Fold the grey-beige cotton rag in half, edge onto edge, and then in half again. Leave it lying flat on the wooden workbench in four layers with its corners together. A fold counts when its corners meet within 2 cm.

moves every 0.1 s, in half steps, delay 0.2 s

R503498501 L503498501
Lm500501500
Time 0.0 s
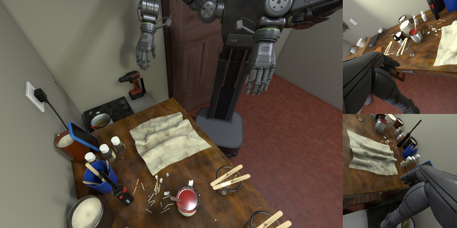C549 R474595408500600500474500403081t513490603i518589604m503590605r489590602l476588586e486524500 L559583353500600500525500597081t513510603i518411604m503410605r489410602l476412586e639523384

Li498500500m500516499r500509501l500502501
Li497500500m500537488r500536496l502520506
Li496500500m501547468r502554473l505545497
Li497500500m502536463r502545457l506552473
Lm502517472r502522461l504534460
Li499500500
Lm500502494l500500487
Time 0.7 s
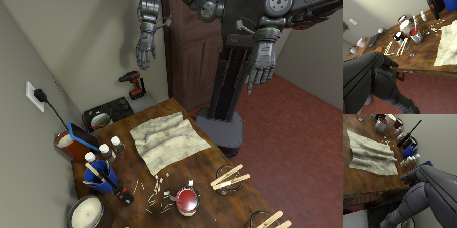C549 R474595408500600500474500403081t513490603i518589604m503590605r489590602l476588586e486524500 L559583353500600500525500597063t513510603i514411604m504459578r491463579l480456583e639523384

Lm500500496r500500498l501500498
Rm500499500 Lr500500498l500500498
Ri498500500m500484499r500491501l500498501
Ri496500500m500463488r500464495l502480506
Ri496500500m501452468r502446473l505455497 Lr500499499
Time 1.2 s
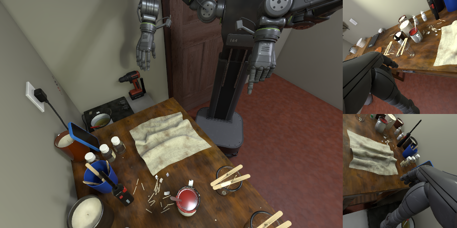C549 R474595408500600500474500403081t513490603i518589604m503589605r489590602l476588586e486524500 L559583353500600500525500597061t513511603i513411604m505463563r491467558l482468552e639523384

Ri497500500m502464463r502456456l506448473
Rm502483472l504466460
Rm501496488
Rm500499494l500500487 Lr500500499
Rm500500496r500500498l501500498
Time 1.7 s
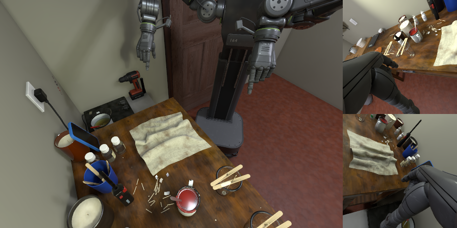C549 R474595408500600500474500403061t513490603i513589604m505537569r491533564l482532565e486524500 L559583353500600500525500597061t513511603i513411604m505463562r491467556l482467550e639523384

Rr500500498l500500498 L502500504501500502500
L498504510506500504500
Rr500500498 L492510520516498510500e500506496
L483518533527496518500e500508496
L470522548540494527500e501510493
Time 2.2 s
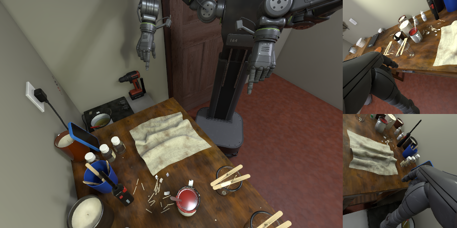C549 R474595408500600500474500403061t513489603i513589604m505537563r491533558l482532551e486524500 L558583353500600501525499597061t513511603i513411604m505463562r492467555l482467550e640523384

Rr500500499 L459522561554490536500e502514490
L445514574568486547500e504520487
L436502581581480554500e505524484
L425484582592470563500e506528481
L416460573600460571500e508532480
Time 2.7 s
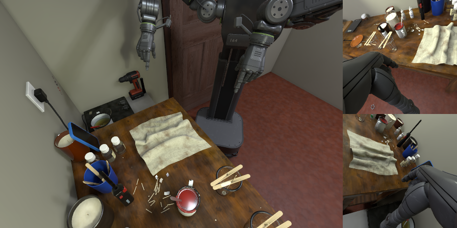C549 R474595408500600500474500403061t513489603i513589604m505537563r491533556l482532550e486524500 L551587364481594528523477594061t513511603i513411604m505463562r492467555l482467550e640525383

L411434554610448577500e509536478
L411412522616436580500e509540478
L419396480623422581500e511542477
L434392430629408579500e511546477
L459404382633396574500e513548476
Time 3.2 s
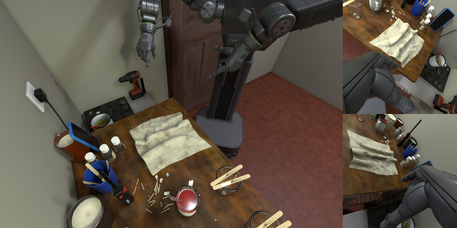C549 R474595408500600500474500403061t513489603i513589604m505537563r491533556l482532550e486524500 L533578378434540564523430568061t513511603i513411604m505463562r492467555l482467550e641531379

L487434339636386566500e513550478
L521474309638378556500e514550479
L555526296640372546500e513552480
L587578302640370533500e512548483
L614626329642370521500e510548484
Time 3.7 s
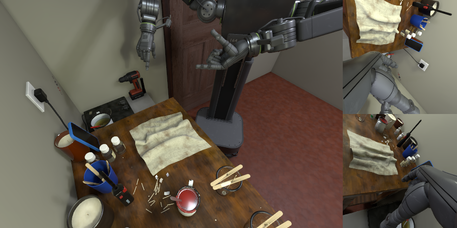C549 R474595408500600500474500403061t513489603i513589604m505537563r491533556l482532550e486524500 L524558350409459489541409505061t513511603i513411604m505463562r492467555l482467550e644541375

L623650369646372514500e503542487
L608650421656374521500e486538489
L572620473659378537500e465528493
L526578516656382552500e447516497
L488540544641390559500e440510501
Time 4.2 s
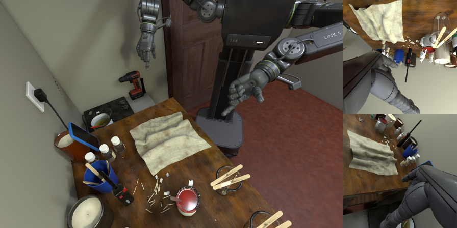C549 R474595408500600500474500403061t513489603i513589604m505537563r491533556l482532550e486524501 L543580319458499409564429471061t513511603i513411604m505463562r492467555l482467550e645548372

L465512560624400556500e437506504
L457496566608412551500e445506505
R504498503 L456488564595424542500e450504507
L461484560582436535500
L466484553567448527500
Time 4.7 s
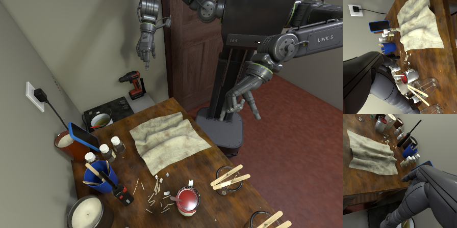C549 R474595408500600500474500403061t513489603i513589604m505537563r491533556l482532550e486524501 L544593326506577436598484491061t513511603i513411604m505463562r492467555l482467550e635551372

L474486542552462519500
L482490531536474513500
L491494518
L498496510509492504500
hold
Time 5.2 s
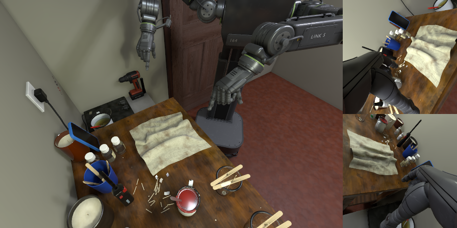C549 R474595408500600500474500403061t513489603i513589604m505537563r491533556l482532550e486524501 L537591337506598479597499523061t513511603i513411604m505463562r492467555l482467550e629551373

hold
L503498501500500500500
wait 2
R503502501 L504504503
R504514503e498518496 L504516503e496514502
R504532503e499536498 L504532503e496532502
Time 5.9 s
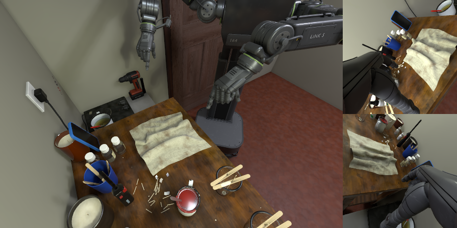C549 R474595408500600500474500403061t513489603i513589604m505537563r491533556l482532550e486524501 L536590338505598483597500526061t513511603i513411604m505463562r492467555l482467550e628551373

R504552503e498552496 L503550501e496550502
R503566501e495560494 L501564502e497562499
R503568501e495560494 L501566502e497564499
R503562501e496558496 L503562501e497562499
R503556501e498556496 L504558503e497560499
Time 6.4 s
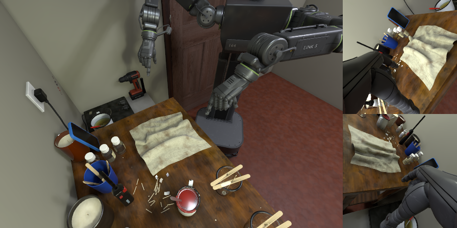C549 R474604408500600500474500403061t513489603i513589604m505537563r491533556l482532550e486530500 L536599338505598483597500526061t513511603i513411604m505463562r492467555l482467550e628558373

R504552503e499556498 L504554503e498558501
R504552503e499558498 L504554503e498558501
R503550501e498558501 L503552501e496556502
R501542502e499558503 L503542501e496552502
R501526502e501542502 L503526501e496536502
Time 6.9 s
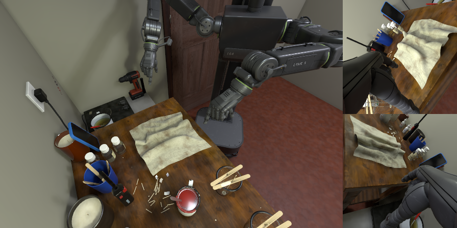C549 R474615408500600500474500403061t513489603i513589604m505537563r491533556l482532550e486541500 L536611338505598483597500526061t513511603i513411604m505463562r492467555l482467550e628569373

Re501524502
hold
hold
R503500501
hold
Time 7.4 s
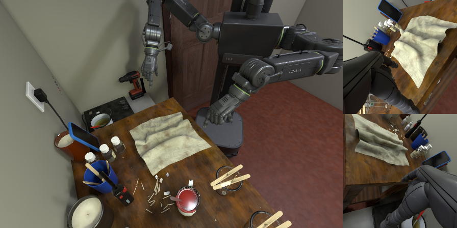C549 R474620408500600500474500403061t513489603i513589604m505537563r491533556l482532550e486549501 L536615338505598483597500526061t513511603i513411604m505463562r492467555l482467550e628576374

hold
R521500487499514498500t500502501i500498501 L501502502500502500500t500498501i500502501
R538500474498528496500t500507501i500493501e509466455 L500506500t500493501i500507501
R553502462496538497500t500512501i500489501e503470443 L498508496498504501500t500488501i500511501
R558502455496542496500t500512501i500488501 L499510494t500488501i500511501
R558502455494544496500i500492499 L497510495498504501500i500512500
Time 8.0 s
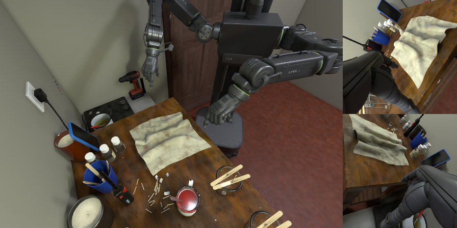C549 R476620407501600500469500405058t513491604i513586605m505537563r491533556l482532550e487546498 L536616338505598483597500525058t513509604i513414605m505463562r492467555l482467550e628576374

R558500455493546495500i500492499 L497510495i500513500
R558500455493546495500t500503498i500490499 L498510496499504498500t500497498i500511500
R560500454493546495500t500508499i500488500e490494413 L498510496t500492499i500512500
R559500453493546495500t500510499i500489500e490500409 L497510495497504499500t500490500i500505500
R560500454495546494500t500511500i500495500e493504405 L497510495498504501500t500489500i500505500
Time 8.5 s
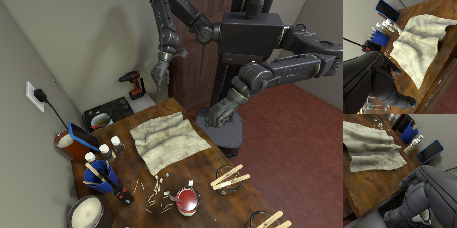C549 R487621398503600497442499418037t513504605i513569605m505537563r491533556l482532550e486542485 L535618336504598482597500523035t513496605i513433605m505463562r492467555l482467550e626578373

R558502455495546494500t500503500i500499500e500504402 L497510495498504501500t500497500i500501500
R558502455495546494500t500509499i501490498m500500499r500501498l501500499e508502400 L498510496t500492499i501513498m500500499l500500499
R560502454494544496500t499500500i500499500m499500500r500501499e516502398 L498510496498504501500t500499500i500501500m499500500l501500500
R559502457496542496500t499504500i499500500m499500500e521504403 L498510496t499496500m500500501
R545500469496530496500t500509499i500494499m500500499e516504429 Lm500500501
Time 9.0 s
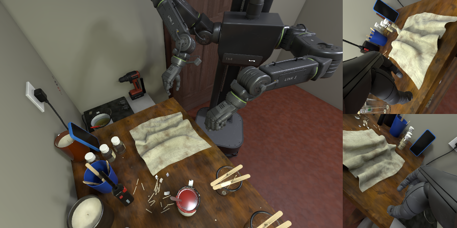C549 R498621388505600493419499441020t513515604i513559605m505537562r491533556l482532550e486542466 L534620335504598481598500521020t513485604i513442605m505463562r492467555l482467550e625580373

Rt502523494i503479493m501500497r500500498l500501498e509504460 Li499498500
Rt501501500i500499500m501500500r500500501l500500501 Lt500498500
Rt500494501i499509502r500500501l500500501
Rt499488503i497515504m500500502
hold
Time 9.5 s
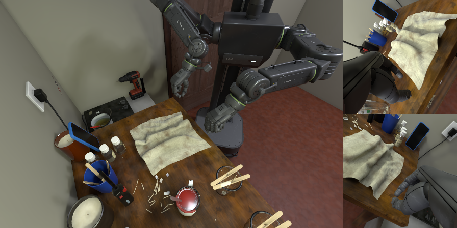C549 R505621382505599489409500457000t514532601i515544601m505537560r492534554l482533549e489542454 L534622334504598481598500519016t512481605i513441605m505463563r492467555l482468550e624581373

hold
hold
R504498503 L504498503
R504498504 L506498504
hold
hold
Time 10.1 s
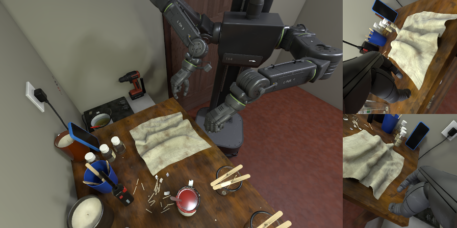C549 R505621382505599489410500457016t513520604i512559605m506537562r492534556l482533550e489542454 L534622334504598481598500519015t512480605i513441605m505463563r492467555l482468550e624581373

hold
hold
R491522473e489526470 L480522487507500501500
R479546448498498501500e482548446 L462546474514498502500
R474568439e477562436 L458568470517498503500
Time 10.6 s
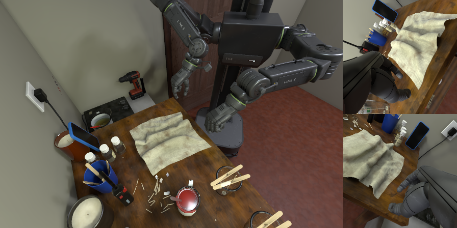C549 R506621382505599489410500457016t513519604i512559605m506537562r492534556l482533550e489542454 L534622334504598481598500519015t512480605i513441605m505463563r492467555l482468550e625581373

R477574449e474568444 L465574475513496503500
R487568470e479558457 L479568486508498503500
R496558488 L494558496
R501544497 L503542501
R502532499 L504532503
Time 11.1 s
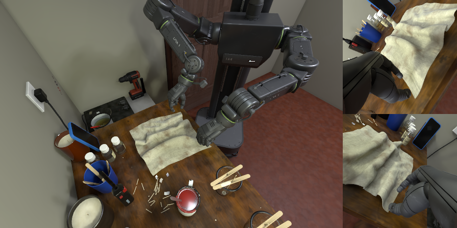C549 R501635373505599489410500457016t513519604i512559605m506537562r492534556l482533550e484554443 L527635329503599490598500521015t512480605i513441605m505463563r492467555l482468550e612591377

R503520501500498500500 L503520501
hold
hold
hold
hold
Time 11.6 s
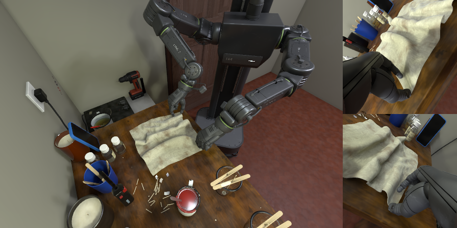C549 R501640372505599489410500456016t513519604i512559605m506537562r492534556l482533550e484556441 L527640329502599490598500521015t512480605i513442605m505463563r492467555l482468550e611594377

Li500499500
hold
R500502500 L504502503
R500504500 L504506503
Lt501501500
R503502501
hold
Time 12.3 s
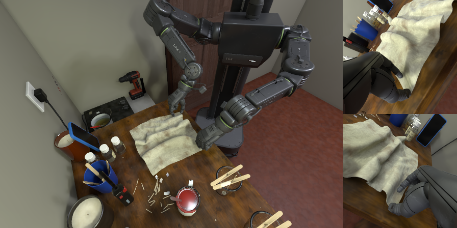C549 R501640372505599489410500456016t513519604i512558605m506537562r492534556l482533550e484556441 L527640329502599490598500521015t512480604i513441605m505463563r492467555l482468550e611594377

hold
R503496501 Li500499501
R500492500
R497492499
R495494498
R497502499
R499508498 Lt502501500
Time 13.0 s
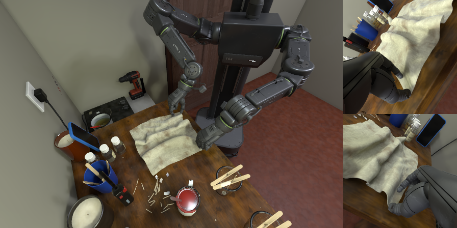C549 R501639372505599489410500456016t513520604i512559605m506537562r492534556l482533550e484556441 L527640329502599490598500521015t512480604i512442605m505463563r492467555l482468550e611594377

R500508500
hold
Lt501501501
hold
Rt500501500
hold
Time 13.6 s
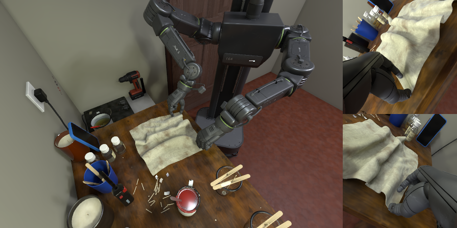C549 R501640372505599489410500456016t513519604i512559605m506537562r492534556l482533550e484557441 L527640329502599490598500521015t513480604i512441606m505463563r492467555l482468550e611594377

Rt500504500i500497500 Lt500497500i501504500
Rt500505500i500494500 Lt500494500i501507500
Rt500505500
Rt500505500i501494500 Lt500494499i501508499
Rt500505500i501494500 Lt500494499i501509499
Ri501494500 Lt500495500
Rt500505500i501494500 Li501507499
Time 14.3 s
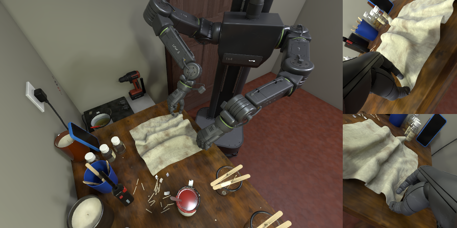C549 R501640372506599489410500456008t513524605i513553606m506537562r492534556l482533550e484557441 L527640329502599490598500521007t513474604i513446606m505463563r492467555l482468550e611594377

Rt499505500i500494500 Lt500497500i501508499
Rt499505500i500494500 Lt500495500
Rt500506500i501493499 Li501506500
Rt500506500i501493498 Lt500495500i501507499
Rt500507499 Lt499494500i501508499
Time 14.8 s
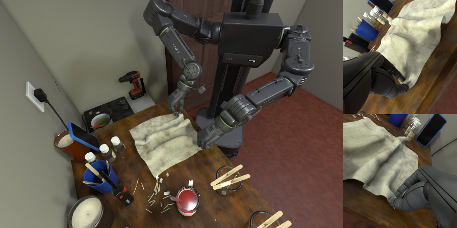C549 R501640372505599489410500456000t513529605i514546606m505537562r492534556l482533550e484557441 L527640330502599490598500521000t513470605i513451606m505463563r492467555l482468550e611594377

Rt500506498 Lt499494500i501509498
Rt501511496i502491496m500500498r500500498l500500498 Lt500495499i501506498
Ri502490496m500500497 Lt501492497i502511497m500500498r500499499l500500499
Rr500500497l501500498 Lt501489496i503514495m500500497r500500497l500500498
Rt500513496i501491496m500500497l501500498
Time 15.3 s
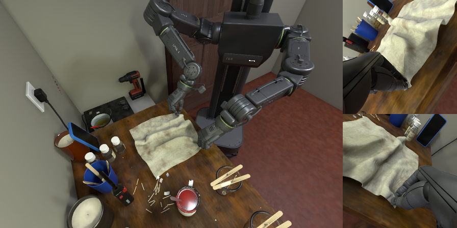C549 R501640372506599489410500456000t513531605i514542605m505537562r492534555l482533550e484557441 L527640330502599490598500521000t513466606i513454606m505463563r492467555l482468550e611594377

Rm500500497r500500498 Lm500500497l501500498
Rr500500498l500500498 Li500513495m500500497r500500498l501500498
Rm500500497r500500498l500500498 Lr500500498
Rr500500498 Lm500500497r500500498l500500498
Rr500500498l500501498 Lr500500498
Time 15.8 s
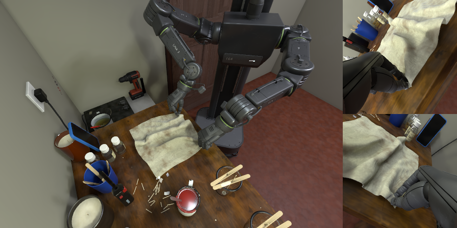C549 R501640372506599489410500456000t513531605i514542605m506537557r492534552l483533547e484557441 L527640330502599490598500521000t513466606i516455606m505463558r492467552l483467547e611594377

Rm500501499r500501498 Lm500500498r500499498l500499498
Lm500499498
Rl500501499
Rr500501499 Lr500499499l500499499
hold
hold
Lr500499499
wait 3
R503488505 L504490500500498500500
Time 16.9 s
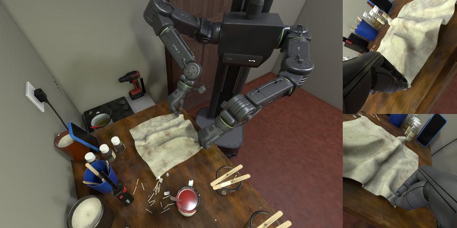C549 R501640372506599489410500456000t513531605i514543605m506538555r492535548l482535543e484557441 L527640330502599490598500521000t512466605i514455606m505462554r492465548l482466544e611594377

R504472509 L506476504500494500500
R508456521500498500500 L512458510500492500500
R514446533 L518446518501488502500
R520442553500496500500 L527440527503484501500
R523442564501494502500 L532440533504480503500t501490497i501512496e550450484
R525442572503492501500e498464568 L536440536504478503500t502489496r499500500
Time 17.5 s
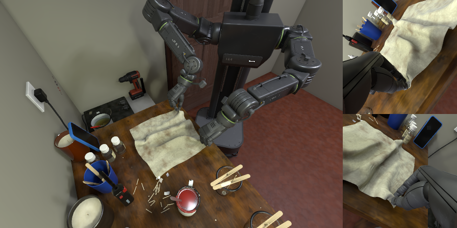C549 R502633375506599489411500455000t513531605i514543605m506538555r492535548l482535543e483554445 L528634331503600490597500525000t512466605i514455606m505462554r492465548l482466544e614591376

R524440575503492501500e507458572 L537440538505478502500t502488496i502513495
R524438571503490501500e518450576 L536438536504478500500
R523438564503488501500e518458576 L534438532504480500500
R521438559504484503500e512472577 L530438528503480501500
R519442551504482503500e510478573 L526440525504482503500
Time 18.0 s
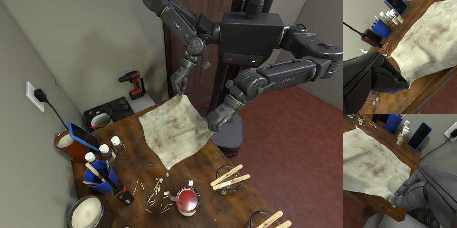C549 R506622389506599490413500450000t513531605i514543605m506538555r492535548l482535543e483547459 L535622337503600493592500539000t511467606i514457606m505462554r491465548l482466544e625580373

R513458536e509484554 L518456518503486501500t502489497i502511496
R508476521e507490528 Lt502491498i502509497m500501501r500500501l500500501
Re504494509 Lm500501502r500500502
Ll500500502
Lm500500502
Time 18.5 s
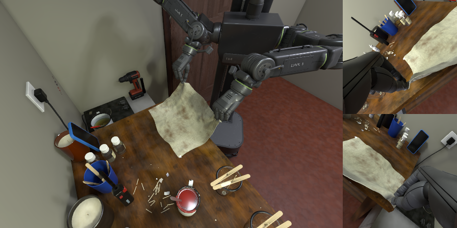C549 R508613397506599491418500443000t513531605i514543605m506538555r492535548l482535543e485543472 L538613341503600495588500548000t512466606i514456606m505463555r491465548l482466544e630572374

hold
Lt501491497r500501501
R504498503 Ll501501500
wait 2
R504498503 L510494506
R504496503 L517488512
L519486511
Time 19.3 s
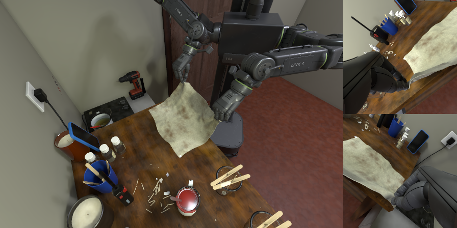C549 R509613397505600492418500443000t513531605i514543605m506538555r492535548l482535543e485542473 L538613341503600495587500549000t512467606i515457606m505463557r491466551l482467546e630572374

R500496500 L510490506
R478504491500502500500 L485502492500498504500
R452512479500506500500 L456518479497494508500
R428524471501508502500 L433534469496490511500
R415536464501510502500 L421548463496488513500
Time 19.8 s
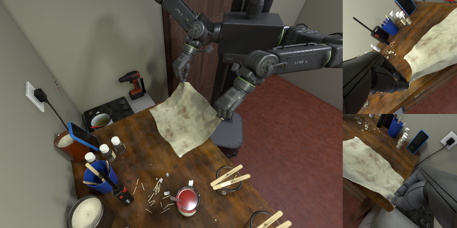C549 R508613397505600492418500443000t513531605i514543605m506538555r492535548l482535543e485543473 L540612342502600495587500549000t512467606i515457606m505463557r491466551l482467546e632571374

R413548465501512502500 L419554464494488514500
R418558465501512502500 L424562464494488514500t501490497
R425564470501510502500 L432566467494490514500t501489497i500510496
R433566473498508501500 L438568470495490512500i501511496m500500499r500499499l500499499
R441566476498508501500 L447566475494492510500t502488496
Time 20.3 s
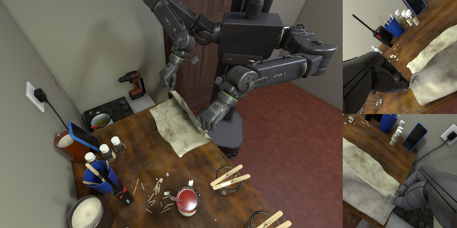C549 R492620390505600493414501448000t513531605i514543605m506538555r492535548l482535543e481548470 L525620335495600493583508555000t512467606i515457606m505463557r491466551l482467546e618579376

R450562480 L453562479496494509500m500500498r500499498
R461554484501506502500 L462554483495494507500t502488496l500500499
R469544487 L471544487496496506500
R480528492 L481530494496496504500i501511496
R489514496498502501500 Lt502490497i501509497
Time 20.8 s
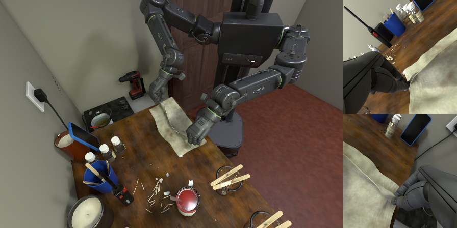C549 R480633385505600493412501453000t513531605i514543605m506538555r492535548l482535543e477555464 L513633329489599490580515559000t512467606i515457606m505463555r491465549l482466545e604590381

R497504499 Lt502491497i501508497m500500501r500500501l501500501
hold
Lm500500502
Lr500500501
hold
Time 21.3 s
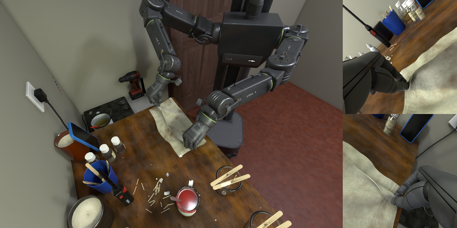C549 R477637383504600492411500454000t513531605i514543605m506538555r492535548l482535543e476556462 L510637328487598488578517560000t511468606i514458605m505463556r491465550l482466545e600594384

R503498501500502500500 L500498500497500504500l500500501
R502498499500504500500 L496498497496500509500
R502498499500506500500 L494498496492500511500
R499498498500506500500 L493498495491502513500
L495498498
hold
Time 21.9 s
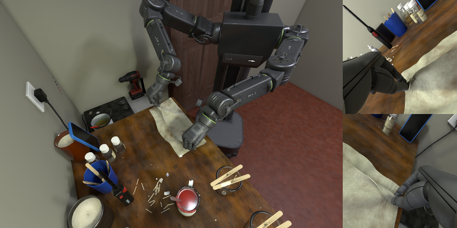C549 R477637383504600492410500456000t513531605i514543605m506538555r492535548l482535543e477556461 L509637327484598486578522559000t511468606i514458605m505463557r492465550l482466546e600594384

R503498501498502501500
hold
L504498503r500501500
R503498501500500500500
hold
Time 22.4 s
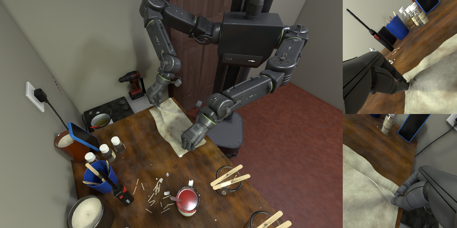C549 R477637383504600492409500458000t513531605i514543605m506538555r492535548l482535543e477556460 L508637327480597484577526558000t511468606i514458605m505463557r492465551l482466546e601595384

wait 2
R496496502 L502496499498500501500
R492496502 L500494496497498504500
R489496501 L497494495496498504500
R489496501 L497494495496500506500
R492496502 L498494496497500504500
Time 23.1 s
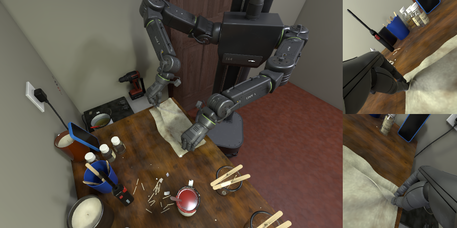C549 R476637383504600492409500458000t513531605i514543605m506538555r492535548l482535543e477556460 L508637326480596483577527558000t511468606i514458605m505463557r492466551l482466546e600595384

hold
hold
hold
hold
hold
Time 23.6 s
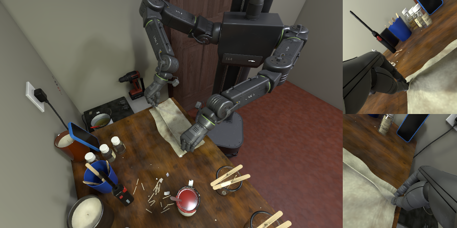C549 R475636383504600492409500458000t513531605i514543605m506538555r492535548l482535543e476557461 L507636325478596482576529558000t511468606i514458605m505463557r492466551l482466546e598596385

hold
hold
L505498506
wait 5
Rt501506498i501496498m500499501r500500501l500500501 Lt501495499i500501500m500500502r500500501l500501501
Rt500495499i499508500m500499504r500500503l500499503 Lt501506500i499491501m500500504r500500503l500500501
Rt500488499i499516500m500500505r500499507l501498506 Lt501513499i498481501m500500505l500500501
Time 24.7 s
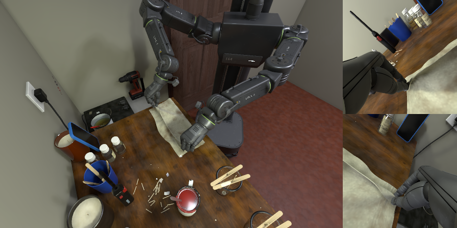C549 R475636383504600492409500458000t513531605i514543605m506538555r492535548l482535543e476557461 L507636325478596482576529558000t511468606i514458605m505463557r492466551l482466546e599596385

Rt500487500i499517500m500500505 Lt501514498i498480500r500499503l500500501
Ri499512500m500500502 Lt500510499i499488499r500500502l500500501
Rt500496500i500504500m500500502 Lt500504500i500496499l500500501
Rm500500502l500500501 Ll500500501
Lr500501501
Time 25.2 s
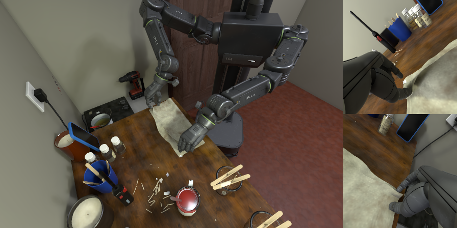C549 R475636383504600492409500458016t513520605i513559605m506537560r492534555l482533549e476557461 L507636325478596482576529558016t512480604i512440606m505463562r492465554l482466548e599596385

hold
Ll501500501
Ll501501501
Ll501501501
hold
R503496501 L505496502
hold
R501496502499500503500 L504496503499500503500
R494500496496500511500 L497494499494498510500
R485500492491500518500 L490494494488496517500e502516499
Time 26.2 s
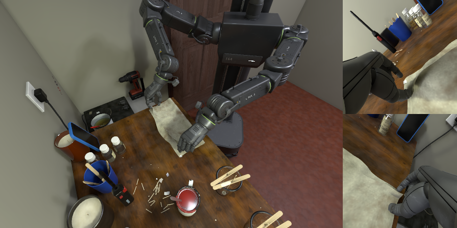C549 R475636383504600492409500458017t513519604i513560605m506537562r492534555l482533550e476557461 L507636325478596482576529558017t512481605i513440606m505463562r492467556l482467550e599596385

R476502487491500518500 L483494488482496522500e497524504
R470502484 L477498485481496525500
R465502484 L477498485481496525500
R463502485499500503500 L480500487482496522500
R465504488 L487502487485496519500
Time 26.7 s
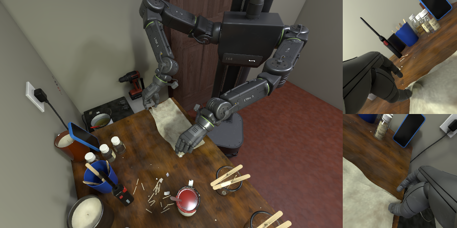C549 R470637380495599488410490458017t513519604i513560605m506537562r492534555l482533550e476557459 L503635322467590473571543556017t512481605i513440606m505463562r492467556l482467550e599598385

R469504491501500502500 L491506487487496518500
R475504495 L495504489489498514500
R480498496 L498498492490500512500
R488474499 L503474496496500504500
R496448502 L508446503500500500500e517480480
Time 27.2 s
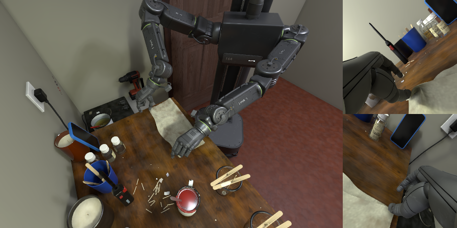C549 R463638378494599488410490458017t513519604i513560605m506537562r492534555l482533550e476558458 L499636318457583464564556553017t512481605i513440606m505463562r492467556l482467550e594603389

R506428504500498500500 L521428512505500493500
R513422507502496499500 L538424523510502488500
R523424511504490498500 L566426538513504482500
R532426515505484497500 L591434557517506476500
R538432519505480497500 L612444572520506472500
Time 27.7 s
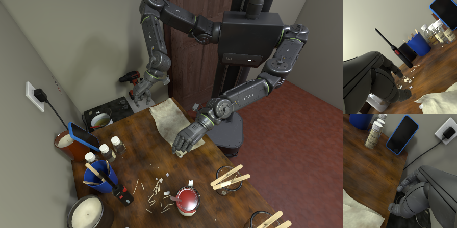C549 R463627378495599488410490457017t513519604i513560605m506537562r492534555l482533550e477555462 L502626319460585466565553554017t512481605i513440606m505463562r492467556l482467550e599599385

R541436520507478496500 L624454579519508470500e631444450
R540442518507476496500e512482532 L628468581519510470500e625450464
R537444515507476496500 L629482579517510471500e617454475
R535448512505476497500 L628492577518510473500
R532450511505476497500 L628498577516510474500
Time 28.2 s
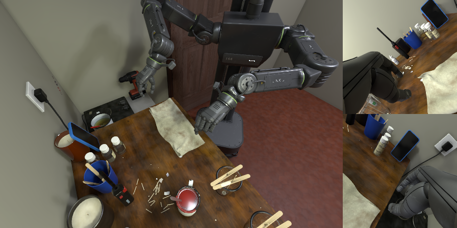C549 R470615381498600492417494444017t513519604i513560605m506537562r492534555l482533550e478551470 L524617333474594477575535556017t512481605i513440606m505463562r492467556l482467550e624588373

R530454510506474499500 L629500579514510475500
R527458509506474499500 L631500580513512476500
R526462507506472499500 L631500580511512477500
R523466506506474499500 L625502576510512479500e604480515
R518478504504480500500 L593500556508508485500e574482514
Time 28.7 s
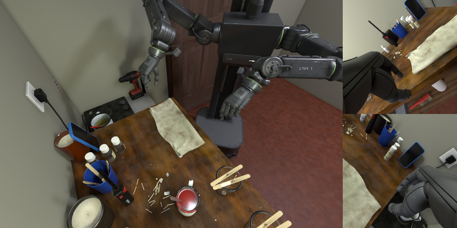C549 R476606383501600496428498431017t513519604i513560605m506537562r492534555l482533550e479550475 L549616348488598486583518553017t512481605i513440606m505463562r492467556l482467550e647583370

R511488504 L555502535e543488510
Le515498504
hold
hold
hold
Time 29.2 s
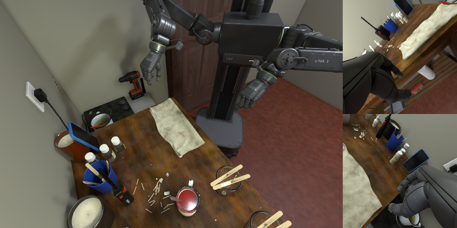C549 R478602384501600499436500423017t513519604i513560605m506537562r492534555l482533550e479550477 L563616356495599490586509550017t512481605i513440606m505463562r492467556l482467550e661580373

hold
hold
L500498500
hold
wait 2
L503500501
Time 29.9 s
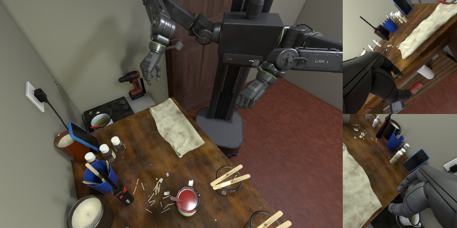C549 R478602384501600499436500423017t513519604i513560605m506537562r492534555l482533550e479550477 L563616356495599491586509550017t512481605i513440606m505463562r492467556l482467550e661580373

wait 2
R502498504
R496496506
R489494514501500502500
R478494522e500502518
R467492532502500504500e500504531
R457492544e499508543
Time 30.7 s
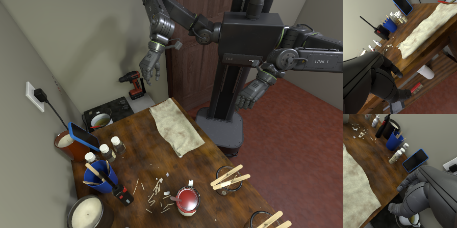C549 R477602385501600499436500423017t513519604i513560605m506537562r492534555l482533550e479551478 L563616356495599491586509550017t512481605i513440606m505463562r492467556l482467550e661580373

R451494554502498504500e497518553
R445498561501496502500e494528559
R445506565503494501500e494534564
R447514569502490499500
R453522568502486499500
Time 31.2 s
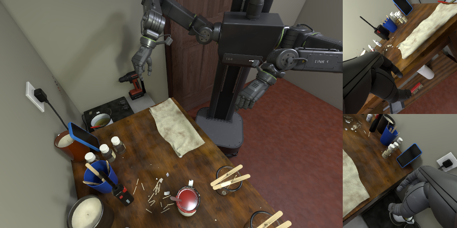C549 R467601394500600499437499422017t513519604i513560605m506537562r492534555l482533550e478553487 L563616356495599491586509550017t512481605i513440606m505463562r492467556l482467550e661580373

R463532561501480497500e487568560
R474542551500474496500e486578552
R488550539500468496500e482588540
R503554523500462496500e480590528
R517556507499456498500e479590511
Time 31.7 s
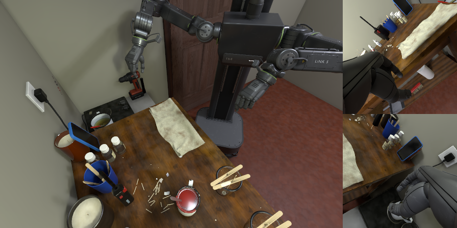C549 R459607406502600499447500415017t513519604i513560605m506537562r492534555l482533550e477565500 L563616356495599491586509550017t512481605i513440606m505463562r492467556l482467550e661580373

R531554491497450499500e478588496
R542550477495444503500e477586480
R551542463495440507500e477576471
R558532455493436513500e477564458
R563522451492436515500e479552453 Le497502499
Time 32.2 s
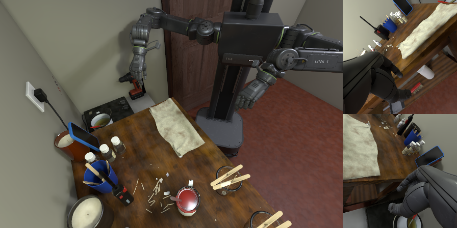C549 R463618406503600498476499403017t513519604i513560605m506537562r492534555l482533550e473582504 L563616356495599491586509550017t512481605i513440606m505463562r492467556l482467550e661581373

R563512448492438520500e479536450
R562502449493440521500e482526446 Le496502497
R557496453492442524500e485512447
R553492458493446526500e488502450
R547490463493450526500
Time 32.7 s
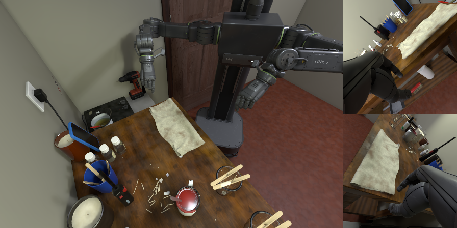C549 R474622396493600493519495402017t513519604i513560605m506537562r492534555l482533550e469592495 L563616356495599491586509550017t512481605i513440606m505463562r492467556l482467550e661581373

R539488471495456525500
R533486477494462523500
R526486480495468521500
R520488486496476518500e497492477
R515490490498482514500e497492481
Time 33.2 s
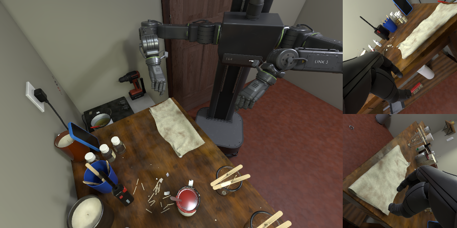C549 R481620388480597485550497413017t513519604i513560605m506537562r492534555l482533550e467592487 L563616356495599491586509550017t512481605i513440606m505463562r492467556l482467550e661581372

R509492496498488510500e498494487
Re500496491
R504496500
hold
hold
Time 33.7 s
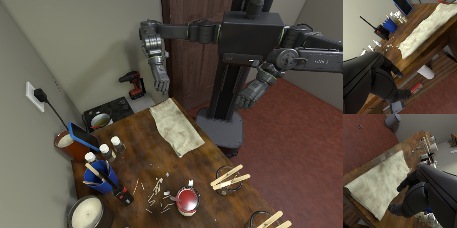C549 R483619386474595481559500419017t513519604i513560605m506537562r492534555l482533550e467591484 L563616356495599491586509550017t512481605i513440606m505463562r492467556l482467550e661581372

hold
R505522497 L463504485497496508500t500497500i500503500
R506546495 L422510470495490516500t500493500i500507500
R507564492 L390516454491486522500
R505568493 L377520450489486523500t500496499
R505566497 L376522448487486524500t501490497i501511497m500500499r500500499
R504562500500500500500 L381524450486488525500t500498500i500502500m500501500r500499500e394536499
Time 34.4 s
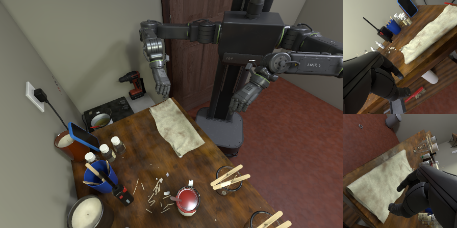C549 R484624385474595481559500419017t513519604i513560605m506537562r492534555l482533550e467591484 L554618352490599488584515553009t512476605i513445606m505463562r492467556l482467550e653583371

R505556502 L386526452487488524500e400540505
R503548501 L391528452487490522500m500500501e403540511
R503536501 L394530450487492522500e401540516
R503528501e500506496 L397534451487494520500e400544523
Re501504497 L403538453487496518500e399544530
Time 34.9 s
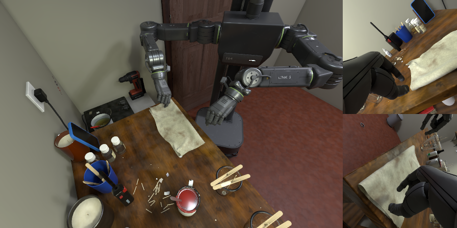C549 R484637385474595481559500419017t513519604i513560605m506537562r492534555l482533550e467593483 L529622342477595480575531558004t513473605i513449606m505464562r492466556l482467550e633590371

L411540455487496515500
Ri499500500 L421538459487496515500
R501504502 L430536463487498515500r500501500
L444532468486498516500
L456528470486498516500
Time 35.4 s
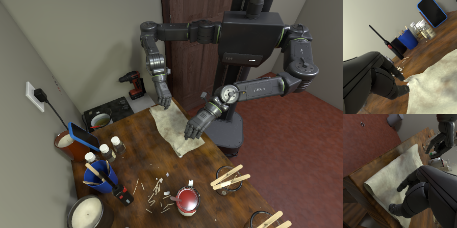C549 R484640385474595481559500419017t512519604i513559605m506537562r492534555l482533550e467593483 L510630332467590472570543558004t512473605i513448606m505463563r492466556l482467550e614597376

L467524474486500516500
L474520475486500516500
Rt502500500 L479516475487500515500
Rt502500501 L485512474489500514500
L494508474490500512500
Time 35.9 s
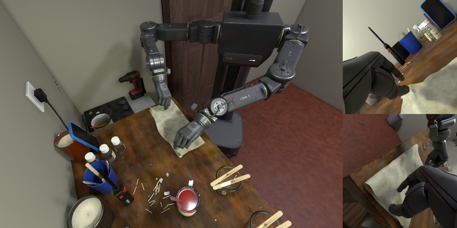C549 R484640385474595481559500419017t512519604i512560605m506537562r492534555l482533550e467593483 L500635325458584465564555554004t512473605i513448606m505463563r492467556l482467550e602604384

Ri501500500 L503506474492500511500
Rt503500500 L506506477
L510508479496498504500
hold
L506500495
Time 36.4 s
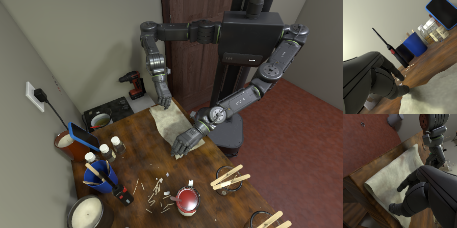C549 R484640385474595481559500419017t512519605i513560605m506537562r492534555l482533550e467593483 L498637320451578460560563550004t512473605i513448606m505463563r492467556l482467550e595607390

L506492499
L505480502500500500500
L508462503503500496500
L515444508507500492500
Ri499500500 L531434518514500484500
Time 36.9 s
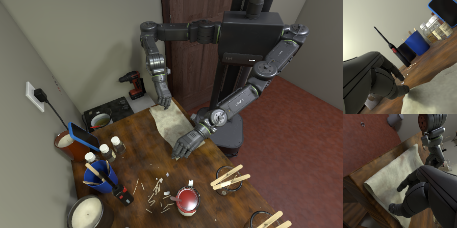C549 R484640385474595481559500419017t512519604i513560605m506537562r492534555l482533550e466593483 L499637318451577459559564550004t512473605i513448606m505463563r492467556l482467550e592606392

L547436528520500477500
Rt503500501 L544454530518502478500
hold
hold
Rt504500500 L505496506
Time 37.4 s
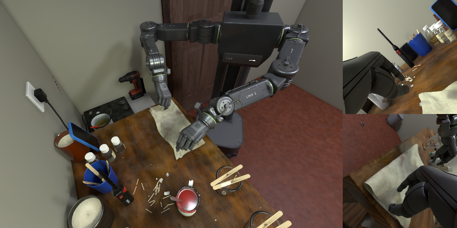C549 R484640385474595481559500419017t512519604i512560605m506537562r492534555l482533550e467593483 L504626320459584465564554555004t512473605i513448606m505463563r492467556l482467550e604597381

hold
hold
Rt502504500i500497500 L525488514504502494500e528480484
Rt501505500i501495500 L548476530510504488500
L570468541512506483500
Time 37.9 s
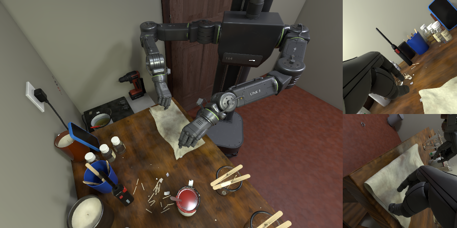C549 R484640385474595481559500419017t512519605i512560605m506537562r492534555l482533550e467593483 L505625322462587468566550556004t512473605i513448606m505463563r492467556l482467550e606596380

Rt501506500i501495500 L579466546513506480500
Rt501506500i500495500 L580470547513506480500
Ri500495500 L581474549513506480500
Rt501506500i500494500 L581478549513508480500
Rt502506500i501494500 L581482549512508483500e572464487
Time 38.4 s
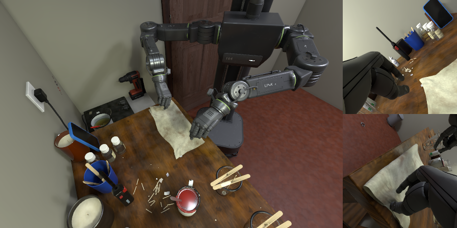C549 R484640385474595481559500419010t511524605i513555606m506537562r492534555l482533550e467593483 L517620329470592474572540556004t512473605i513448606m505463563r492467556l482467550e620588374

Rt502506500i501493500 L582486548512508483500
Rt502507499i501492499 L582488548510506484500
Rt501507500i501492499 L582490548510506484500
Ri501492499 L582490548508506485500
Rt501506500i501492498 L582492548508508485500
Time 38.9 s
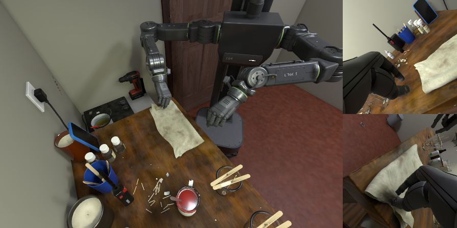C549 R484640385474595480559500419000t512530605i513549606m506537562r492534555l482533550e467593483 L533617338480596482579527555004t512473605i513448606m505463563r492467556l482467550e635582371

Rt501508499i501491498 L584492547508508485500
Rt502509498 L584494547508506485500
Rt502513496i502488496m500500497r500500498l500500498 L586494547506506486500e570480510
Rt502514496i502486495 L586496547504506487500
Rr500500498l501500498 L582496544505506488500
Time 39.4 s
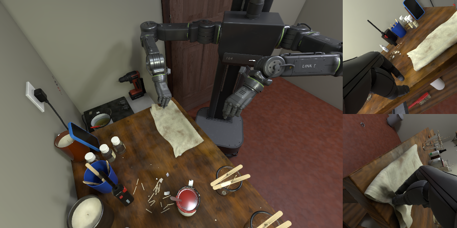C549 R484640385474595481559500419000t511533606i513546606m506537562r492534555l482533550e467593483 L549615347489599487583517553004t512473605i513448606m505463563r492467556l482467550e649578371

Rm500500497r500500498l501500498 L559498533504506491500
Rr500500498 L534498519
Rm500500497r500500498l500500498
Rm500500497r500500498l500500498
Rr500500498
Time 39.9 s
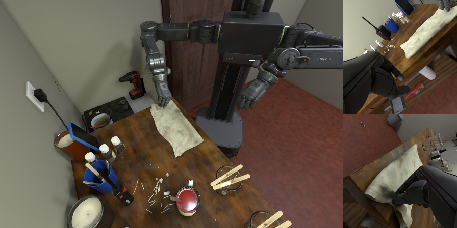C549 R484640385474595481559500419000t511534606i513546606m506537558r492534552l483533547e467593483 L563615355495599490586509550004t512473605i513448606m505463563r492467556l482467550e661576373

Rr500500498l500501499
Rl500501499
Rr499501499
Rl500501499
Rr500501499 L500500500
Rr500501499
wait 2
R502490499
R503472496
R505450488
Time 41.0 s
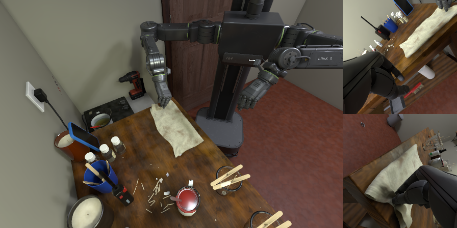C549 R484640385474595481559500419000t511534606i513546606m506537555r492536548l482534544e467593483 L564615355496599490586509550004t512473605i513448606m505463563r492467556l482467550e661576373

R513430480503502501500
R521418467505504502500
R529414450508506503500
R537418430510508502500 L503500501
R543428416510510502500
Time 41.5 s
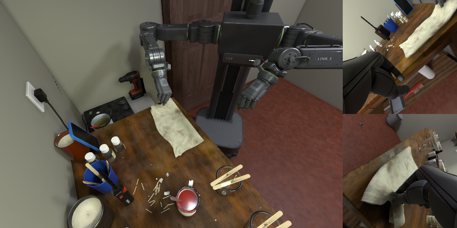C549 R485631382474595482558501419000t511534606i513546606m506537555r492536548l482534544e466592480 L563615355496599490586509550004t512473605i513448606m505463563r492467556l482467550e661576373

R549444406513510503500e518466370
R553464400513512503500e529466365
R555488394513512503500e539470364
R555514394513512503500
R552534403513512503500
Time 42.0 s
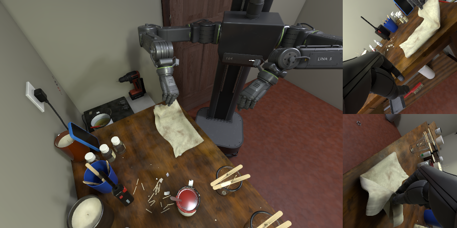C549 R493618366472596492553508416000t511534606i513546606m506537555r492536548l482534544e468587457 L563615355496599490586508550004t512473605i513448606m505463563r492467556l482467550e661576373

R547546414510510502500
R539556427510508502500
R533562436507508501500
R528562448505506502500
R523562457504506500500
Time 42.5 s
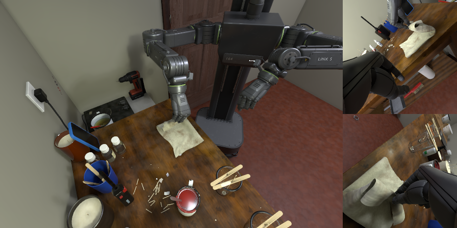C549 R502624347471596503547517413000t511534606i513546606m506537555r492536548l482534544e477585435 L564615355496599490586509550004t512473605i513448606m505463563r492467556l482467550e661576373

R519554466503504501500
R515546472503504501500
R510530484
hold
hold
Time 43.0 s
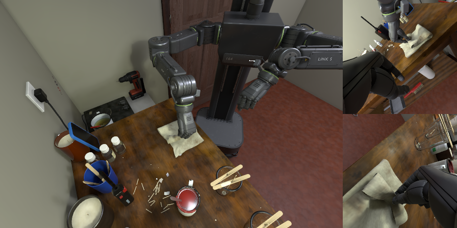C549 R507635338471595508543521412000t511534606i513546606m506537555r492536548l482534544e484589425 L564615355496599490586509550004t512473605i513448606m505463563r492467556l482467550e661576373

hold
hold
R504494503498486501500
R506490504497474504500
R510490502496468506500
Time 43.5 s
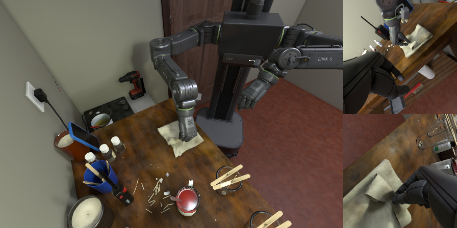C549 R508637337471595508543521412000t511534606i513546606m506537555r492536548l482534544e485590423 L564615355496599490586509550004t512473605i513448606m505463563r492467556l482467550e661576373

R512492501496468506500
R513496500496472506500
R513498498497478504500e504498496
R513502496499486503500
R513506494498490501500
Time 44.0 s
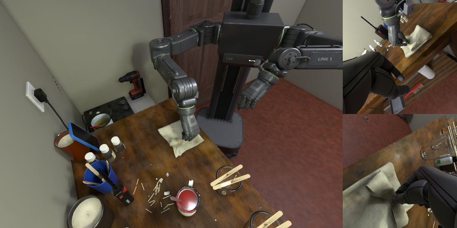C549 R509636336466594499560521423000t511534606i513546606m506537555r492536548l482534544e484590424 L564615355496599490586509550004t512473605i513448606m505463563r492467556l482467550e661576373

R511506495
hold
hold
hold
hold
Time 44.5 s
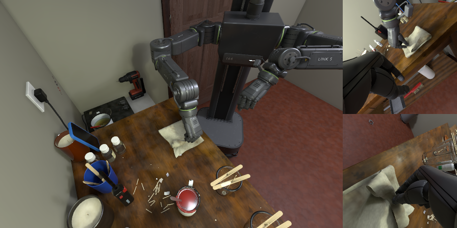C549 R511637335466594497563521425000t511534606i513546606m506537555r492536548l482534544e485590423 L564615355496599490586509550004t512473605i513448606m505463563r492467556l482467550e661576373

R498498501500498500500
R494498501500496500500
R491498500500494500500
R491498500499494503500
hold
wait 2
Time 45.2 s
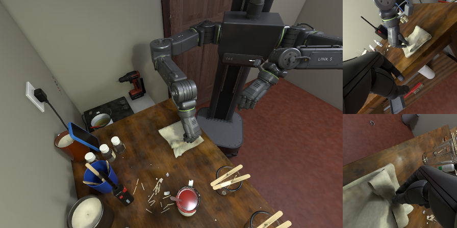C549 R509637335466594496565521427000t511534606i513546606m506537555r492536548l482534544e485591423 L564615355496599490586509550004t512473605i513448606m505463563r492467556l482467550e661576373

hold
Rt502510497i502489496
Rt502499499i501500499m500500502r500500501l501499502
R501498502t501486499i499512499m500500505r500498506l501499505
Rt501482499i499517499r500499504l500499503
Rt501482498i499517499l500500502
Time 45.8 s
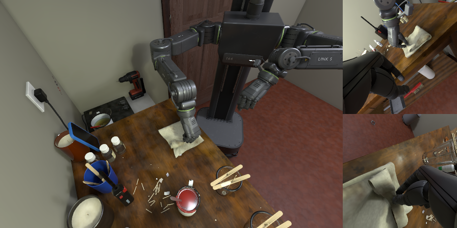C549 R509637335465594496565521427000t512533606i514547606m506537556r492535549l482534545e485591423 L564615355496599490586509550004t512473605i513448606m505463563r492467556l482467550e661576373

Rt500490499i499509500m500500502r500500502l500500501
Rt500496500m500500503
Rr500499502l500500501
Rr500500502l500500501
Rl500500501
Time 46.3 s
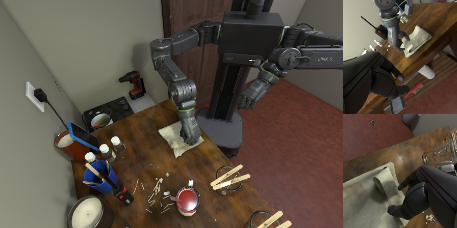C549 R509637335465594496565521427023t512515604i512564605m506537561r492534554l482533549e485591423 L564615355496599490586509550004t512473605i513448606m505463563r492467556l482467550e661576373

hold
Rl500500501
hold
R501498502
R502498504499502498500
R501498506496504496500
R497500513488508490500
R496500520480514483500
R497500517475514477500
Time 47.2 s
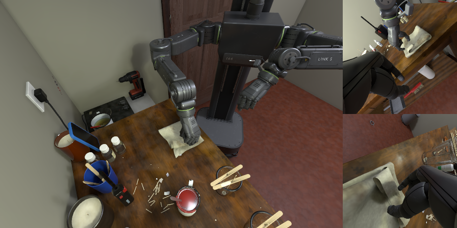C549 R509637335466594495565519426023t512515605i512564605m506537562r492534556l482533550e485591423 L564615355496599490586509550004t512473605i513448606m505463563r492467556l482467550e661576373

R503498505474510475500
R509496491475506477500
R515492477477502480500
R521488470480502483500
R523484466485500487500
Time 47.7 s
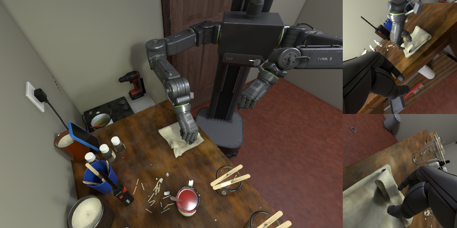C549 R510637335479596482561498420023t512515605i512564605m506537562r492534556l482533550e479594431 L563615355496599490586509550004t512473605i513448606m505463563r492467556l482467550e661576373

R524486463488500490500
R524492463
R523502462
R525510461499500498500
R523512466
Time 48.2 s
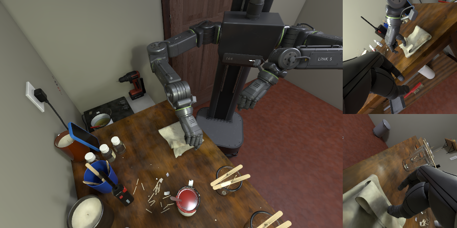C549 R514635328487596474560486421023t512515605i512564605m506537562r492534556l482533550e481597428 L564615355496599490586509550004t512473605i513448606m505463563r492467556l482467550e661576373

R518506473
R513484482500500500500e520490477
R509452491e513476485
R502422499503504501500e507458487
R491400504508510503500e509446491
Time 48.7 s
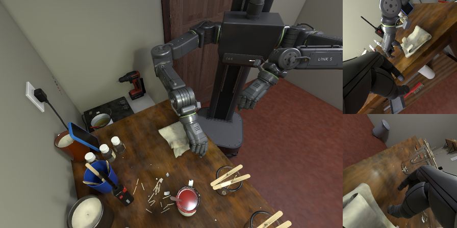C549 R518635322488596474560486421023t512515605i512564605m506537562r492534556l482533550e486597422 L564615355496599490586509550004t512473605i513448606m505463563r492467556l482467550e661576373

R480386510516518505500e516432487
R470376515521524507500
R469390518521524507500
R478426513516518505500
R491462509
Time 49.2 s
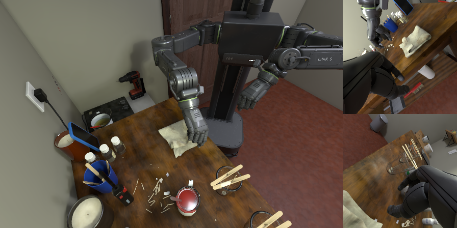C549 R514616323483597483552494415023t512515605i512564605m506537562r492534556l482533550e488586420 L564615355496599490586509550004t512473605i513448606m505463563r492467556l482467550e661576373

hold
hold
hold
hold
R496502511501514497500t500495500i500505500
R493504517503530492500t500490500i500510500
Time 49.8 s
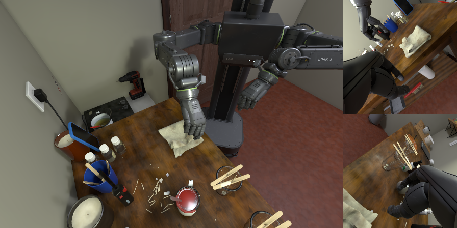C549 R512609324481598490547500412023t512515605i512564605m506537562r492534556l482533550e490581419 L564615355496599490586509550004t512473605i513448606m505463563r492467556l482467550e661576373

R489508523503542487500t500489500i500511500
R487510527503546487500
R487512529503546487500
R487512529503546487500
R488512526500548487500
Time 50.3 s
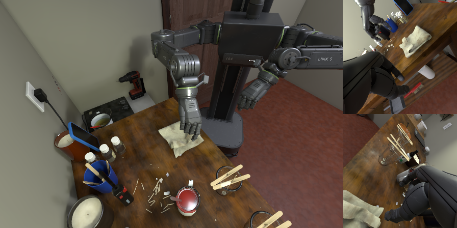C549 R510610328485599495527499404039t512504605i512575606m506537562r492534556l482533550e488581421 L564615355496599490586509550004t512473605i513448606m505463563r492467556l482467550e661576373

R490512525500548487500e487496515
R489514523500548487500e489496514
R489514523500546487500e490498512
R489516523500548487500e492500511
R489516523500548487500
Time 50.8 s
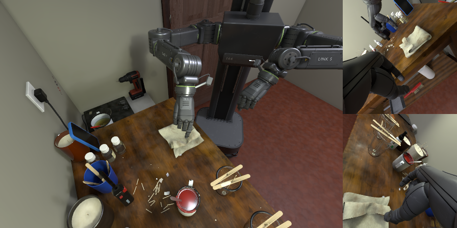C549 R508613332493600499494499400041t512503605i512575605m506537562r492534556l482533550e484580425 L564615355496599490586509550004t512473605i513448606m505463563r492467556l482467550e661576373

R490516521498548487500
R490516521498548487500e496496506
R490514521496548488500e498486505
R490514521496548488500e499480507
R491514518496548488500e503474505
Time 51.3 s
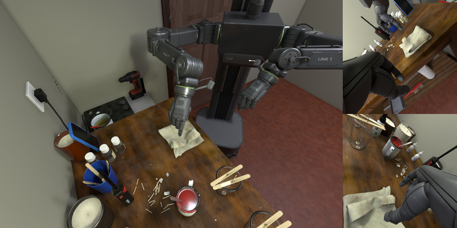C549 R506617336502600499462500407041t512503605i512575605m506537562r492534556l482533550e482580428 L564615355496599490586509550004t512473605i513448606m505463563r492467556l482467550e661576373

R491514518495548489500e505472502
R493516517495548489500e507472501
R491518518495548489500e507474501
R493520517495548489500e510476497
R493520517493548490500e510476497
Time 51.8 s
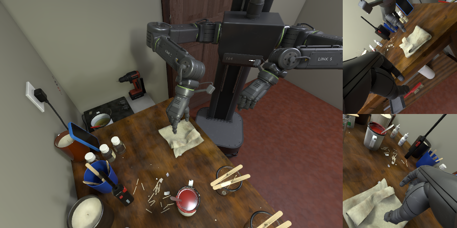C549 R504620339509599494434502425041t512503605i512575605m506537562r492534556l482533550e482575429 L564615355496599490586509550004t512473605i513448606m505463563r492467556l482467550e661576373

R495524516493542490500e510478497
R496526513493534490500e510480497
R496530511492524493500e505492497
R499534507493514495500e501504497
R500540504
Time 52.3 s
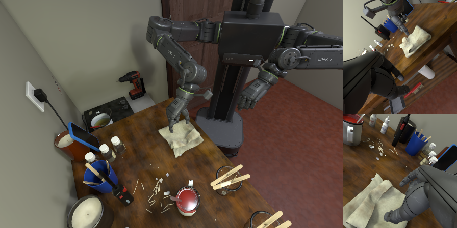C549 R503625342514598486416504446041t512503605i512575605m506537562r492534556l482533550e484571429 L564615355496599490586509550004t512473605i513448606m505463563r492467556l482467550e661576373

R501546502495504498500
R504552498
R505554497496500497500
R504540498
hold
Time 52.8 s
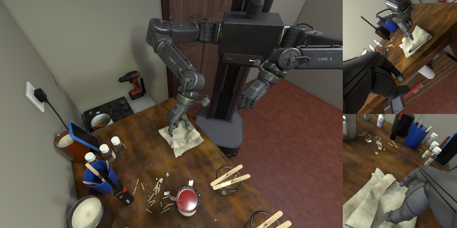C549 R503635342515597482413504451041t512503605i512575605m506537562r492534556l482533550e483574428 L564615355496599490586509550004t512473605i513448606m505463563r492467556l482467550e661576373

hold
hold
hold
R506498495498498501500
R510498488497496499500
R513498485
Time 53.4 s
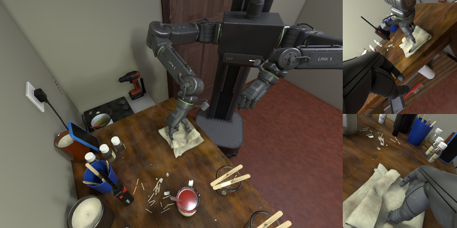C549 R503638342516597481413504450041t512503605i512575605m506537562r492534556l482533550e483576428 L564615355496599490586509550004t512473605i513448606m505463563r492467556l482467550e661576373

R512498483499496498500
R511494486499496498500
R510490488t501506500i501494500r500500499
R508484489t501515500i501485500m500500497r500500497l500500498
R510478488500500500500t501523498i502476498l501500498
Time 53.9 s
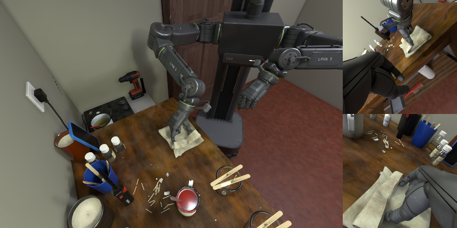C549 R505638338517597481415505448040t512503605i512575605m506537562r492534556l482533550e485576426 L564615355496599490586509550004t512473605i513448606m505463563r492467556l482467550e661576373

R512474483504504500500t500517498i501483498e524486477
R513474478509508500500t499488500i499514500m500500502r500500502l500500501e535484467
R517480471516508501500r500500502
R521486467519510502500
R524496463520512504500r500500501
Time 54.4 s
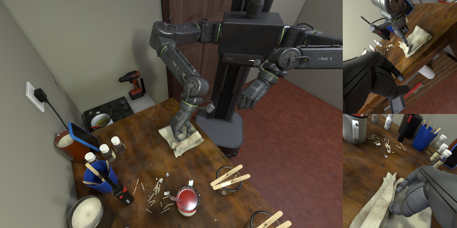C549 R507633334517597484413507450029t512511605i513569606m506537561r492534555l482533549e489574422 L564615355496599490586509550004t512473605i513448606m505463563r492467556l482467550e661576373

R525506465519514506500e573504441
R522516469515514508500e574506443
R520522477512514510500e567506455
R514520484505510511500
R509516491501508511500
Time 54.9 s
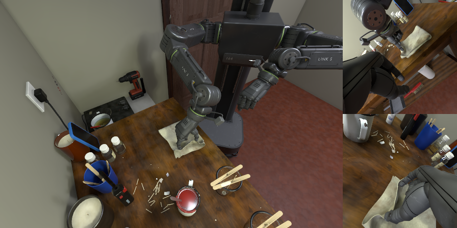C549 R511635328513599495410510458040t512504605i512575605m506537562r492534555l482533550e500574413 L564615355496599490586509550004t512473605i513448606m505463563r492467556l482467550e661576373

hold
R503498501
R501472502
R499446503e507472505
R494426510498494501500e499452516
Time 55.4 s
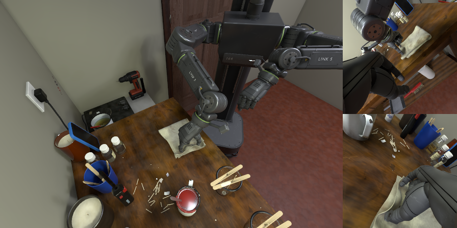C549 R512637326508600496408506462040t512504605i512575605m506537562r492534555l482533550e506575408 L564615355496599490586509550004t512473605i513448606m505463563r492467556l482467550e661576373

R486418521498484501500e482444531
R472416534496472502500e456444551
R460420549496462504500e435450571
R451426558494454505500e421458584
R452434560494452505500e417478589
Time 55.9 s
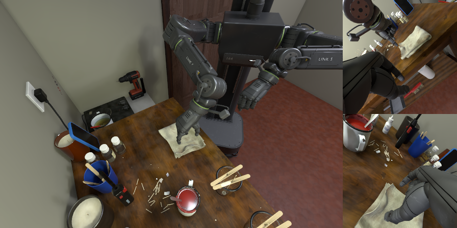C549 R509623329507600495411504454040t512504605i512575605m506537562r492534555l482533550e504566413 L564615355496599491586509550004t512473605i513448606m505463563r492467556l482467550e661576373

R465452547496464504500e438494564
hold
hold
hold
hold
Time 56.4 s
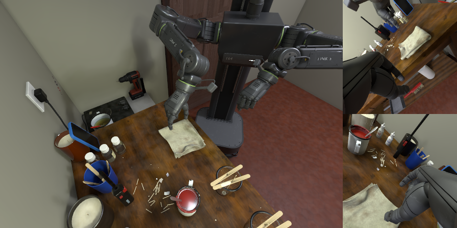C549 R502613338506600493425500434040t512504605i512575605m506537562r492534555l482533550e490561428 L563615355496599490586509550004t512473605i513448606m505463563r492467556l482467550e661576373

hold
hold
hold
R502528481500514496500t500504500i500495500
R501558462501526493500t500509500i500491500
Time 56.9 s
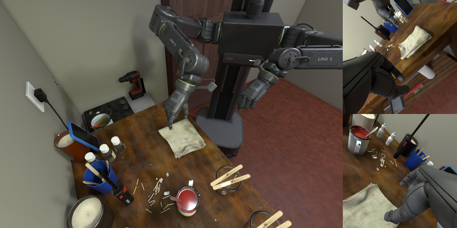C549 R501613338506600493426500433040t512504605i512575605m506537562r492534555l482533550e490561428 L564615355496599490586509550004t512473605i513448606m505463563r492467556l482467550e661576373

R504580453503532492500t501509500i501490500m500500499r500500499
R504586458502528495500t500499500i501500500m500499500r499500500
R506582472499520498500t500501500i500498500r499500500e530540453
R506576486t500507499i500490499r500499500e521534467
R505564493497504504500t502524495i502474494m500500498r500500498l501500498
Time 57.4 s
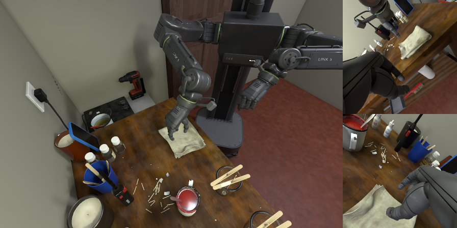C549 R502625331509599494416504446030t512510605i513568606m506537562r491534555l482533550e494566420 L564615355496599491586509550004t512473605i513448606m505463563r492467556l482467550e661576373

R505550493497502504500t500501500i500501500m499500500r501500500l501500500
R511532486497504504500t500495501i500509501
R516520479499506503500l500500501
R520512472499512503500t500495500r500500501
R520510472500518504500
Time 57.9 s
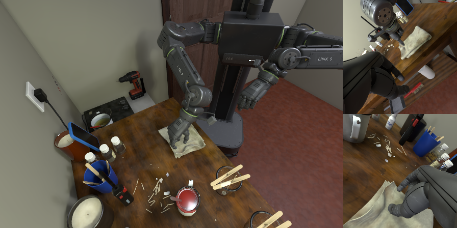C549 R503636328507599492414502449021t513516605i513563605m505536562r492534555l482533549e498572415 L564615355496599490586509550004t512473605i513448606m505463563r492467556l482467550e661576373

R517510476502522504500
R513510482504520504500
R510506488
R506500495502508504500
R503484501
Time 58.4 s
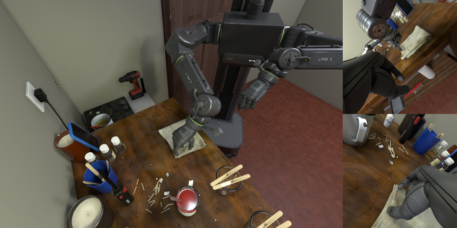C549 R506638323504600493408501460025t513513604i513565605m505536562r492534556l482533550e506576408 L564615355496599490586509550004t512473605i513448606m505463563r492467556l482467550e661576373

R500466504
R500446509498498501500
R499434521496496502500e486456521
R496434554493490508500
R494440586488484513500
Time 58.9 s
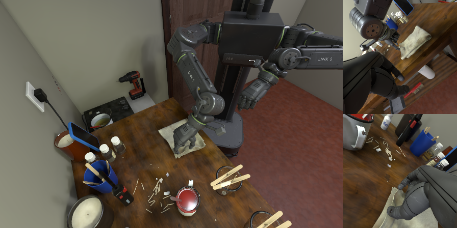C549 R506633323502600493408499461025t513513604i513565605m505536562r492534556l482533550e508575407 L564615355496599490586509550004t512473605i513448606m505463563r492467556l482467550e661576373

R492458609487480515500
R492476618490480516500
R491492616492482515500e434466582
R491500607496486513500e445476574
R494504577497490508500e463486552
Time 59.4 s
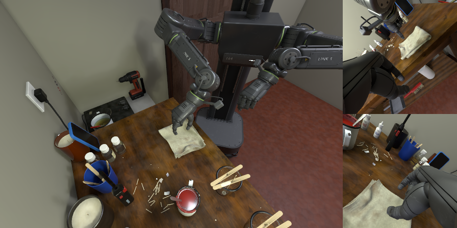C549 R504624341493599485414487451025t513513604i513565605m505536562r492534556l482533550e493561424 L564615355496599490586509550004t512473605i513448606m505463563r492467556l482467550e661576373

R498502546
hold
hold
hold
hold
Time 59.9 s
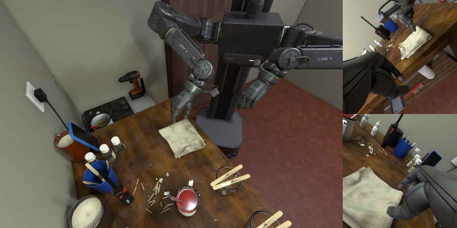C549 R503624351491598483416483448025t513513604i513565605m505536562r492534556l482533550e488559431 L564615355496599490586509550004t512473605i513448606m505463563r492467556l482467550e661576373

hold
hold
R499500503
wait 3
R522508504504500487500
R543518505507498474500
R550528506509498469500
R546534506507498474500
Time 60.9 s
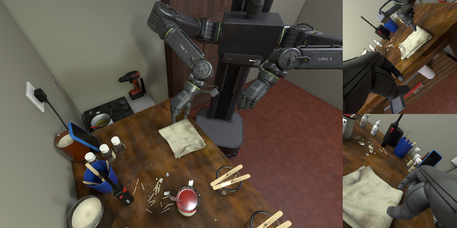C549 R504625351492598484416484448025t513513604i513565605m505536562r492534556l482533550e488560431 L564615355496599490586509550004t512473605i513448606m505463563r492467556l482467550e661576373

R533536504505500484500
R521538503503500492500
R514538502
R507536501
R505526502
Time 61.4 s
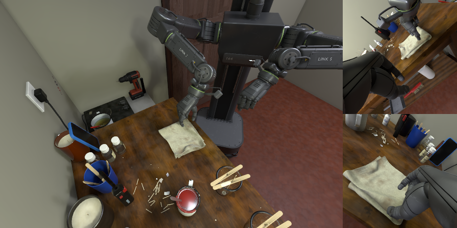C549 R512632352507599489415500447025t513513604i513565605m505536562r492534556l482533550e488564428 L564615355496599490586509550004t512473605i513448606m505463563r492467556l482467550e661576373

Re505502493
R501506502
hold
hold
hold
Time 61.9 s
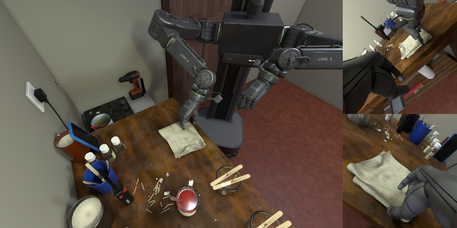C549 R513637352508599489415500447025t513513604i513565605m505536562r492534556l482533550e488565427 L564615355496599490586509550004t512473605i513448606m505463563r492467556l482467550e661576373

Rt500503500i500497500
Rt500505500i500495500
hold
Rt500504500i500495500
Rt500504500i500495500
Ri499495500
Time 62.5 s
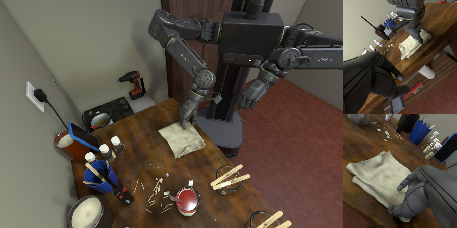C549 R513637352508599489415500447019t513517604i513561605m505536562r492534556l482533550e488565427 L564615355496599490586509550004t512473605i513448606m505463563r492467556l482467550e661576373

Rt500504500i500495500
Rt500504500i500495500
Rt500504500i500495500
Rt500504500i500495500
Rt500504500i500494500
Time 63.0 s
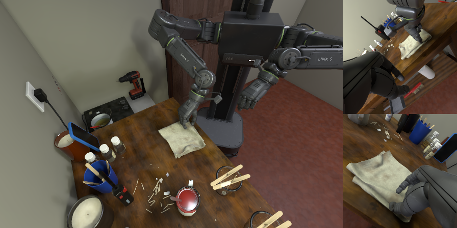C549 R513637352508599489415500447010t513522604i513554606m505536562r492534556l482533550e488565427 L564615355496599490586509550004t512473605i513448606m505463563r492467556l482467550e661576373

Rt500504500i501494500
Rt500504500i501494500
Rt500504500i501494500
Rt499504500i500494499
Rt499504500i500494499
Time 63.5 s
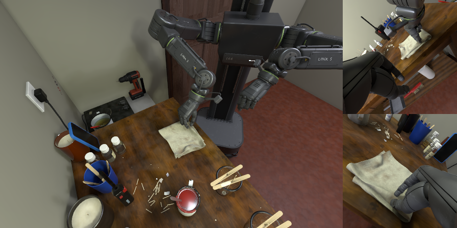C549 R513637352508599489415500447001t513528604i514546606m505536562r492534556l482533550e488565427 L564615355496599490586509550004t512473605i513448606m505463563r492467556l482467550e661576373

Rt500505500i501495498
Rt500505500
Rt500507500
Rt501508498i501494498r500500499
Rt501513496i501490496m501500498r500500498l500500498
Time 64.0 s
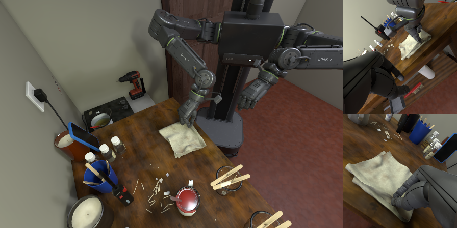C549 R513637352508599489415500447000t512530606i515541605m505536562r492534556l482533550e488565427 L564615355496599490586509550004t512473605i513448606m505463563r492467556l482467550e661576373

Rt501514495m501500497r500500497
hold
Rm500500497r500500498l501500498
Rm500500497r500500498
Rr500500498l501500498
Rm500500497r500500498l500500498
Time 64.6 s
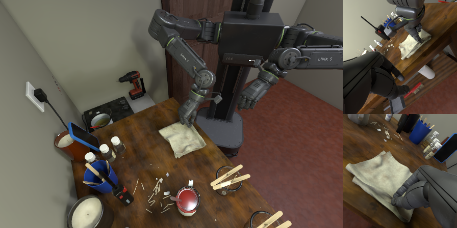C549 R513637352508599489415500447000t512530606i514541605m506536558r492534552l482533547e488565427 L564615355496599490586509550004t512473605i513448606m505463563r492467556l482467550e661576373

Rr500500498
Rm500501498l500501499
Rr499501499l500501499
hold
Rr500501499l500501499
Rr500501499
hold
Rr500501499
R502498504
R499496507
R498496510
R495496512
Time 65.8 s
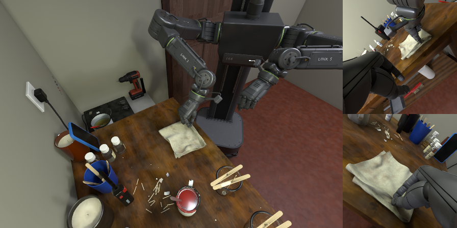C549 R513637352508599489415500447000t512530606i514541605m506537554r492535548l482535544e488565427 L564615355496599490586509550004t512473605i513448606m505463563r492467556l482467550e661576373

R495496512
R493496513
R496498513
R494500514
R496500513
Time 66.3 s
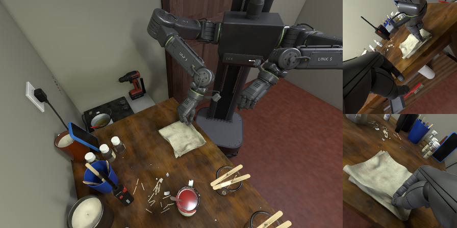C549 R512636354508599488415500447000t512530606i514541605m506537554r492535548l482535544e487565429 L564615355496599490586509550004t512473605i513448606m505463563r492467556l482467550e661576373

R496500511
hold
hold
hold
R498498501500508500500
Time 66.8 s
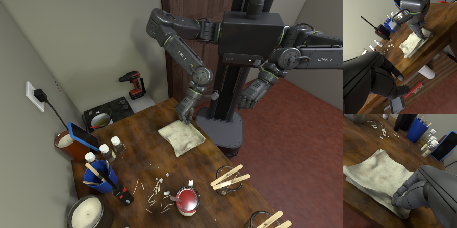C549 R511636355508599488415500447000t512530606i514541605m506537554r492535548l482535544e486565431 L564615355496599490586509550004t512473605i513448606m505463563r492467556l482467550e661576373

R496498500500518500500
R496498500500524500500
R496498500500526500500
R498498501500520500500
hold
hold
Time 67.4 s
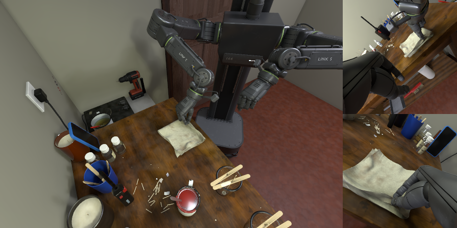C549 R510636355507599488410501456000t512530606i514541605m506537554r492535548l482535544e487565429 L564615355496599490586509550004t512473605i513448606m505463563r492467556l482467550e661576373

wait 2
Rt501511497i501492497r500500501
Rt501503498i500502500m500500503l501499502
Rt501493499i499514501m500499506r500499505l501498504
Rt501490499i498520501m500499507r500499503l500499504
Rt500489499i498518499m500500505
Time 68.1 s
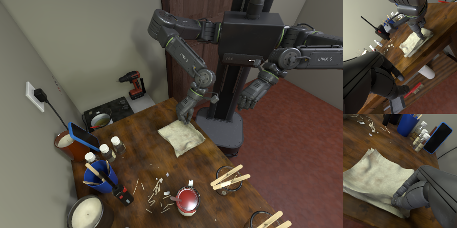C549 R510636355506599488408501461000t512530605i514541605m506537556r492535549l482534545e488565428 L564615355496599490586509550004t512473605i513448606m505463563r492467556l482467550e661576373

Rt500494499i499509499m500500502r500500502l500500501
Rt500497500m500500501l500500501
Rl500500501
Ri500499500r500500502l500500501
Rl500500501
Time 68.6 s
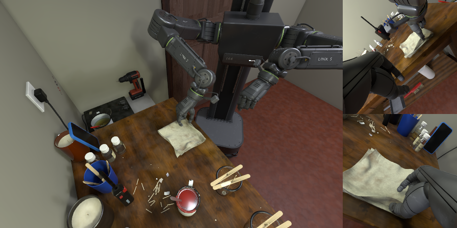C549 R510636355506599488408501461016t512520604i513560605m506536562r492534553l482533548e488565428 L564615355496599490586509550004t512473605i513448606m505463563r492467556l482467550e661576373

Rt500501500
hold
R500486500
R499462498e507476505
R496450488500496500500l500499501e512468505
R495454476502492499500e513476500
R489470456505482497500e511494490
R484482436509470496500e511510481
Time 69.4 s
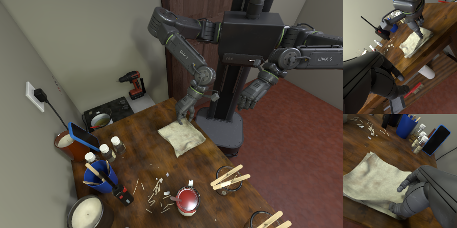C549 R509632354506599488408501460015t513520605i513559605m506536562r492534555l482533550e488562429 L564615355496599490586509550004t512473605i513448606m505463563r492467556l482467550e661576373

R480490425511458495500e510520475
R480494420511452495500
R481500427510450493500
R485508438510448493500
R487522453508452494500
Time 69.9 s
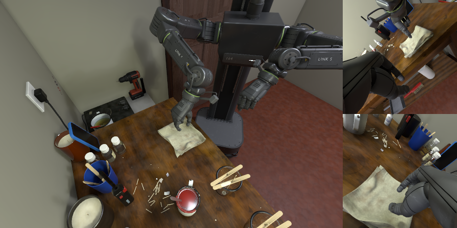C549 R507629343511599496418506443015t513520605i513559605m506536562r492534555l482532550e490563426 L564615355496599490586509550004t512473605i513448606m505463563r492467556l482467550e661576373

R490538462504458496500
R493542468503468496500
R496534469501480497500
R496524469
R496516470
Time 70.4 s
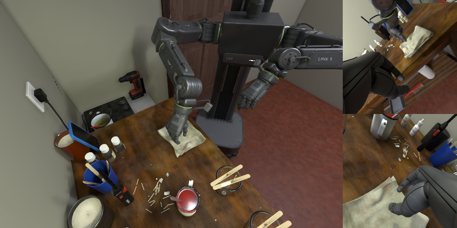C549 R504633333515599506440514421015t513520605i513559605m506536562r492534555l482532550e491571421 L564615355496599490586509550004t512473605i513448606m505463563r492467556l482467550e661576373

R496514475
R496514482
R499512489
R500508496
hold
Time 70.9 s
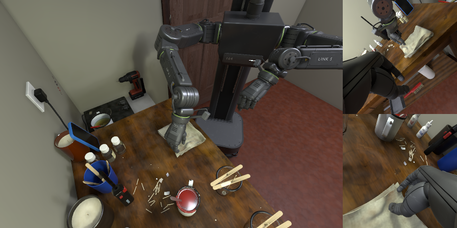C549 R503637327515599507443514419015t513520605i513559605m506536562r492534555l482532550e494576417 L564615355496599490586509550004t512473605i513448606m505463563r492467556l482467550e661576373

hold
hold
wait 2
Ri500500501
hold
hold
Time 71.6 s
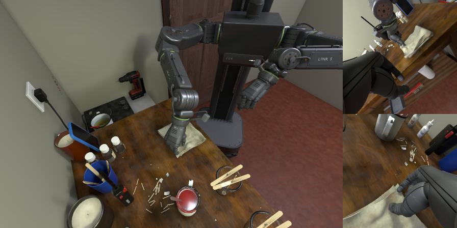C549 R503639326515599506443514419015t513520605i513559605m506536562r492534555l482532550e494577416 L564615355496599490586509550004t512473605i513448606m505463563r492467556l482467550e661576373

R501500502i500501500
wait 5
R502486504
R502466504e506482499
R500446504496504502500
R498434510494510505500
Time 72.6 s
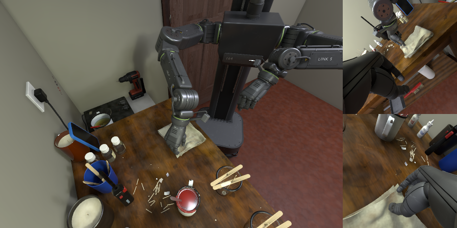C549 R503638326515599506443514419015t513520605i513558605m506536562r492534555l482532550e494577416 L564615355496599490586509550004t512473605i513448606m505463563r492467556l482467550e661576373

R496430518487520511500
R493434526483528515500
R495446525483528515500
R497466517487520511500
hold
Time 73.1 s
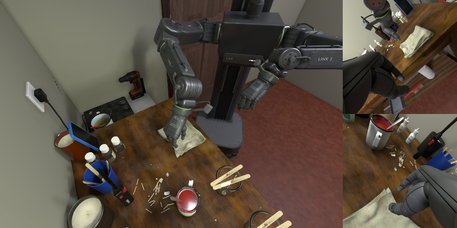C549 R502627328511599500436507423015t513520605i513559606m506536562r492534555l482532550e494569419 L564615355496599490586509550004t512473605i513448606m505463563r492467556l482467550e661576373

hold
hold
hold
hold
R517520503504512494500
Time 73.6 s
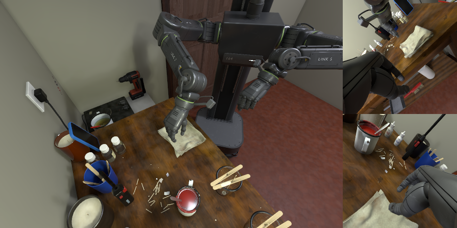C549 R501623329506600494429500429015t513520605i513559606m506536562r492534555l482532550e493565421 L564615355496599491586509550004t512473605i513448606m505463563r492467556l482467550e661576373

R528540502507524487500
R531558500507526487500
R523562497506520490500
R510554493
R499540489
R492528484
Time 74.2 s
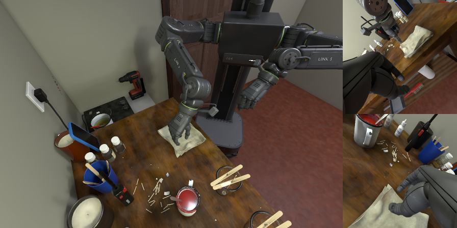C549 R505630329512599496422507438015t513520605i513559606m506536562r492534555l482532550e496569417 L564615355496599490586509550004t512473605i513448606m505463563r492467556l482467550e661576373

R490520480500498500500
R491518482501498497500
R491516487501498497500
R495512494501498497500
R497508499
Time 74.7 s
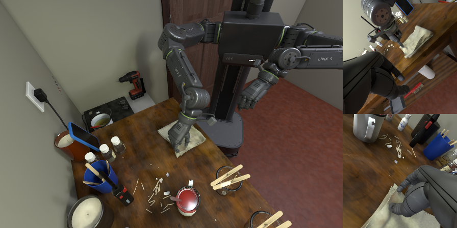C549 R504637326513599497421509439015t513520605i513559606m506536562r492534555l482532550e498574414 L564615355496599490586509550004t512473605i513448606m505463563r492467556l482467550e661576373

hold
R501500502
R501494502
R501484502
R503464505
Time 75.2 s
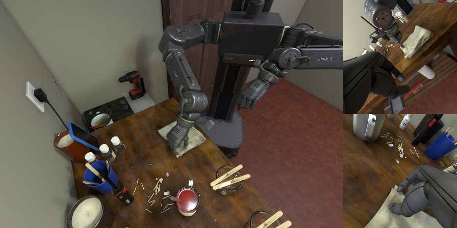C549 R504639325514599498422510438015t513520605i513559606m506536562r492534555l482532550e498576413 L564615355496599490586509550004t512473605i513448606m505463563r492467556l482467550e661576373

R503446514
R506440544495502507500e479454533
R510446578490502512500e462440557
R514462609487502515500
R518482625488502517500
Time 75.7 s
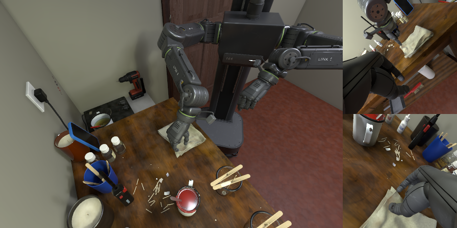C549 R504631328512599496421508439015t513520605i513559606m506536562r492534555l482532550e495569418 L564615355496599491586509550004t512473605i513448606m505463563r492467556l482467550e661576373

R521506617491502513500
R522524598494502510500
R522536567e483500520
R521544541e495506503
R515540521
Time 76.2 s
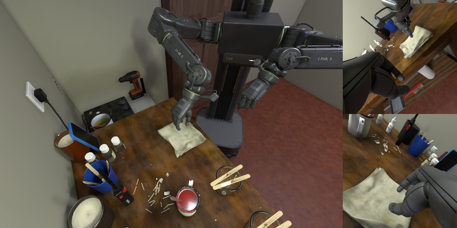C549 R507629347503599489420496440015t513520605i513559606m506536562r492534555l482532550e487563429 L564615355496599490586509550004t512473605i513448606m505463563r492467556l482467550e661576373

R511534513
R506522508
hold
R504498503
R503486501
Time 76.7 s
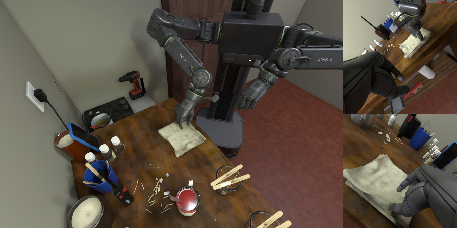C549 R509637352502599489420495440015t513520605i513559606m506536562r492534555l482532550e487565429 L564615355496599490586509550004t512473605i513448606m505463563r492467556l482467550e661576373

R502462499
R499438498500498500500
R496420484502498499500
R495410467504496498500e516470501
R491406442507494496500e530472483
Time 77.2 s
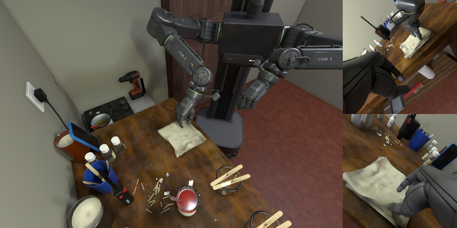C549 R509633352502599489420495440015t513520605i513559606m506536562r492534555l482532550e486564430 L564615355496599490586509550004t512473605i513448606m505463563r492467556l482467550e661576373

R488406428509492496500e537478470
R492430439507492496500
hold
hold
hold
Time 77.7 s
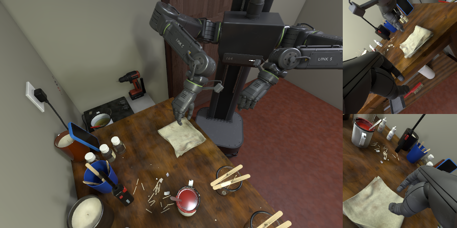C549 R508616342505600494423500436015t513520605i513559606m506536562r492534555l482532550e491559428 L564615355496599490586509550004t512473605i513448606m505463563r492467556l482467550e661576373

R501496502
hold
R501500497500498500500t500501500i500499500
R496516482504486498500t501506499i501493499l501500499
R489536465506470495500t500502500i500498500l501500500
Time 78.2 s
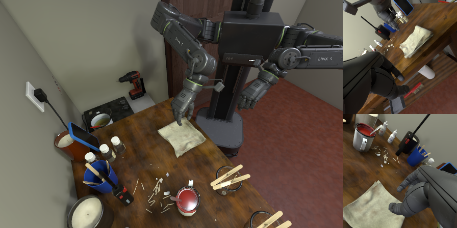C549 R507614340505600494424500435015t513520605i513559606m506536562r492534555l482532550e492558427 L564615355496599490586509550004t512473605i513448606m505463563r492467556l482467550e661576373

R484554450510460493500t500507498i500493498l500501499
R481566445510456493500t499499500i499502500l500501500
R485572452508462494500
R487572462504472496500i500503501
R492568475503482496500t500498501e511542472
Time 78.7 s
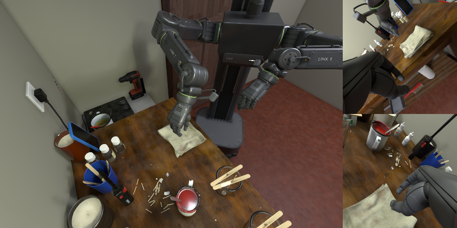C549 R505622332510600502439507421008t513525604i513554605m506536562r492534555l482533550e492565423 L564615355496599490586509550004t512473605i513448606m505463563r492467556l482467550e661576373

R495560485e510532479
R494546487e511526481
R492534488
R491524487
R492520488
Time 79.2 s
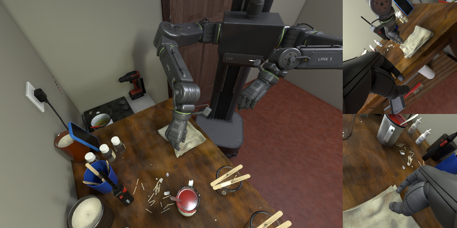C549 R503635327511599505448510415012t512522605i513556605m506536562r492534555l482533550e493573418 L564615355496599490586509550004t512473605i513448606m505463563r492467556l482467550e661576373

R494516492
R498514496498500501500
hold
R501504502
hold
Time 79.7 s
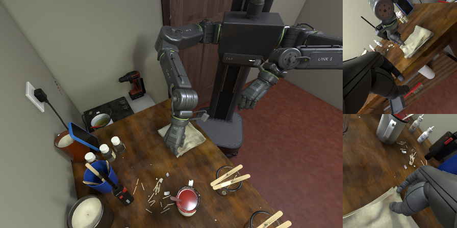C549 R502639325511599504448510415012t512522605i513556605m506536562r492534555l482533550e494576416 L564615355496599490586509550004t512473605i513448606m505463563r492467556l482467550e661576373

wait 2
Rt501503500i500498500
R501500502t502515496i502487496m500500499r500500499l500500499
Rt503526490i504476490m500500497r500500497l500500498
Rt503528487i505474487
Rt501516493i502486494m500500497l501500498
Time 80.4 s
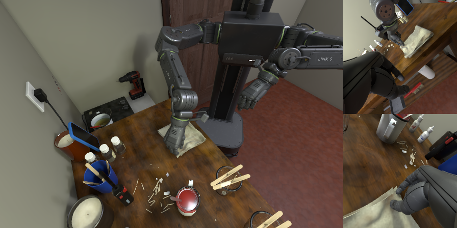C549 R502639325511599504448509415000t513530603i514549604m506536562r492534555l482533549e494577416 L564615355496599490586509550004t512473605i513448606m505463563r492467556l482467550e661576373

Rt501510496i502491497m500500497r500500498l501500498
Rt501508497i501493497r499500498
Rt501504499i499496499m500500497r499500498l500500498
Rt500502500i498498500r500500498l500500498
Rt500500501i499500501m500500497r500500498
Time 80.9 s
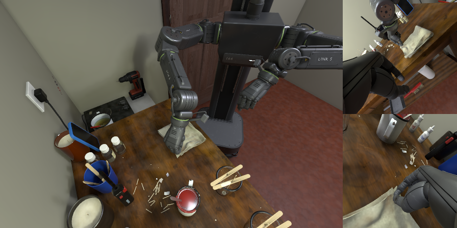C549 R502639325511599504448509415000t513536601i516544602m506536557r492534551l483533546e494577416 L564615355496599490586509550004t512473605i513448606m505463563r492467556l482467550e661576373

Rt500499501i499501501m500501498r500501498
Rt500499501i500501501m500501500r500501499l500501499
Rt500499501i500502501m500500502r500501501l500501501
Rt500498501i499503501r500500501l500500501
Rt500494501i499507501m500499503r500500502l500499503
Rt500489501i499511501m500498504r500498503l500499503
Rt500488501i499512501m499500506r500499505
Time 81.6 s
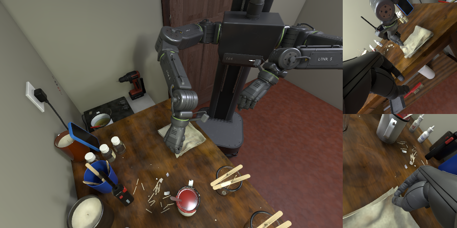C549 R502639325511599504448509415000t513533604i514546604m506537556r492535550l482534545e494577416 L564615355496599490586509550004t512473605i513448606m505463563r492467556l482467550e661576373

Rt500491500i499511501l500500502
Ri499510501
R501500502r500500502l500500501
Ri499507500r500500501l500500501
hold
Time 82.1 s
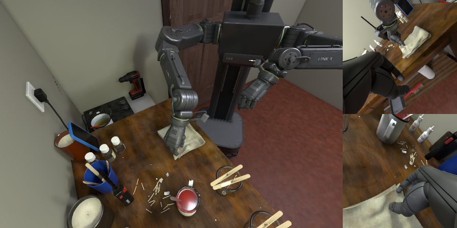C549 R502639325511599504448509415014t513520605i513557605m505536562r492534555l482533549e494577416 L564615355496599490586509550004t512473605i513448606m505463563r492467556l482467550e661576373

R501500502l501500501
R501496502
R502492504i499502501
R502484504
R502472504i500499500
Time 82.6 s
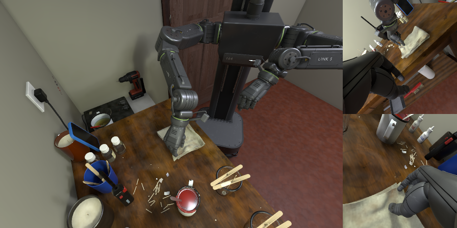C549 R502639325511599504448509415017t513520604i513562605m505537562r492534556l482533550e494577416 L564615355496599490586509550004t512473605i513448606m505463563r492467556l482467550e661576373

R502454508499506503500i500497500
R505436515497514504500i501496500
R510420529496520504500
R515412544493526504500e494438532
R521412561494528505500
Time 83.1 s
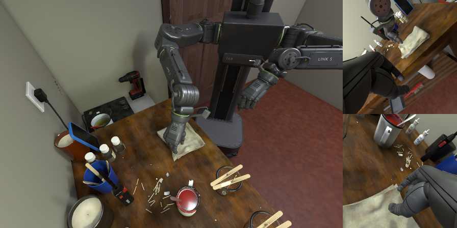C549 R502631326510599503444508418017t513519604i513561606m505536562r492534556l482533550e494572418 L564615355496599490586509550004t512473605i513448606m505463563r492467556l482467550e661576373

R527418576492530506500
R530432583494530505500
R529448584494528505500
R523466569495524503500
R516482546
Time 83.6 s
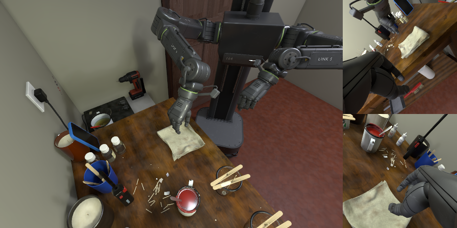C549 R506617336507600496431502428016t513519604i513560606m505536562r492534556l482533550e491561426 L564615355496599491586509550004t512473605i513448606m505463563r492467556l482467550e661576373

hold
hold
hold
hold
hold
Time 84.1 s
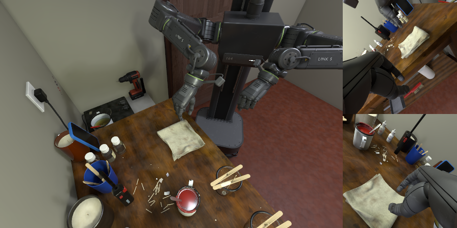C549 R509613345505600493423500436016t513519604i513560606m505536562r492534556l482533550e490557431 L564615355496599491586509550004t512473605i513448606m505463563r492467556l482467550e661576373

hold
R504486536500494500500t500495500i500505500e488488526
R507474568499490498500t500489500i500511500
R510464596496486497500t500484500i500515500
R511460606496486497500t500482500i499517500
R512460608498484496500t500481500i500517499
R512460608498484496500t500485499i500514498e464494594
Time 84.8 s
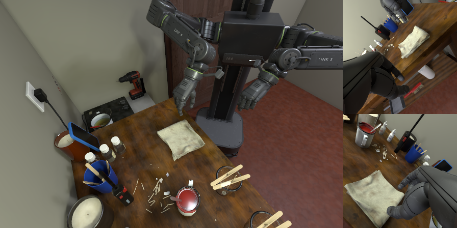C549 R509610353506600493426500433030t513510605i513569606m505537562r492534556l482533550e486555438 L564615355496599491586509550004t512473605i513448606m505463563r492467556l482467550e661576373

R512460608498484496500t500491498e471490599
R513460606498484496500e475498593
R510470578
R507484546
hold
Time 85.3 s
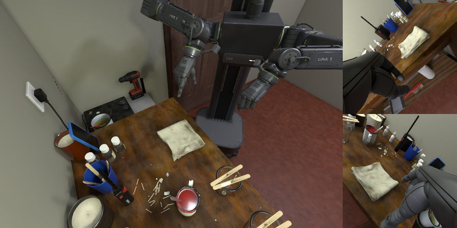C549 R511602373509599491434499425060t513490603i513588604m505537562r492534556l482533550e478555457 L564615355496599491586509550004t512473605i513448606m505463563r492467556l482467550e661576373

hold
hold
hold
hold
hold
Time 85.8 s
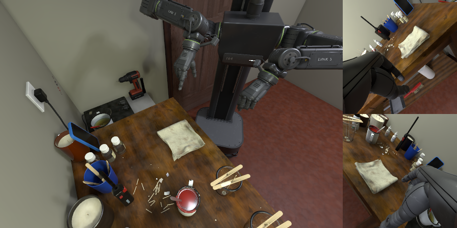C549 R512600379510599492436500423061t512489603i513589604m505537562r492534556l482533550e477555462 L563615355496599491586508550004t512473605i513448606m505463563r492467556l482467550e661576373

R501498502
hold
hold
hold
hold
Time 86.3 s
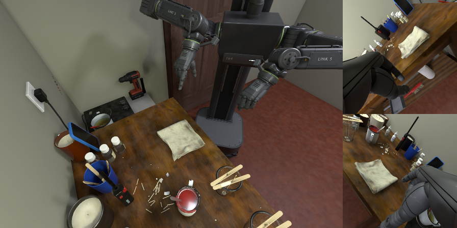C549 R512600379510599492436500423061t512489603i513589604m505537562r492534556l482533550e477555462 L564615355496599490586509550004t512473605i513448606m505463563r492467556l482467550e661576373

hold
hold
hold
hold
hold
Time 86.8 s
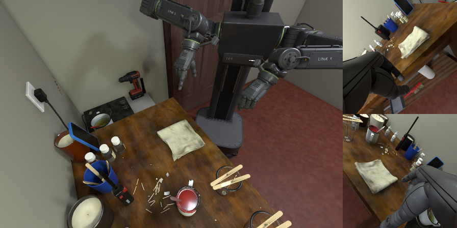C549 R512600379510599492436500423061t512489603i513589604m505537562r492534556l482533550e477555462 L564615355496599490586509550004t512473605i513448606m505463563r492467556l482467550e661576373

done
